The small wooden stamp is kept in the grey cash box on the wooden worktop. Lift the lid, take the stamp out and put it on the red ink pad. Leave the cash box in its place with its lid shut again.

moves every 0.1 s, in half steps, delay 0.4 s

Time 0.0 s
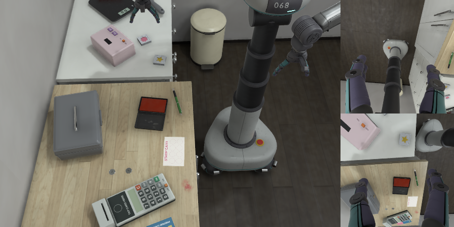C555 R476713507500600500600500502083t500450596i508549597m492549597e511639478 L593708435500600500400500498083t500550596i508451597m492451597e641650458

hold
R499498498499506496500
R494498494498514489500
R487498487495524482500
R481496482492534474500
R478496481491540468500
R478496481489542466500
R477496479489542466500
R478496478489544466500
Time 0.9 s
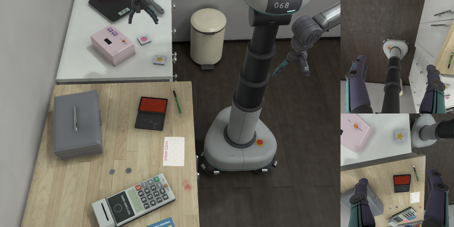C555 R474712505510599496599489488083t500450596i508549597m492549597e509642478 L593709435500600500400500498083t500550596i508451597m492451597e641650458

R478496478489544466500
R477496479489542466500
R477496479489544466500
R477496477488544467500
R477496477486544468500
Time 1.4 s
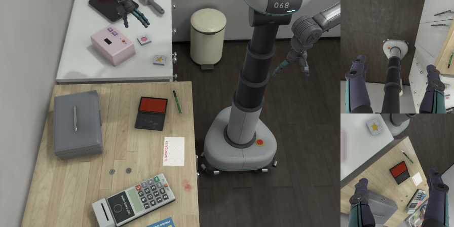C555 R468711499537590477578457454083t500450596i508549597m492549597e499650484 L593709435500600500400500498083t500550596i508451597m492451597e641650458

R477496477486544468500
R477496477486544468500
R477496477486544468500
R477496477484544470500
R477496477483544471500
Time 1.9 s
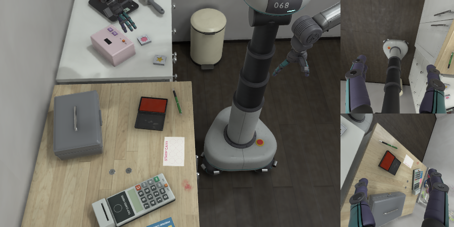C555 R462710492548572449536432436083t500450596i508549597m492549597e491659495 L593709435500600500400500498083t500550596i508451597m492451597e641650458

R476496475482544469500
R476496475483544471500
R476496475484544472500
R477494472484546472500
R477494472484546472500
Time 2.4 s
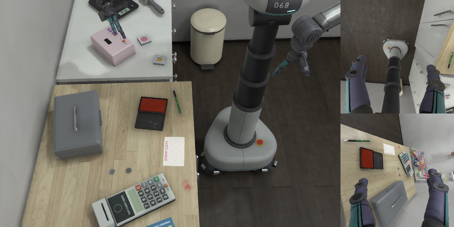C555 R456709486540551424492419441083t500450596i508549597m492549597e487666503 L593709435500600500400500498083t500550596i508451597m492451597e641650458

R477494472484546472500
R476496471486546471500
R474494469487546473500
R474494469488546474500e509478477
R474494469488548474500
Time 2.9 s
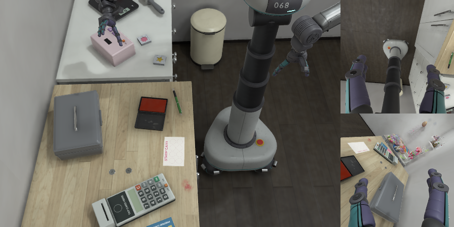C555 R448707477510527404445421472083t500450596i508549597m492549597e487666503 L593709435500600500400500498083t500550596i508451597m492451597e641650458

R473494467488548474500
R472492466489546473500
R472492466490546471500e516476470
R472492466492546469500
R471492464493546468500
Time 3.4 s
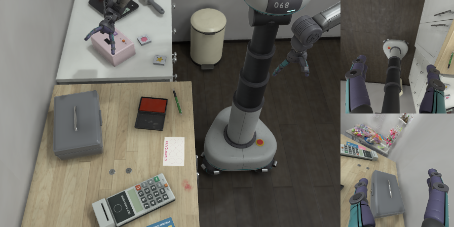C555 R441706469476517405424436508083t500450596i508549597m492549597e489660499 L593709435500600500400500498083t500550596i508451597m492451597e641650458

R470490462493546468500
R468492463495544467500
R467492462497542466500
R467490462497542466500
R468490463495540467500
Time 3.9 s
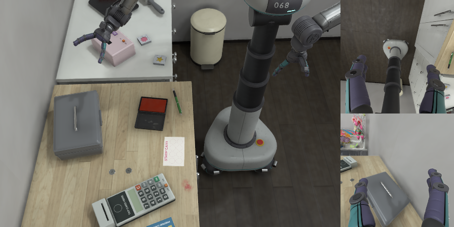C555 R431703459439523424423464552083t500450596i508549597m492549597e494653492 L593709435500600500400500498083t500550596i508451597m492451597e641650458

R474494472497532473500
R483496482499522481500
R492496491499514488500
hold
R500500500
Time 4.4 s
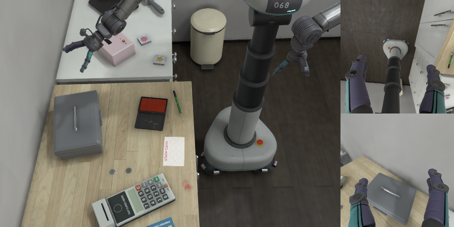C555 R423701449424540448439487579083t500450596i508549597m492549597e497651487 L593709435500600500400500498083t500550596i508451597m492451597e641650458

hold
hold
R500502500 L501502502
R500510500e500512500 L501510502e500512500
R501520502e500522500 L500520500e500524500
R501530502e501532502 L500530500e500532500
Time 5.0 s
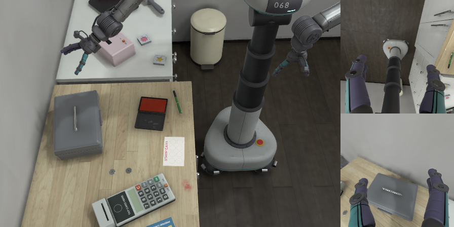C555 R420701447423547457448494585083t500450596i508549597m492549597e497653485 L593709435500600500400500498083t500550596i508451597m492451597e641650458

R500538500e500540500 L500540500e500538500
R500548500e499546498 L500548500e499544498
R500550500e498548497 L500550500e499544498
R500544500e499544498 L501544502e500542500
R501538502e500540500 L501538502e502540499
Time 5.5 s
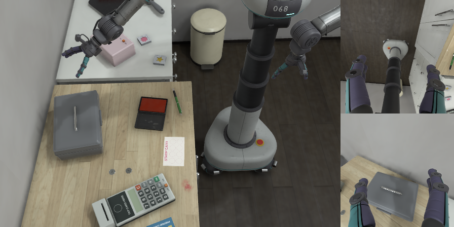C555 R420706447423547457448493585083t500450596i508549597m492549597e497657485 L593713435500600500400500498083t500550596i508451597m492451597e641655458

R501538502e500538500 L500538500e500540500
R500540500e500540500 L500540500e500540500
R500538500e500540500 L500538500e500540500
R500538500e500540500 L500538500e500540500
R500536500e500538500 L501538502e500538500
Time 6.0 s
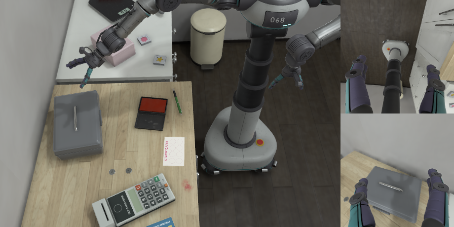C555 R420719447423547457448493585083t500450596i508549597m492549597e497670484 L593726435500600500400500498083t500550596i508451597m492451597e641667458

R501536502e500536500 L501536502e500536500
R501538502e500538500 L500536500e500538500
R500538500e500540500 L500538500e500540500
R500538500e500540500 L500538500e500540500
R500540500e500540500 L500540500e500540500
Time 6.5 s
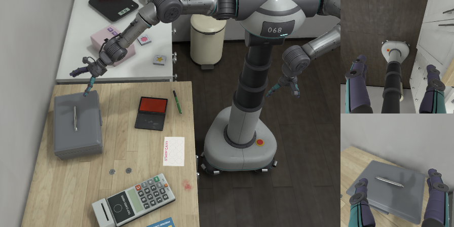C555 R420730447423547457448493585083t500450596i508549597m492549597e497681484 L593737435500600500400500498083t500550596i508451597m492451597e641678458

R500538500e500540500 L500540500e500540500
R501538502e500540500 L500540500e500540500
R501538502e500540500 L501538502e501540502
R500536500e501540502 L501536502e501538502
R500530500e501536504 L500528500e501536502
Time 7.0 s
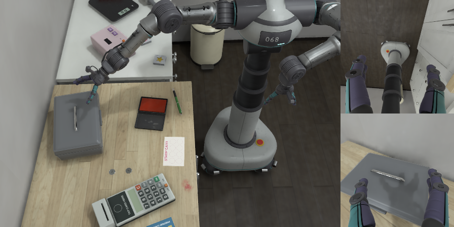C555 R420741447423547457448493585083t500450596i508549597m492549597e497692484 L593748435500600500400500498083t500550596i508451597m492451597e641689458

R500518500e501524504 L500518500e501526502
R500508500 L501508502
hold
L500502500
hold
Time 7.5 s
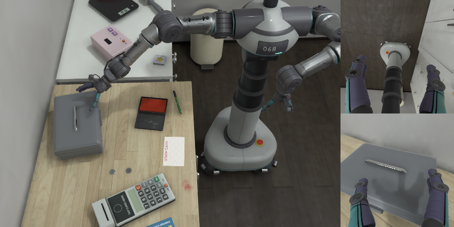C555 R420751447423547457448493585083t500450596i508549597m492549597e497702485 L593758435500600500400500498083t500550596i508451597m492451597e641700458

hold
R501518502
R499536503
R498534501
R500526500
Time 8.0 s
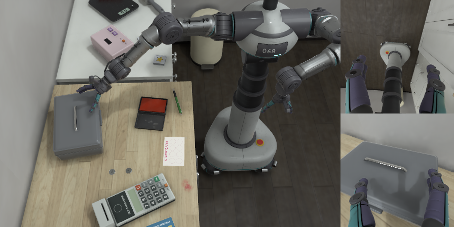C555 R420752447423547457448493585083t500450596i508549597m492549597e497704485 L593759435500600500400500498083t500550596i508451597m492451597e641701458

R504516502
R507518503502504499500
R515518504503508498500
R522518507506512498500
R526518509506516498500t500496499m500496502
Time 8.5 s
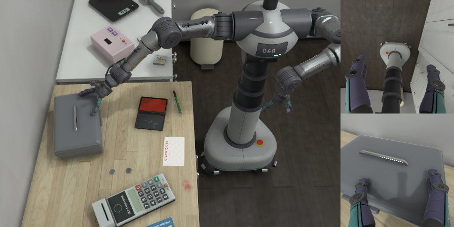C555 R420757447423546456448494585083t500450596i508549597m492549597e496708483 L593759435500600500400500498083t500550596i508451597m492451597e641701458

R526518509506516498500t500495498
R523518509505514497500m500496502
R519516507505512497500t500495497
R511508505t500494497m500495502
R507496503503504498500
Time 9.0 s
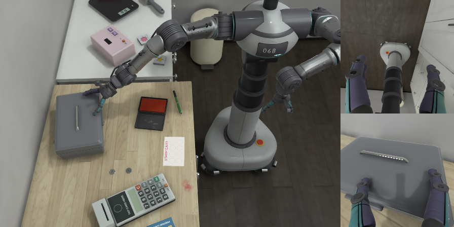C555 R424758447419545462455495589083t500453597i508549597m492551596e501706476 L593759435500600500400500498083t500550596i508451597m492451597e641701458

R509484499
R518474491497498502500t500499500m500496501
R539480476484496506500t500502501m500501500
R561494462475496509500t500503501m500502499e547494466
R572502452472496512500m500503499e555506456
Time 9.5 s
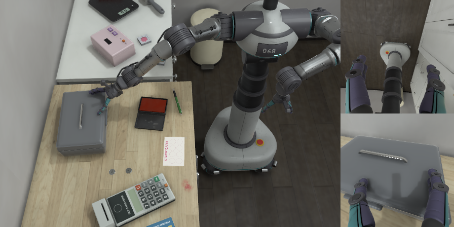C555 R428757448417546470463494593083t500449595i508549597m492549597e507704471 L593760435500600500400500498083t500550596i508451597m492451597e641701458

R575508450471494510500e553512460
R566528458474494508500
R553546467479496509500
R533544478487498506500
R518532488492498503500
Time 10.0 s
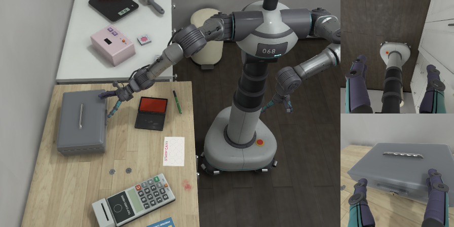C555 R439754442415537462461504592083t500449596i508549597m492548597e517701464 L593759435500600500400500498083t500550596i508451597m492451597e641701458

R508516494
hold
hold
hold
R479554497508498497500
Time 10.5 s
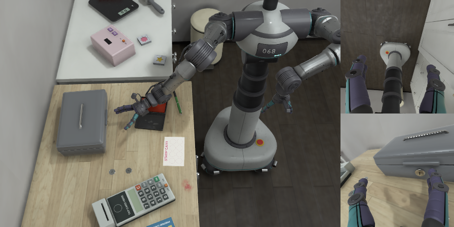C555 R453763432415522453456519588083t500450596i508549597m492549597e524710457 L593759435500600500400500498083t500550596i508451597m492451597e641701458

R456578496516498502500
R433436497523498542500e496520498
R417280495525498577500e517456501
R409282493513496556500e479444523
R403364495500492514500e436462548
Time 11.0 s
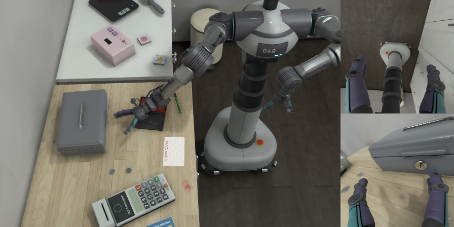C555 R452768431415524452456518588083t500450596i508549597m492549597e521715457 L593759435500600500400500498083t500550596i508451597m492451597e641701458

R407418497493488497500
R423442501491488494500
R443462502493490493500
R458476502494490494500
R474484501
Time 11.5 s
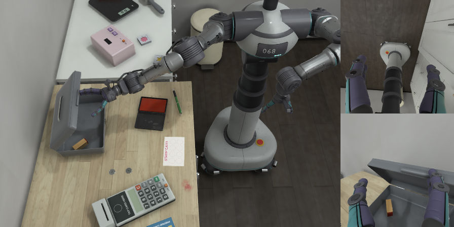C555 R429734429413499451452489587083t500450596i508549597m492549597e515710462 L593759435500600500400500498083t500550596i508451597m492451597e641701458

R486492500497496499500
R494496499
hold
hold
R516506499502502499500
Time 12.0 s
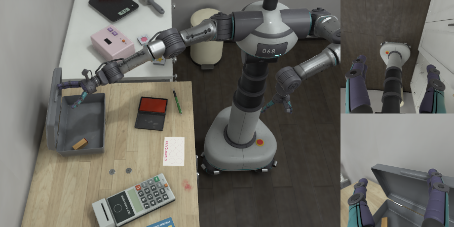C555 R413724430418500443443496582083t500450596i508549597m492549597e499713476 L593759435500600500400500498083t500550596i508451597m492451597e641701458

R531510499506506498500
R528510496512514499500
R521512491519520499500
R518518488524520496500
R519518485526518492500
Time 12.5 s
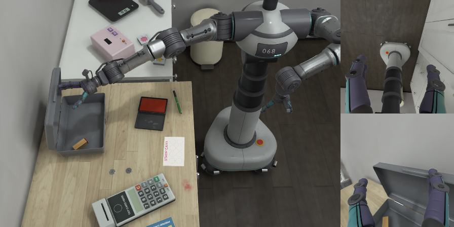C555 R415724429417501444444496583083t500450596i508549597m492549597e499712476 L593759435500600500400500498083t500550596i508451597m492451597e641701458

R521518484528512488500
R521520484529506486500
R520518487527502482500
R518516488523498477500
R516514487519494475500
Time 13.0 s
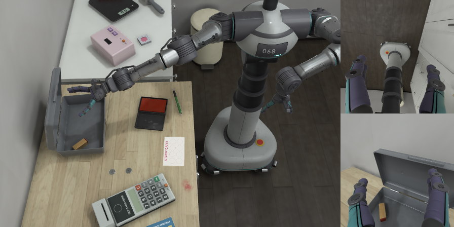C555 R421729426410514460457480588083t500450596i508549597m492549597e509711466 L593759435500600500400500498083t500550596i508451597m492451597e641701458

R512512489515492476500
R510508493511492481500
R507504496507494488500
R503502498
hold
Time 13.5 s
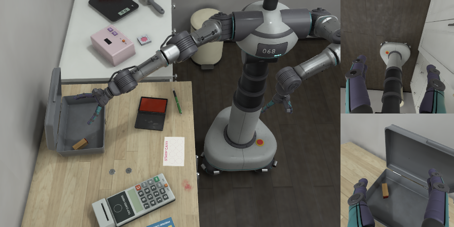C555 R425734423415538465452470583083t500450596i508549597m492549597e509709467 L593759435500600500400500498083t500550596i508451597m492451597e641701458

hold
hold
R501504502 L500504500
R501514502e497512502 L500514500e500514500
R500530500e497532502 L500530500e500530500
R500542500e498544501 L501542502e500542500
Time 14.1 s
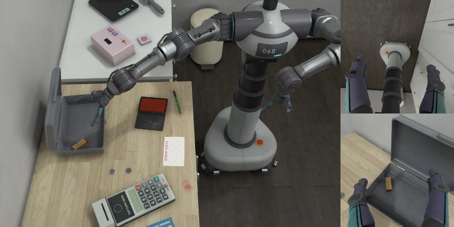C555 R427735422420548463446470579083t500450596i508549597m492549597e506708469 L593759435500600500400500498083t500550596i508451597m492451597e641701458

R500550500e499546498 L501552502e501548497
R501548502e499544498 L500550500e501546497
R501542502e500542500 L500542500e500542500
R500540500e500544500 L500540500e500542500
R500542500e499544498 L500542500e500542500
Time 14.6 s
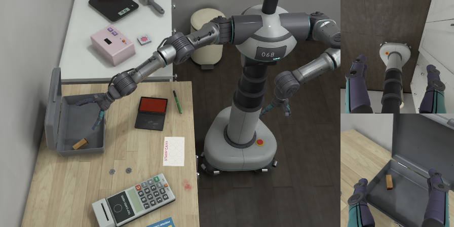C555 R427742422420548464446470579083t500450596i508549597m492549597e506714470 L593766435500600500400500498083t500550596i508451597m492451597e641707458

R500540500e500542500 L500540500e500540500
R501530502e499538503 L501530502e501536502
R501514502e499524503 L501514502e503522501
hold
L500500500
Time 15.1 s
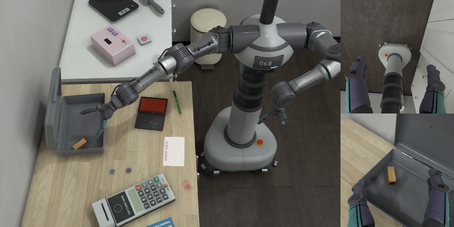C555 R427755422420548464446470579083t500450596i508549597m492549597e506726469 L593779435500600500400500498083t500550596i508451597m492451597e641720458

hold
hold
R498516501501500497500
R498530501
R503524505 L500500500
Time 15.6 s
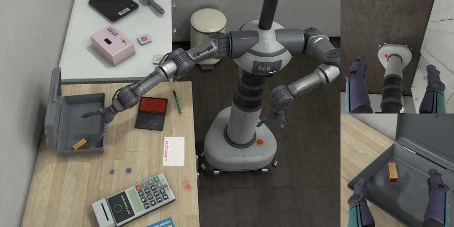C555 R427759422420548463446470579083t500450596i508549597m492549597e506731470 L593783435500600500400500498083t500550596i508451597m492451597e641725458

R509510506
R510502508
R511502509
R511502509t500499500
R511502512
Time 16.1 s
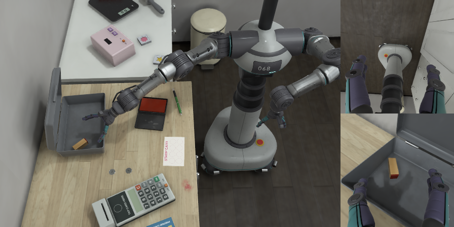C555 R427763422421549464446471579083t500450596i508549597m492549597e506733469 L593783435500600500400500498083t500550596i508451597m492451597e641725458

R511502512t500498499
R509500511t500497499
R507500507
hold
Rt500497499
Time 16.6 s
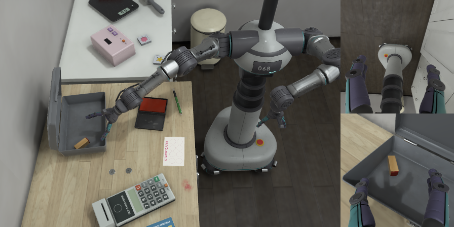C555 R430764424421549464446471579083t500452597i508549597m492549597e509728469 L593783435500600500400500498083t500550596i508451597m492451597e641725458

hold
hold
R500492500
R500482500501498502500t500499499
R496478498507496507500t500501500
R491482497512494514500
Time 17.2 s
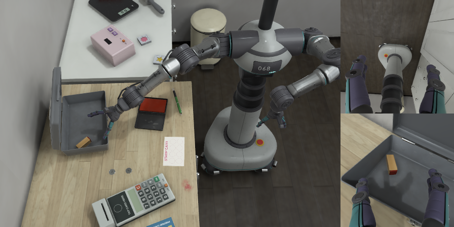C555 R431764426421549464446471579083t500449596i508549597m492549597e511726469 L593783435500600500400500498083t500550596i508451597m492451597e641725458

R487490494515490519500
R485494496520488523500
R483498497522486526500
R482496495522486526500
R481496496522486526500
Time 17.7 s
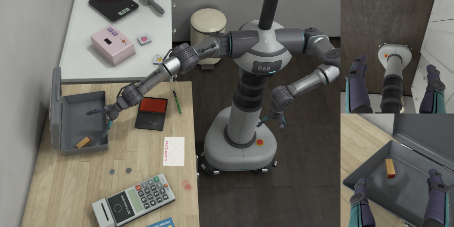C555 R430760425419547464445464576083t500449596i508549597m492549597e511725469 L593783435500600500400500498083t500550596i508451597m492451597e641725458

R482496495522486526500
R482498495522486526500
R483500497522486526500
R483502497522486526500
R482502495521486524500
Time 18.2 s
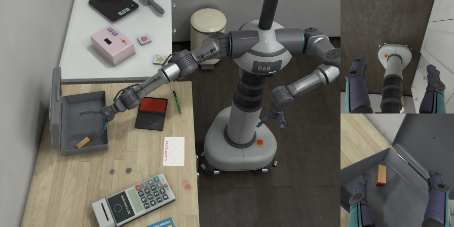C555 R425759424414534461448437559083t500450596i508549597m492549597e509731467 L593783435500600500400500498083t500550596i508451597m492451597e641725458

R482504495519488526500
R483504497518488524500
R489502498516490516500
R493500500509494511500
R497500499504496507500
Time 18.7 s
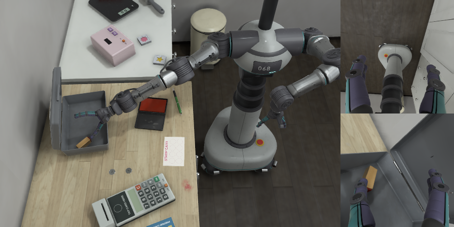C555 R420759422413522456460416536083t500450596i508549597m492549597e506739467 L593783435500600500400500498083t500550596i508451597m492451597e641725458

hold
hold
R498504497498500501500
R496510491498496504500
R497512492496494505500
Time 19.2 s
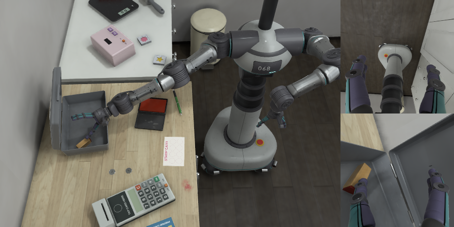C555 R418759422414515451471407523083t500450596i508549597m492549597e503746469 L593783435500600500400500498083t500550596i508451597m492451597e641725458

R501510497
R500506500498498501500
R499506503
R497504507t500496498
R497502509502502499500t500494498
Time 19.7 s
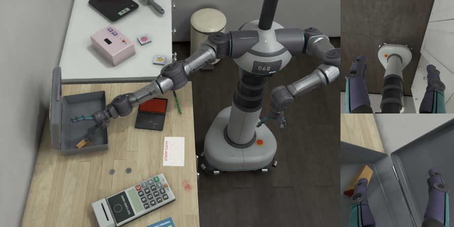C555 R417761420415512449473407524083t500451596i508549597m492549597e501750470 L593783435500600500400500498083t500550596i508451597m492451597e641725458

R498500511502504499500t500493497
R499500510t500492497
Rt500491496
R498502504t500490496
Rt500489495
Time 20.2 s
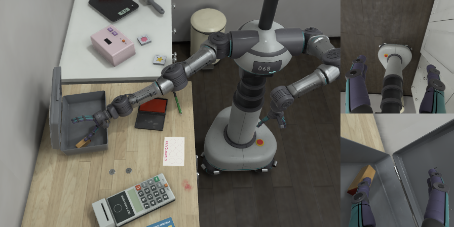C555 R417762421415511448473407524083t500455598i508549597m492549597e502751470 L593783435500600500400500498083t500550596i508451597m492451597e641725458

hold
Rt500488494
Rt500487493
Rt500486493
Rt500486493
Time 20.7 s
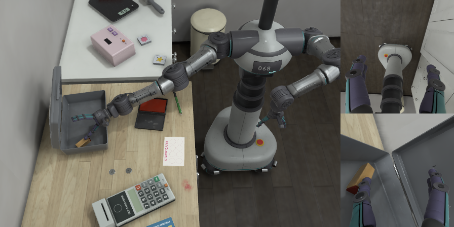C555 R417762422415511449473407524083t500454598i508549597m492549597e503750469 L593783435500600500400500498083t500550596i508451597m492451597e641725458

Rt500485492
hold
Rt500484491
Rt500483491
hold
Rt500483491
Rt500482490
R499502498
Rt500481489
R500502500
hold
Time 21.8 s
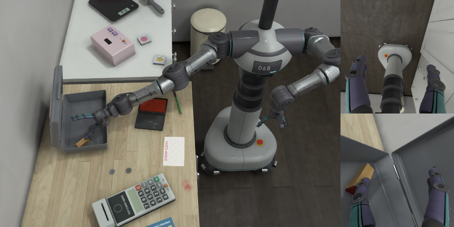C555 R417762423415511449473407524083t500453597i508549597m492549597e503750469 L593783435500600500400500498083t500550596i508451597m492451597e641725458

R499504503t500482489
R499504506
Rt500482488
hold
hold
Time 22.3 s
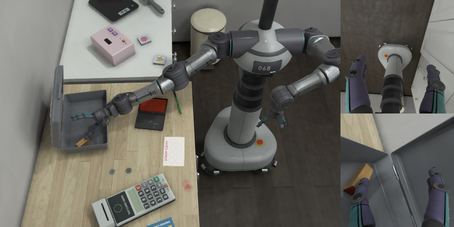C555 R417761423415511449473407524083t500451597i508549597m492549597e503749469 L593783435500600500400500498083t500550596i508451597m492451597e641725458

hold
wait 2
Rt500483490
Rt500484491
Rt500485492
Rt500486492
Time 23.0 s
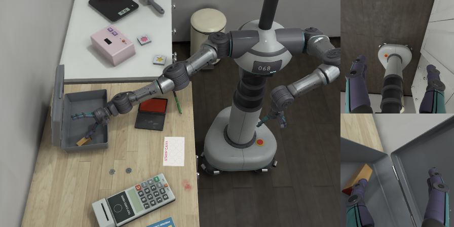C555 R417761423415511449473407524083t500450595i508549597m492549597e503749469 L593783435500600500400500498083t500550596i508451597m492451597e641725458

Rt500486492
hold
Rt500486492
hold
Rt500487493
hold
Rt500487493
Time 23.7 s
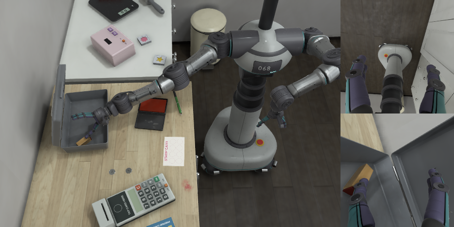C555 R417761424415511449473407524083t500451596i508549597m492549597e503749469 L593783435500600500400500498083t500550596i508451597m492451597e641725458

Rt500488494
hold
Rt500488494i500503499
Rm500502499
R499500498i500504498
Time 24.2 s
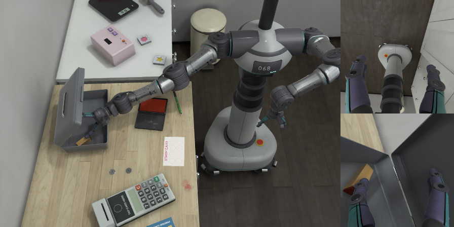C555 R417761423415511449473407524083t500451596i508549597m492549597e503749469 L593783435500600500400500498083t500550596i508451597m492451597e641725458

R499496498t500487493m500503498
R500496493i500505498
R502498489501498502500i500506498m500504498
R502502492i500507498
R499506496m500504499
R498506501i500506497
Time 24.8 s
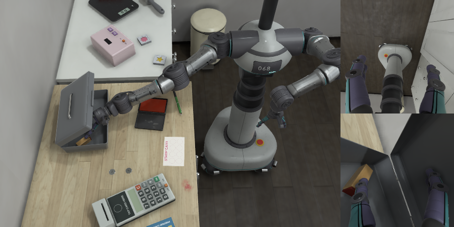C555 R417761423415511449473407524083t500450596i508546598m492547598e503748468 L593783435500600500400500498083t500550596i508451597m492451597e641725458

R497504507
R497504509t500489494i500505497
R497504509
Ri500505498
hold
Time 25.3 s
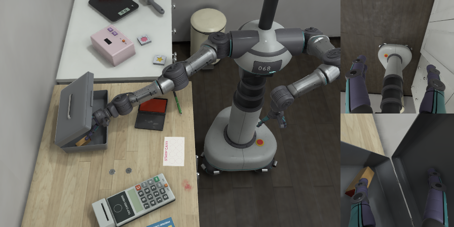C555 R417761422415511448473407524083t500450596i508549597m492550597e502749469 L593783435500600500400500498083t500550596i508451597m492451597e641725458

hold
R497502507510500501500
R498500511516498502500m500501499
R498500511517498501500
R498500508517500501500t500488493
R499502506513500501500
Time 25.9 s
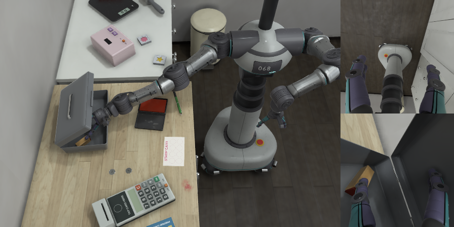C555 R417761422415511448473407524083t500450596i508549597m492550597e503749469 L593783435500600500400500498083t500550596i508451597m492451597e641725458

hold
R498502504
Rm500503499
hold
R498502501500500500500
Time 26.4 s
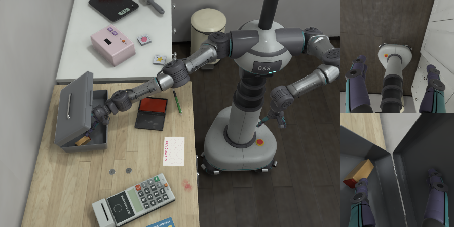C555 R417761424416516449474404512083t500450596i508549597m492549597e503745469 L593783435500600500400500498083t500550596i508451597m492451597e641725458

R499502498493500500500
R498502497486502500500
R497504492480502499500
R497506492479502497500
R498508497487502499500i500504498m500501500
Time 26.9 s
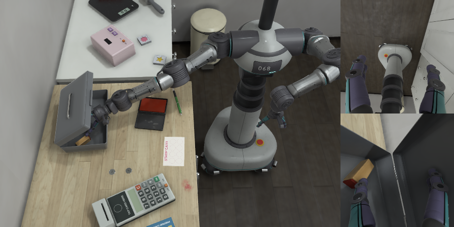C555 R417761424416516449474404512083t500450596i508550597m492549597e503745469 L593783435500600500400500498083t500550596i508451597m492451597e641725458

R499508498t500490494m500499500
R498506504507500500500i500503498m500498501
R497504507517500501500
R497502509520500501500
R498500511520498501500
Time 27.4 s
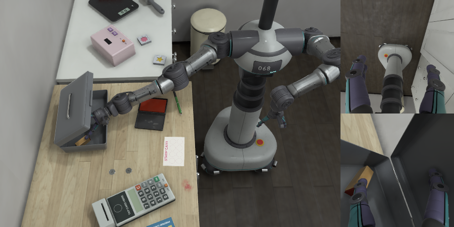C555 R417761423415509448474407526083t500449596i508550597m492551596e503750469 L593783435500600500400500498083t500550596i508451597m492451597e641725458

R498502508514500500500t500487493
R498502504507500500500
Rm500502499
R498504504
Rt500487493m500503499
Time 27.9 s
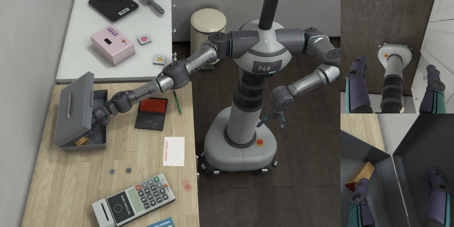C555 R417761423416514448474405517083t500451596i508549596m492548597e503746469 L593783435500600500400500498083t500550596i508451597m492451597e641725458

Ri500504499m500503498
R499502503
R504496502503502498500m500504498
R511488505505502497500
R521486506509504489500t500487492
R526490507515508483500t500491494m500505498
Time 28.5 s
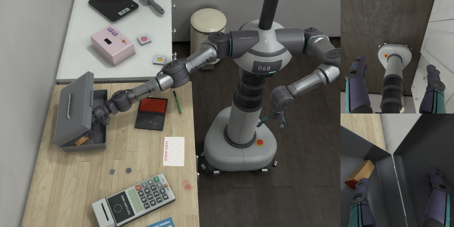C555 R417761424416516448475404512083t500451597i508549597m492548598e503746469 L593783435500600500400500498083t500550596i508451597m492451597e641725458

R531490506517508479500t500504502i500505497
R535488506519508478500t500510506
R532488505517506479500t500510506m500505498e491446540
R526490502513504484500t500507504i500505498e487466538
R520492501509502492500m500500501
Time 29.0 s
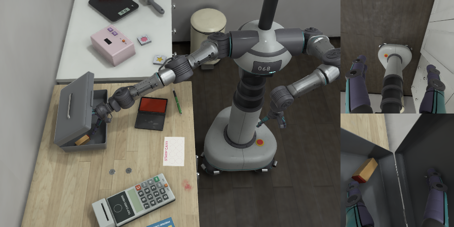C555 R421759425416526453467406507083t500438589i508549597m492548597e506736468 L593783435500600500400500498083t500550596i508451597m492451597e641725458

R517494501m500498501
R516496499502500499500m500497501
R516498499i500501500
R514498500i500501500
R514498500i500499500
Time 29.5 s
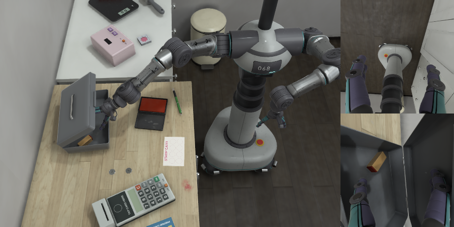C555 R428757426419545462452412496083t500449596i508552596m492552596e505724476 L593783435500600500400500498083t500550596i508451597m492451597e641725458

R514498500
R516498502
R516496502i500502499
R513496501
hold
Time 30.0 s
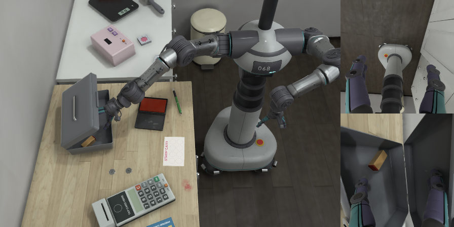C555 R432757426420546462452413496083t500450596i508551597m492549597e509721474 L593783435500600500400500498083t500550596i508451597m492451597e641725458

hold
hold
Rt500498499i500503498
R504498502
R508500504
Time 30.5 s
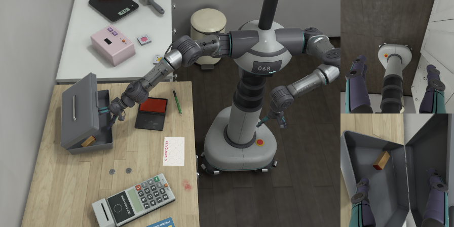C555 R435757426420546462452412496083t500451597i508549597m492549597e513719472 L593783435500600500400500498083t500550596i508451597m492451597e641725458

R509500506t500497498i500504498
R507498507
R504494507t500495497i500504498
R502486503t500494497
R497484499496502501500t500495498i500504499
R492488498491504501500t500499500
R483484497485506503500t500501501
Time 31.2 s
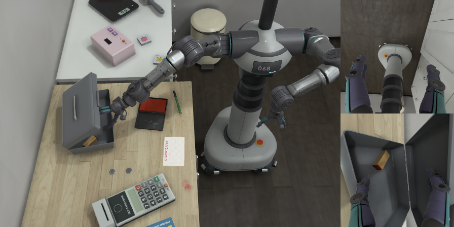C555 R436757427420546462452412496083t500453597i508548597m492549597e515718471 L593783435500600500400500498083t500550596i508451597m492451597e641725458

R476472497481508503500t500502501i500503499
R470466498476510504500t500502501
R464466500474512505500
R457470512472512504500i500502498
R455476530472512504500
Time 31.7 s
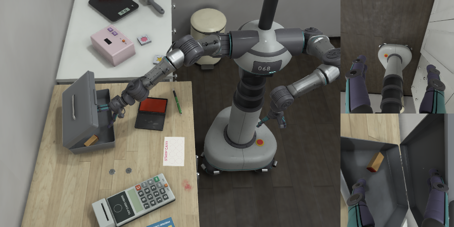C555 R435754427419544462452412501083t500448595i508550597m492549597e514718471 L593783435500600500400500498083t500550596i508451597m492451597e641725458

R455482544472512504500
R456486553474512505500i500503499
R458486557477510506500
R461488557478510503500i500501500
R466490547482508502500
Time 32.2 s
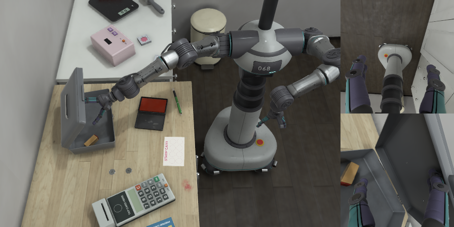C555 R425746428413531462457414527083t500450596i508549597m492549597e509723472 L593783435500600500400500498083t500550596i508451597m492451597e641725458

R473492532488506503500i500499500
R479496519492504503500
R482496512496502501500i500499501
R483496511497500499500i500499501
R485496510497500499500
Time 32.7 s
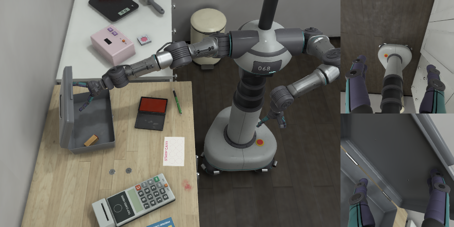C555 R412742444408519465465422551083t500450596i508551596m492549597e505726475 L593783435500600500400500498083t500550596i508451597m492451597e641725458

R488498508
R495498503498500501500
hold
hold
hold
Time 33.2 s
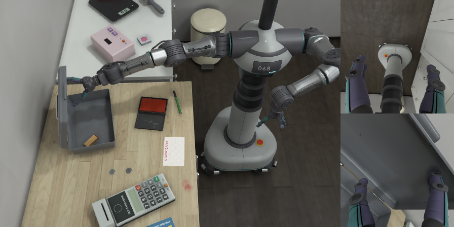C555 R407741448407516466466424556083t500450596i508550597m492549597e500728479 L593783435500600500400500498083t500550596i508451597m492451597e641725458

R514504500
R529508500t500502500i500498500m500498500e538488456
R531510496498500494500t500506500i500495500m500494500e534486468
R528518491497498485500t500509500i500492500m500492500
R521528484496496476500t500510500i500490500m500490500
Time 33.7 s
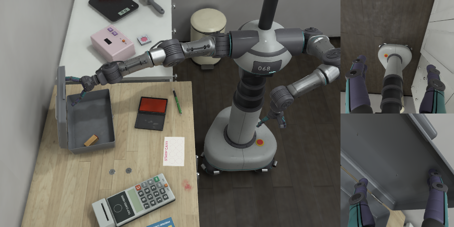C555 R407740448407515466467424556083t500450596i508549597m492549597e499729480 L593783435500600500400500498083t500550596i508451597m492451597e641725458

R516532473494494470500t500510500i500490500m500490500
R515532468492492469500t500508500i500490500m500489500
R516530466490492471500t500506500i500490500m500489500
R517532464490490471500t500505500i500492500m500496500
R519534463488486472500t500505500i500497500m500496500
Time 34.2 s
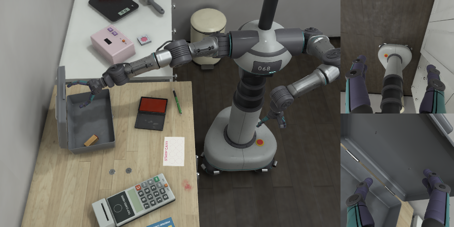C555 R414745446410525464458429557070t500459596i508541597m492540597e505724476 L593783435500600500400500498083t500550596i508451597m492451597e641725458

R518536462486484471500t500501500i500500499m500499500
R518538462484484472500t500507500i500491499m500489499
R517538464482484476500t500498500i500499500m500499500
R517536464481486479500t500501500i500499500
R517534467482486483500t500501500i500502500m500503500
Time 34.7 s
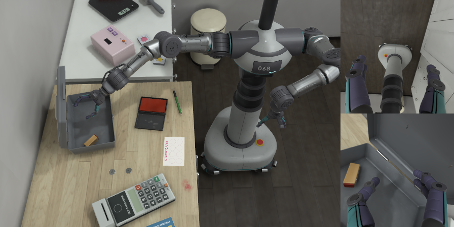C555 R418755436424545453435450557048t500469596i508528597m492529597e495728489 L593783435500600500400500498083t500550596i508451597m492451597e641725458

R514530471481488486500
R512522478485490488500
R508514483490492492500
R503506491493496497500
hold
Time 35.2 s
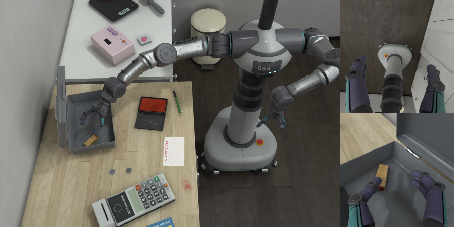C555 R423766426442550436419475553043t500471596i508526597m492526597e491741488 L593783435500600500400500498083t500550596i508451597m492451597e641725458

hold
hold
hold
R501506497505500504500
R499512496507502507500
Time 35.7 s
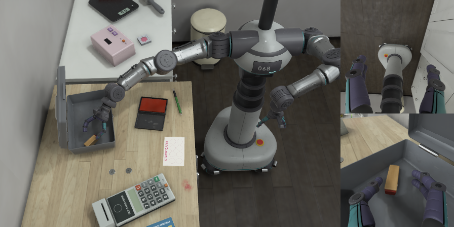C555 R425770422449548428415485550042t500473596i508526597m492526597e492746485 L593783435500600500400500498083t500550596i508451597m492451597e641725458

R499514496508502509500
R501516497507500507500
R501518497503500505500
R500516500
R501510502
hold
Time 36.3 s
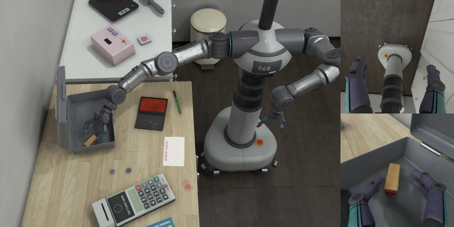C555 R424772421446548431416478550042t500473596i508526597m492526597e492747484 L593783435500600500400500498083t500550596i508451597m492451597e641725458

hold
Rt500502500i500498500m500498500
Rt500505500i500495500m500495500
Rt500508500i500491500m500491500
Rt500510500i500489500m500489500
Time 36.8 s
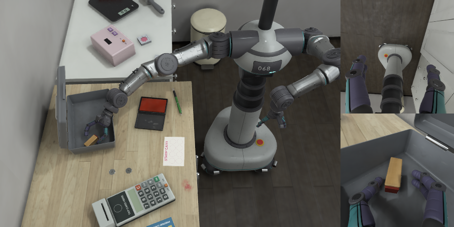C555 R425775421445548432417476550042t500473596i508526597m492526597e492748484 L593783435500600500400500498083t500550596i508451597m492451597e641725458

Rt500509500i500489500m500489500
Rt500506498i500496499m500496499
Rt500502500i500499500m500499500
Rt500503499i500498499m500498499
Rt500509497i500492498m500492498
Rt500515494i500487496m500488496
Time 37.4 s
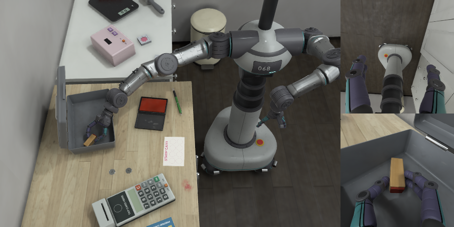C555 R425775421445548432417476550021t500483597i508515597m492515597e492748484 L593783435500600500400500498083t500550596i508451597m492451597e641725458

Rt500517492i500487495m500486495
Rt500516493
Rt500513495i500490497m500489496
Rt500511496i500492497m500490497
hold
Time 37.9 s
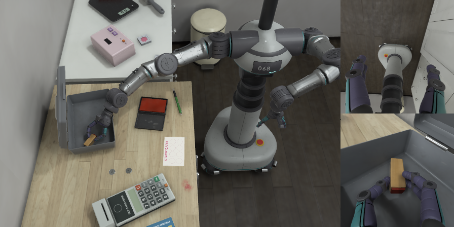C555 R425775421445548432417476550015t500486596i508513596m492513596e492748484 L593783435500600500400500498083t500550596i508451597m492451597e641725458

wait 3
R500496500 L500496500
R500486500e502490496 L500486500e500486500
R500472500e502474496 L500472500e500470500
R500460500e500462500 L500460500e500460500
R501450502e498454501 L501452502e501454502
R501448502e499452503 L501448502e501454502
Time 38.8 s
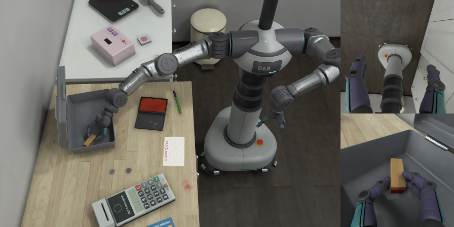C555 R425775421445548432417476550015t500486596i508513596m492513597e492748484 L593783435500600500400500498083t500550596i508451597m492451597e641725458

R500454500e500458500 L500454500e500458500
R500458500e500458500 L500458500e500458500
R500460500e500458500 L500460500e500458500
R500458500e500458500 L500458500e500458500
R500454500e500456500 L500456500e500458500
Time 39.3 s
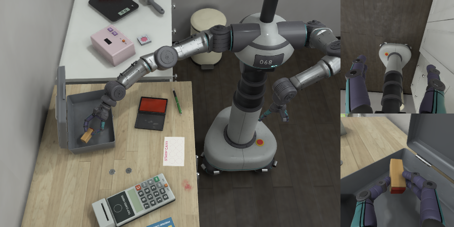C555 R424765421445548432417476550015t500486596i508513596m492513597e493738483 L593773435500600500400500498083t500550596i508451597m492451597e641714458

R500454500e500456500 L500456500e500458500
R501458502e500458500 L501458502e500458500
R501464502e500462500 L501464502e500460500
R500474500e500468500 L500474500e499466498
R500488500 L500488500
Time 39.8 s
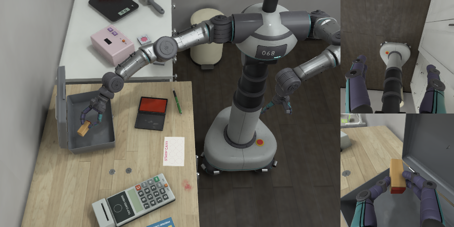C555 R424752421445548432417476550015t500486596i508513596m492513597e493726483 L593760435500600500400500498083t500550596i508451597m492451597e641702458

Rt500510496m500489495
hold
hold
hold
R504500509500494500500
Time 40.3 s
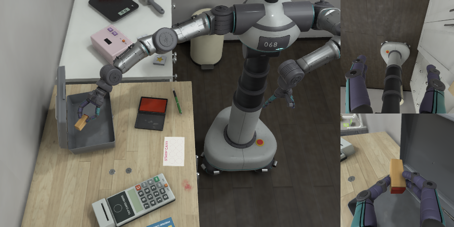C555 R424744421445548432417476550015t500486596i508513596m492513597e493717483 L593752435500600500400500498083t500550596i508451597m492451597e641693458

R509504518497488499500
R513508527496480501500
R518512534496472501500
R523512538494466502500
R523512542492466503500
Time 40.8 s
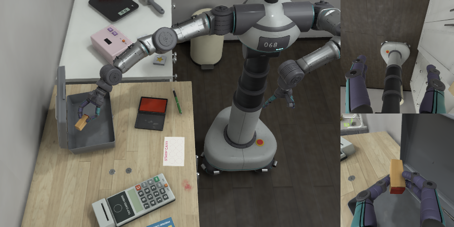C555 R424744421445548432417476549015t500486596i508512596m492513596e492716485 L593752435500600500400500498083t500550596i508451597m492451597e641693458

R526514545494466502500
R529516550496466501500
R532520558496466501500e501532555
R536522565497466499500
R542524573500468500500
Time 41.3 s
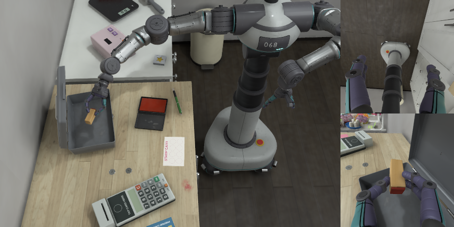C555 R430747431466544417406477526015t500486596i508512596m492513596e487720502 L593752435500600500400500498083t500550596i508451597m492451597e641693458

R545528578503474501500
R547528582506484501500
R546528580508492502500
R540536567510496501500
R531544549508500502500
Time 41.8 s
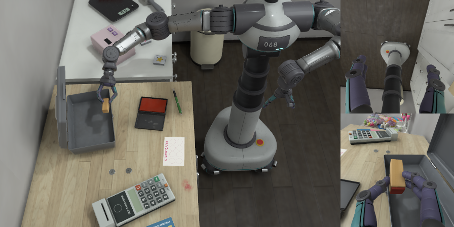C555 R440753448494541409403477496015t500486596i508512596m492513596e488729519 L593752435500600500400500498083t500550596i508451597m492451597e641693458

R518554527506500501500
R507558510
R501548502
R500536500
R500524500
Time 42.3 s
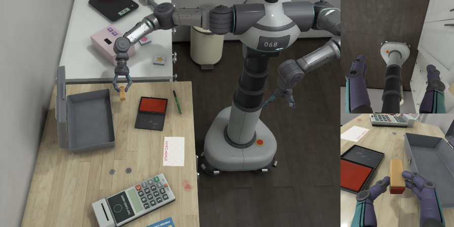C555 R451763467501548412404476486015t500486596i508512596m492513596e495734538 L593752435500600500400500498083t500550596i508451597m492451597e641693458

R500514500t500508497i500495498m500492497
Rt500503499i500498499m500497499
Rt500499500i500501500m500501500
hold
Rt500499500i500501500m500501500
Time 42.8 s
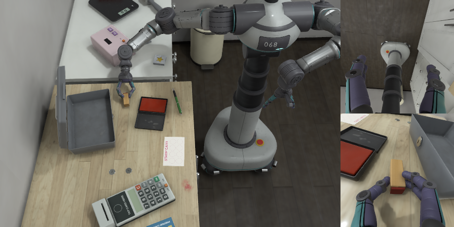C555 R452775468501548412404476486015t500486596i508512596m492513596e496739536 L593752435500600500400500498083t500550596i508451597m492451597e641693458

Rt500499500i500502500
Rt500497500i500504500m500503500
Rt500496500i500506500m500505500
hold
hold
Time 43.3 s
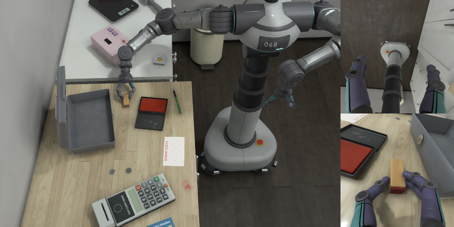C555 R452776468501548413404476486018t500484596i508513596m492515596e496740536 L593752435500600500400500498083t500550596i508451597m492451597e641693458

Rt500499500
hold
Ri500501500
hold
hold
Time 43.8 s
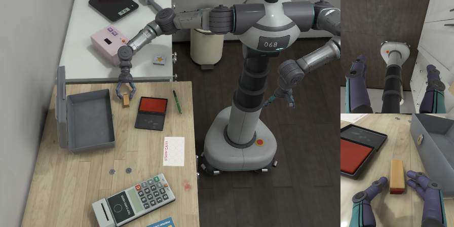C555 R452776468501548413404476486029t500479596i508520596m492520596e496740536 L593752435500600500400500498083t500550596i508451597m492451597e641693458

R502496499509502499500t500496500i500504500m500504500e497492502
R501494497521506498500
R499488496532508498500
R500486493539508498500
R502486492544510497500
R503486491547510498500
R503490491548508497500
R502492489549508498500
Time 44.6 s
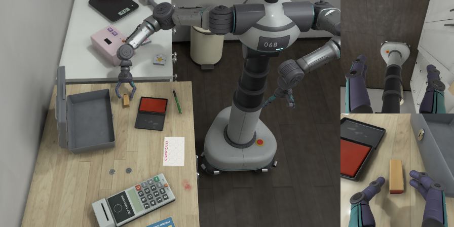C555 R452774468498564423403480486036t500476596i508523596m492523596e494733536 L593751435500600500400500498083t500550596i508451597m492451597e641693458

R501494490548510499500
R502494492548508499500
R502496492548506499500
R501498490548506499500
R501500490548504499500
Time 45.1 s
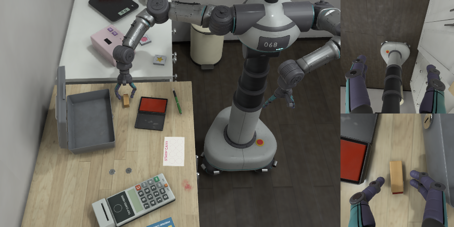C555 R453772465495591459402488487036t500476596i508524596m492523596e488716526 L593752435500600500400500498083t500550596i508451597m492451597e641693458

R501502490548502499500
R502502492547502498500
R502502492544502497500
R501502494533500499500
R501502497522500500500
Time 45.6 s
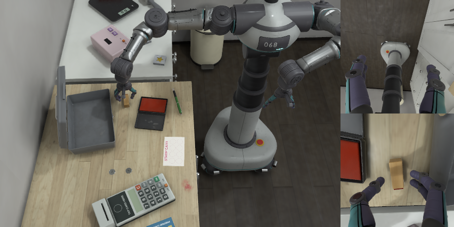C555 R453771464494600500401494488036t500476596i508524596m492523596e486718509 L593752435500600500400500498083t500550596i508451597m492451597e641693458

hold
R502500499502500499500
hold
hold
R499510503t500501500i500499500m500499500
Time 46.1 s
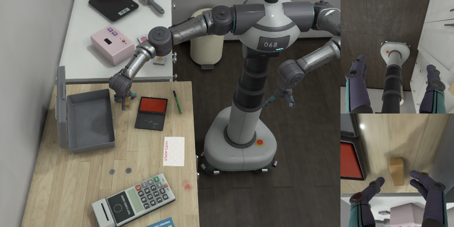C555 R453772462495594534401499488036t500476596i508524596m492523596e490724490 L593752435500600500400500498083t500550596i508451597m492451597e641693458

R499520503501500502500t500504499i500497500m500497500
R500520500t500501500i500499500m500499500
R500516500t500504500i500496500m500496500
R500510500t500506500i500494500m500493500
R500502500t500509500i500490500m500490500
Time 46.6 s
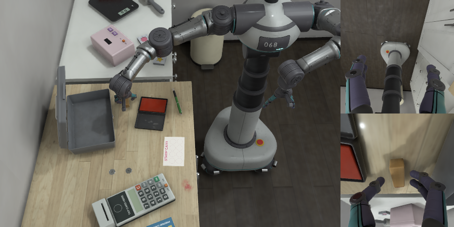C555 R453774462496594535401500488035t500476596i508523596m492523596e490724490 L593752435500600500400500498083t500550596i508451597m492451597e641693458

Rt500504500i500497500m500497500
Rt500510497i500493498m500493498
Rt500515494i500489497m500488496
Rt500515493i500488496
Rt500514494i500488496m500487496
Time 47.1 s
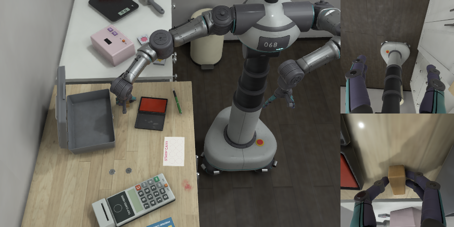C555 R453777462495593536401500488020t500484596i508515596m492515597e491726488 L593752435500600500400500498083t500550596i508451597m492451597e641693458

Ri500488496
R500496500t500514494
R500480500
R501464502498498497500
R508462502484496491500
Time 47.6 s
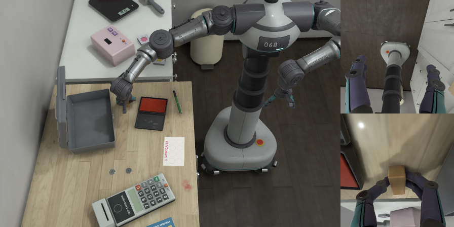C555 R453777462495593535401499488016t500486595i508514596m492514596e491726488 L593752435500600500400500498083t500550596i508451597m492451597e641693458

R513466501471494486500
R516476502463492481500
R517484501461492481500
R517488501461492481500
R518490502458492480500
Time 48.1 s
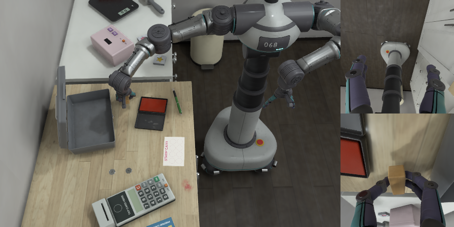C555 R454770462499596527401503486016t500486595i508514596m492514596e489723492 L593752435500600500400500498083t500550596i508451597m492451597e641693458

R518492502458492480500
R520492501459492482500
R522492500458492484500
R522492500457492486500
R522494500457492486500
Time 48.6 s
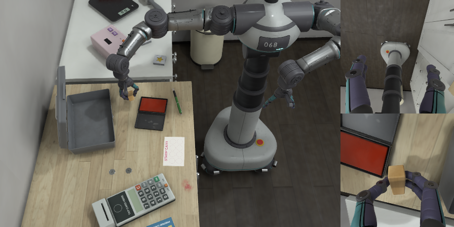C555 R459766462517598490404514475016t500486595i508514596m492514596e486718508 L593752435500600500400500498083t500550596i508451597m492451597e641693458

R523494499455494487500
R526494499455496489500
R529496500456498491500
R531498499456500491500
R532498498456504491500
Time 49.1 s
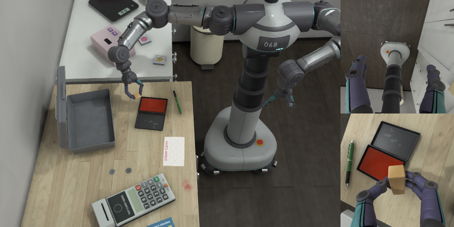C555 R465764461531585458408515463016t500486595i508514596m492514596e487717521 L593752435500600500400500498083t500550596i508451597m492451597e641693458

R533500499458508492500
R532502498464510493500
R525502498472508494500
R516500499481506496500
R508500502
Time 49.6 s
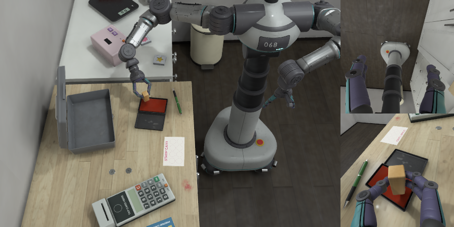C555 R474763460537553424409504458016t500486595i508514596m492514596e491723533 L593752435500600500400500498083t500550596i508451597m492451597e641693458

R503500501
R500500500500500500500
hold
R500502500
R502514499
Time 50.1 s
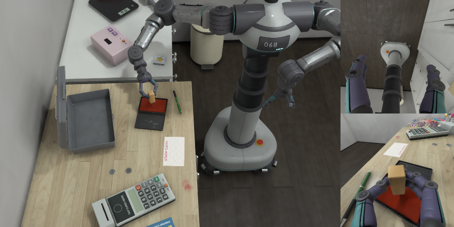C555 R479763460534536413407500463016t500486595i508514596m492514596e495731540 L593752435500600500400500498083t500550596i508451597m492451597e641693458

R502524499
R500524500
R501516502t500511496i500491497m500490496
R501508502t500504499i500497499m500497499
Rt500499500i500501500m500501500
hold
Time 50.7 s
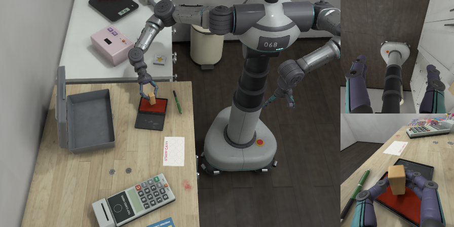C555 R479766459534536413407500463016t500486595i508514596m492514596e495732539 L593752435500600500400500498083t500550596i508451597m492451597e641693458

Ri500501500m500501500
Rt500499500i500501500m500501500
Rt500497500i500503500m500503500
hold
Rm500503500
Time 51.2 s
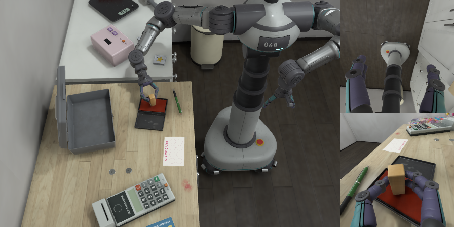C555 R479768459534536413407500463019t500484595i508515596m492515597e495733539 L593752435500600500400500498083t500550596i508451597m492451597e641693458

Rt500498500i500502500
hold
hold
Rt500499500
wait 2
R497482507t500496500i500504500m500504500
R491462516t500492500i500508500m500507500
R482446524498506501500t500490500i500510500m500510500
R472436526496512501500t500489500i500511500m500511500
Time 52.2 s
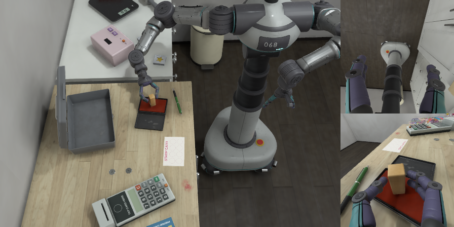C555 R479768460534536413407500463028t500480596i508519596m492519597e495733539 L593752435500600500400500498083t500550596i508451597m492451597e641693458

R459446518493520500500t500489500i500512500m500512500
R448464506493528500500t500488500i500512500m500512500
R443474502491532501500t500488500i500512500m500512500
R445476501491534501500t500491500i500509500m500509500
R447476499492534503500
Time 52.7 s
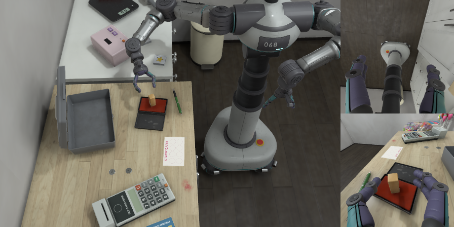C555 R473756464528534410405499470051t500468596i508531597m492530597e497728543 L593752435500600500400500498083t500550596i508451597m492451597e641693458

R446478498492534503500
R446478498493534500500
R447478499494534502500
R447478499492534503500
R446478498492532503500
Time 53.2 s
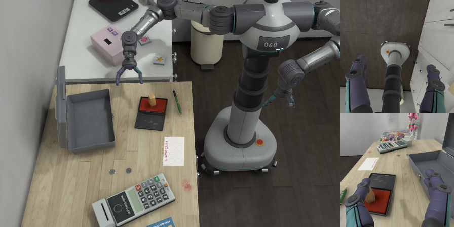C555 R458749465499527404400496500079t500454596i508545597m492545597e497727545 L593752435500600500400500498083t500550596i508451597m492451597e641693458

R447478497494532502500
R448480498494534502500
R448478498494534502500
R448478498494534499500
R448480498496534501500
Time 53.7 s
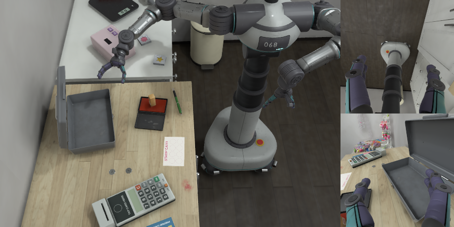C555 R442742464468520408405496532080t500454596i508545597m492545597e496726542 L593752435500600500400500498083t500550596i508451597m492451597e641693458

R450480497494534502500
R452480496494532502500
R456482498496528501500
R467486498497520499500
R480490499497514499500
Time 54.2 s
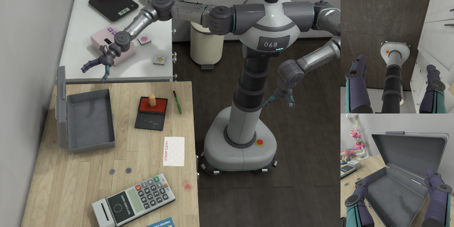C555 R427737464439515422421498561080t500454596i508545597m492545597e492722537 L593752435500600500400500498083t500550596i508451597m492451597e641693458

R490494499
R497498499500502500500
hold
hold
R483494497
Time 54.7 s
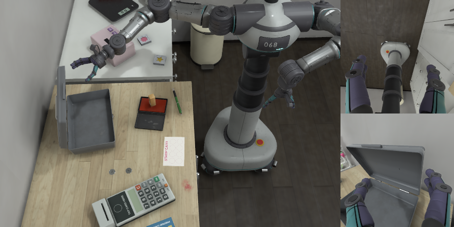C555 R417733464425513435435501576080t500454596i508545597m492545597e489718530 L593752435500600500400500498083t500550596i508451597m492451597e641693458

R461488492
R446484488
R442482486
R453484483
R469490482501502502500
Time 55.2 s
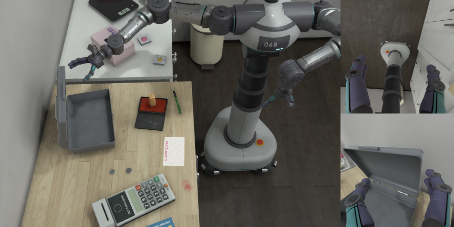C555 R414732463424513436435500576080t500454596i508545597m492545597e489718528 L593752435500600500400500498083t500550596i508451597m492451597e641693458

R491496482
R512502485
R526506495
R533510507
R538518518504500495500
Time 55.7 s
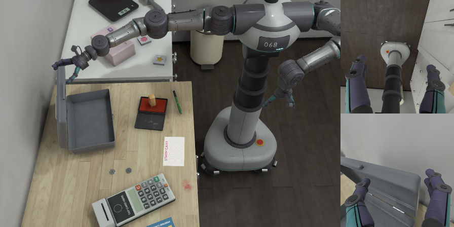C555 R403729459424513436435500576080t500454596i508545597m492545597e486719509 L593752435500600500400500498083t500550596i508451597m492451597e641693458

R539524527508500490500
R548532528513498487500
R555544525515496483500
R557558517517494479500
R554568512519494478500
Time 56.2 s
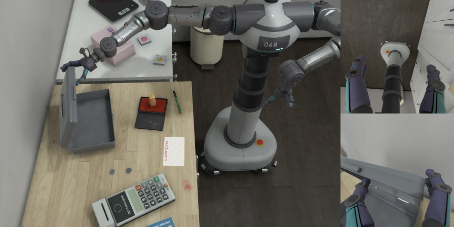C555 R410731458424515436436500577080t500454596i508545597m492546597e487717518 L593752435500600500400500498083t500550596i508451597m492451597e641693458

R543572510519494478500
R532572508518494481500
R522568507515494483500t500502501
R515558504513496487500
R514542503507498493500
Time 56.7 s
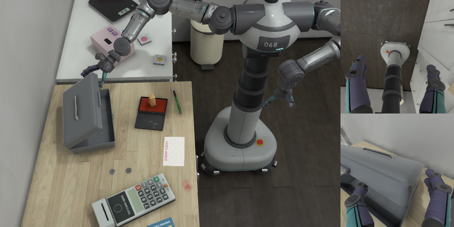C555 R426748464432539438432499574081t500453596i508545597m492545597e490708528 L593752435500600500400500498083t500550596i508451597m492451597e641693458

R517528503502498496500
R519518504
R519512504
Re500496500
R503500501
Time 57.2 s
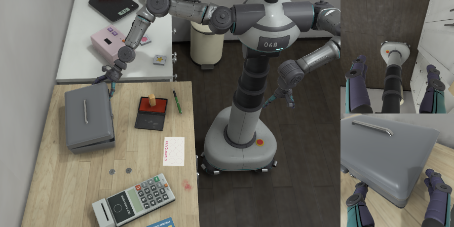C555 R431764466440554441429500571080t500454596i508545597m492545597e489710525 L593752435500600500400500498083t500550596i508451597m492451597e641693458

Rt500499500
hold
R500500500500502500500
R504500499502508499500
R509500499501514497500
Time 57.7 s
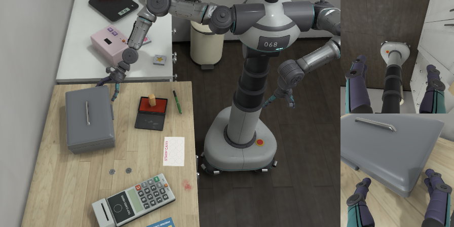C555 R434766466441554440429500571079t500455596i508545597m492545597e489710526 L593751435500600500400500498083t500550596i508451597m492451597e641693458

R514500500502522496500
R517500501502530496500
R519500499504534495500
R521500498503536493500
R522502500503536493500
R521502498504536495500
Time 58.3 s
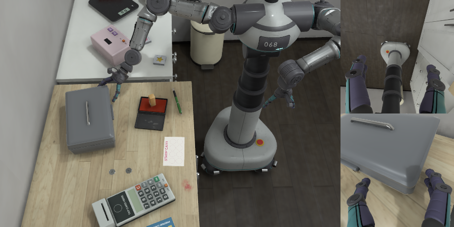C555 R436766466436556447437501578080t500454596i508545597m492545597e489707524 L593752435500600500400500498083t500550596i508451597m492451597e641693458

R521502496504536495500
R522504486501534494500
R518510452502524496500
R515514422501516497500
R511514423501510497500
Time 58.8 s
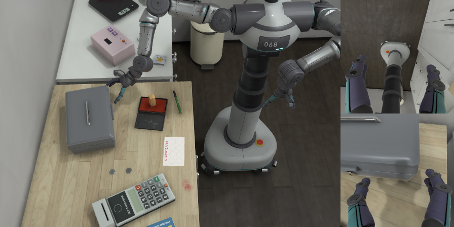C555 R441767466425561473467500594080t500454596i508545597m492545597e488706518 L593752435500600500400500498083t500550596i508451597m492451597e641693458

R503510440
R494504463
R485502481500500500500
R479500487
R481498489
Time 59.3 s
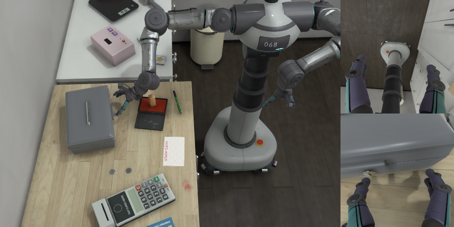C555 R446770455424564490487500599080t500454596i508545597m492545597e486718506 L593752435500600500400500498083t500550596i508451597m492451597e641693458

R481498489
R479498490
R479500490
R479500490t500500499i500498501
R478498488i500497501
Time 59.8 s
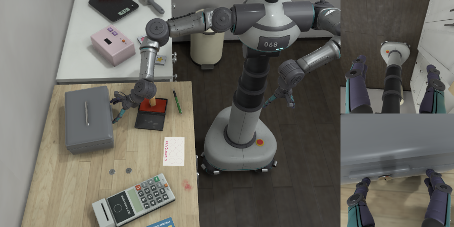C555 R443771446424565491488499599080t500454596i508546596m492545597e487723501 L593752435500600500400500498083t500550596i508451597m492451597e641693458

R478498488
R479500490i500496502
R483500492i500495502
R489500495
Ri500494501
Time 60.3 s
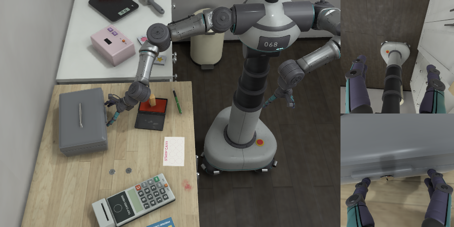C555 R437771443424564491488499599081t500454596i508548596m492545597e488726497 L593752435500600500400500498083t500550596i508451597m492451597e641693458

Ri500494501
R498498501
R501498502t500498501i500498501m500502500
R514498503t500496501i500501502m500504500
R528494506i500504500
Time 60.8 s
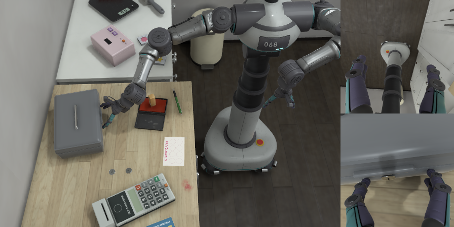C555 R434771441424564491488500599080t500454596i508546597m492545597e489728494 L593752435500600500400500498083t500550596i508451597m492451597e641693458

R533478507i500504499
R531458506i500503499
R525436505
R519422504
R514420503
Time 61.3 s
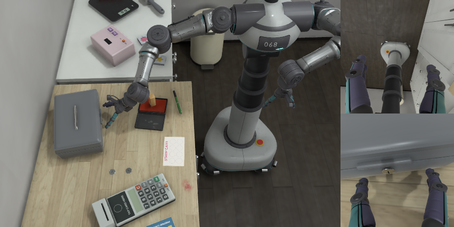C555 R438769442424564491488500599083t500450596i508546598m492549597e488726496 L593752435500600500400500498083t500550596i508451597m492451597e641693458

R511428502
R511448502
R507466503
R503482501
hold
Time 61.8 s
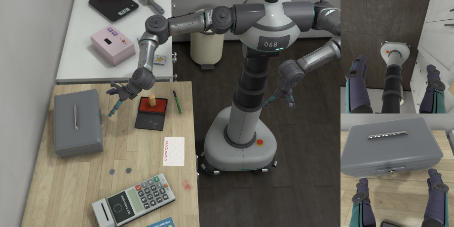C555 R443751443424564491488500599083t500450596i508549597m492549597e487720501 L593752435500600500400500498083t500550596i508451597m492451597e641693458

hold
hold
hold
hold
hold
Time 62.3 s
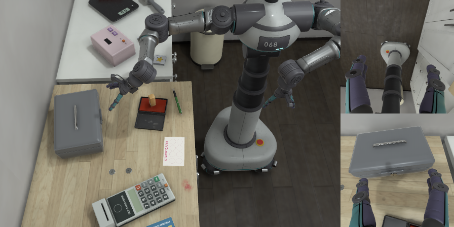C555 R445744443424564491488500599083t500450596i508549597m492549597e487719502 L593752435500600500400500498083t500550596i508451597m492451597e641693458

hold
hold
hold
hold
hold
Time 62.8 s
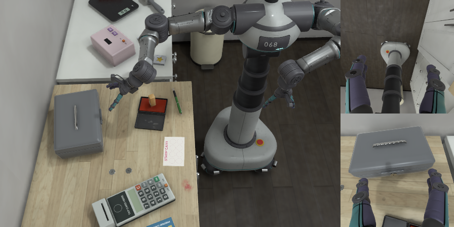C555 R445745443424564491488500599083t500450596i508549597m492549597e487719502 L593752435500600500400500498083t500550596i508451597m492451597e641693458

hold
hold
hold
hold
hold
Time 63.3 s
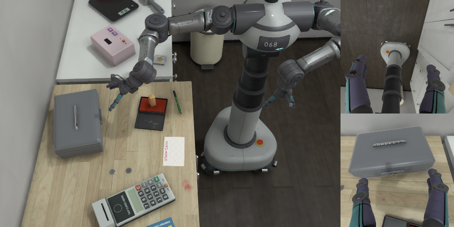C555 R445745443424564491488500599083t500450596i508549597m492549597e487719502 L593752435500600500400500498083t500550596i508451597m492451597e641693458

done
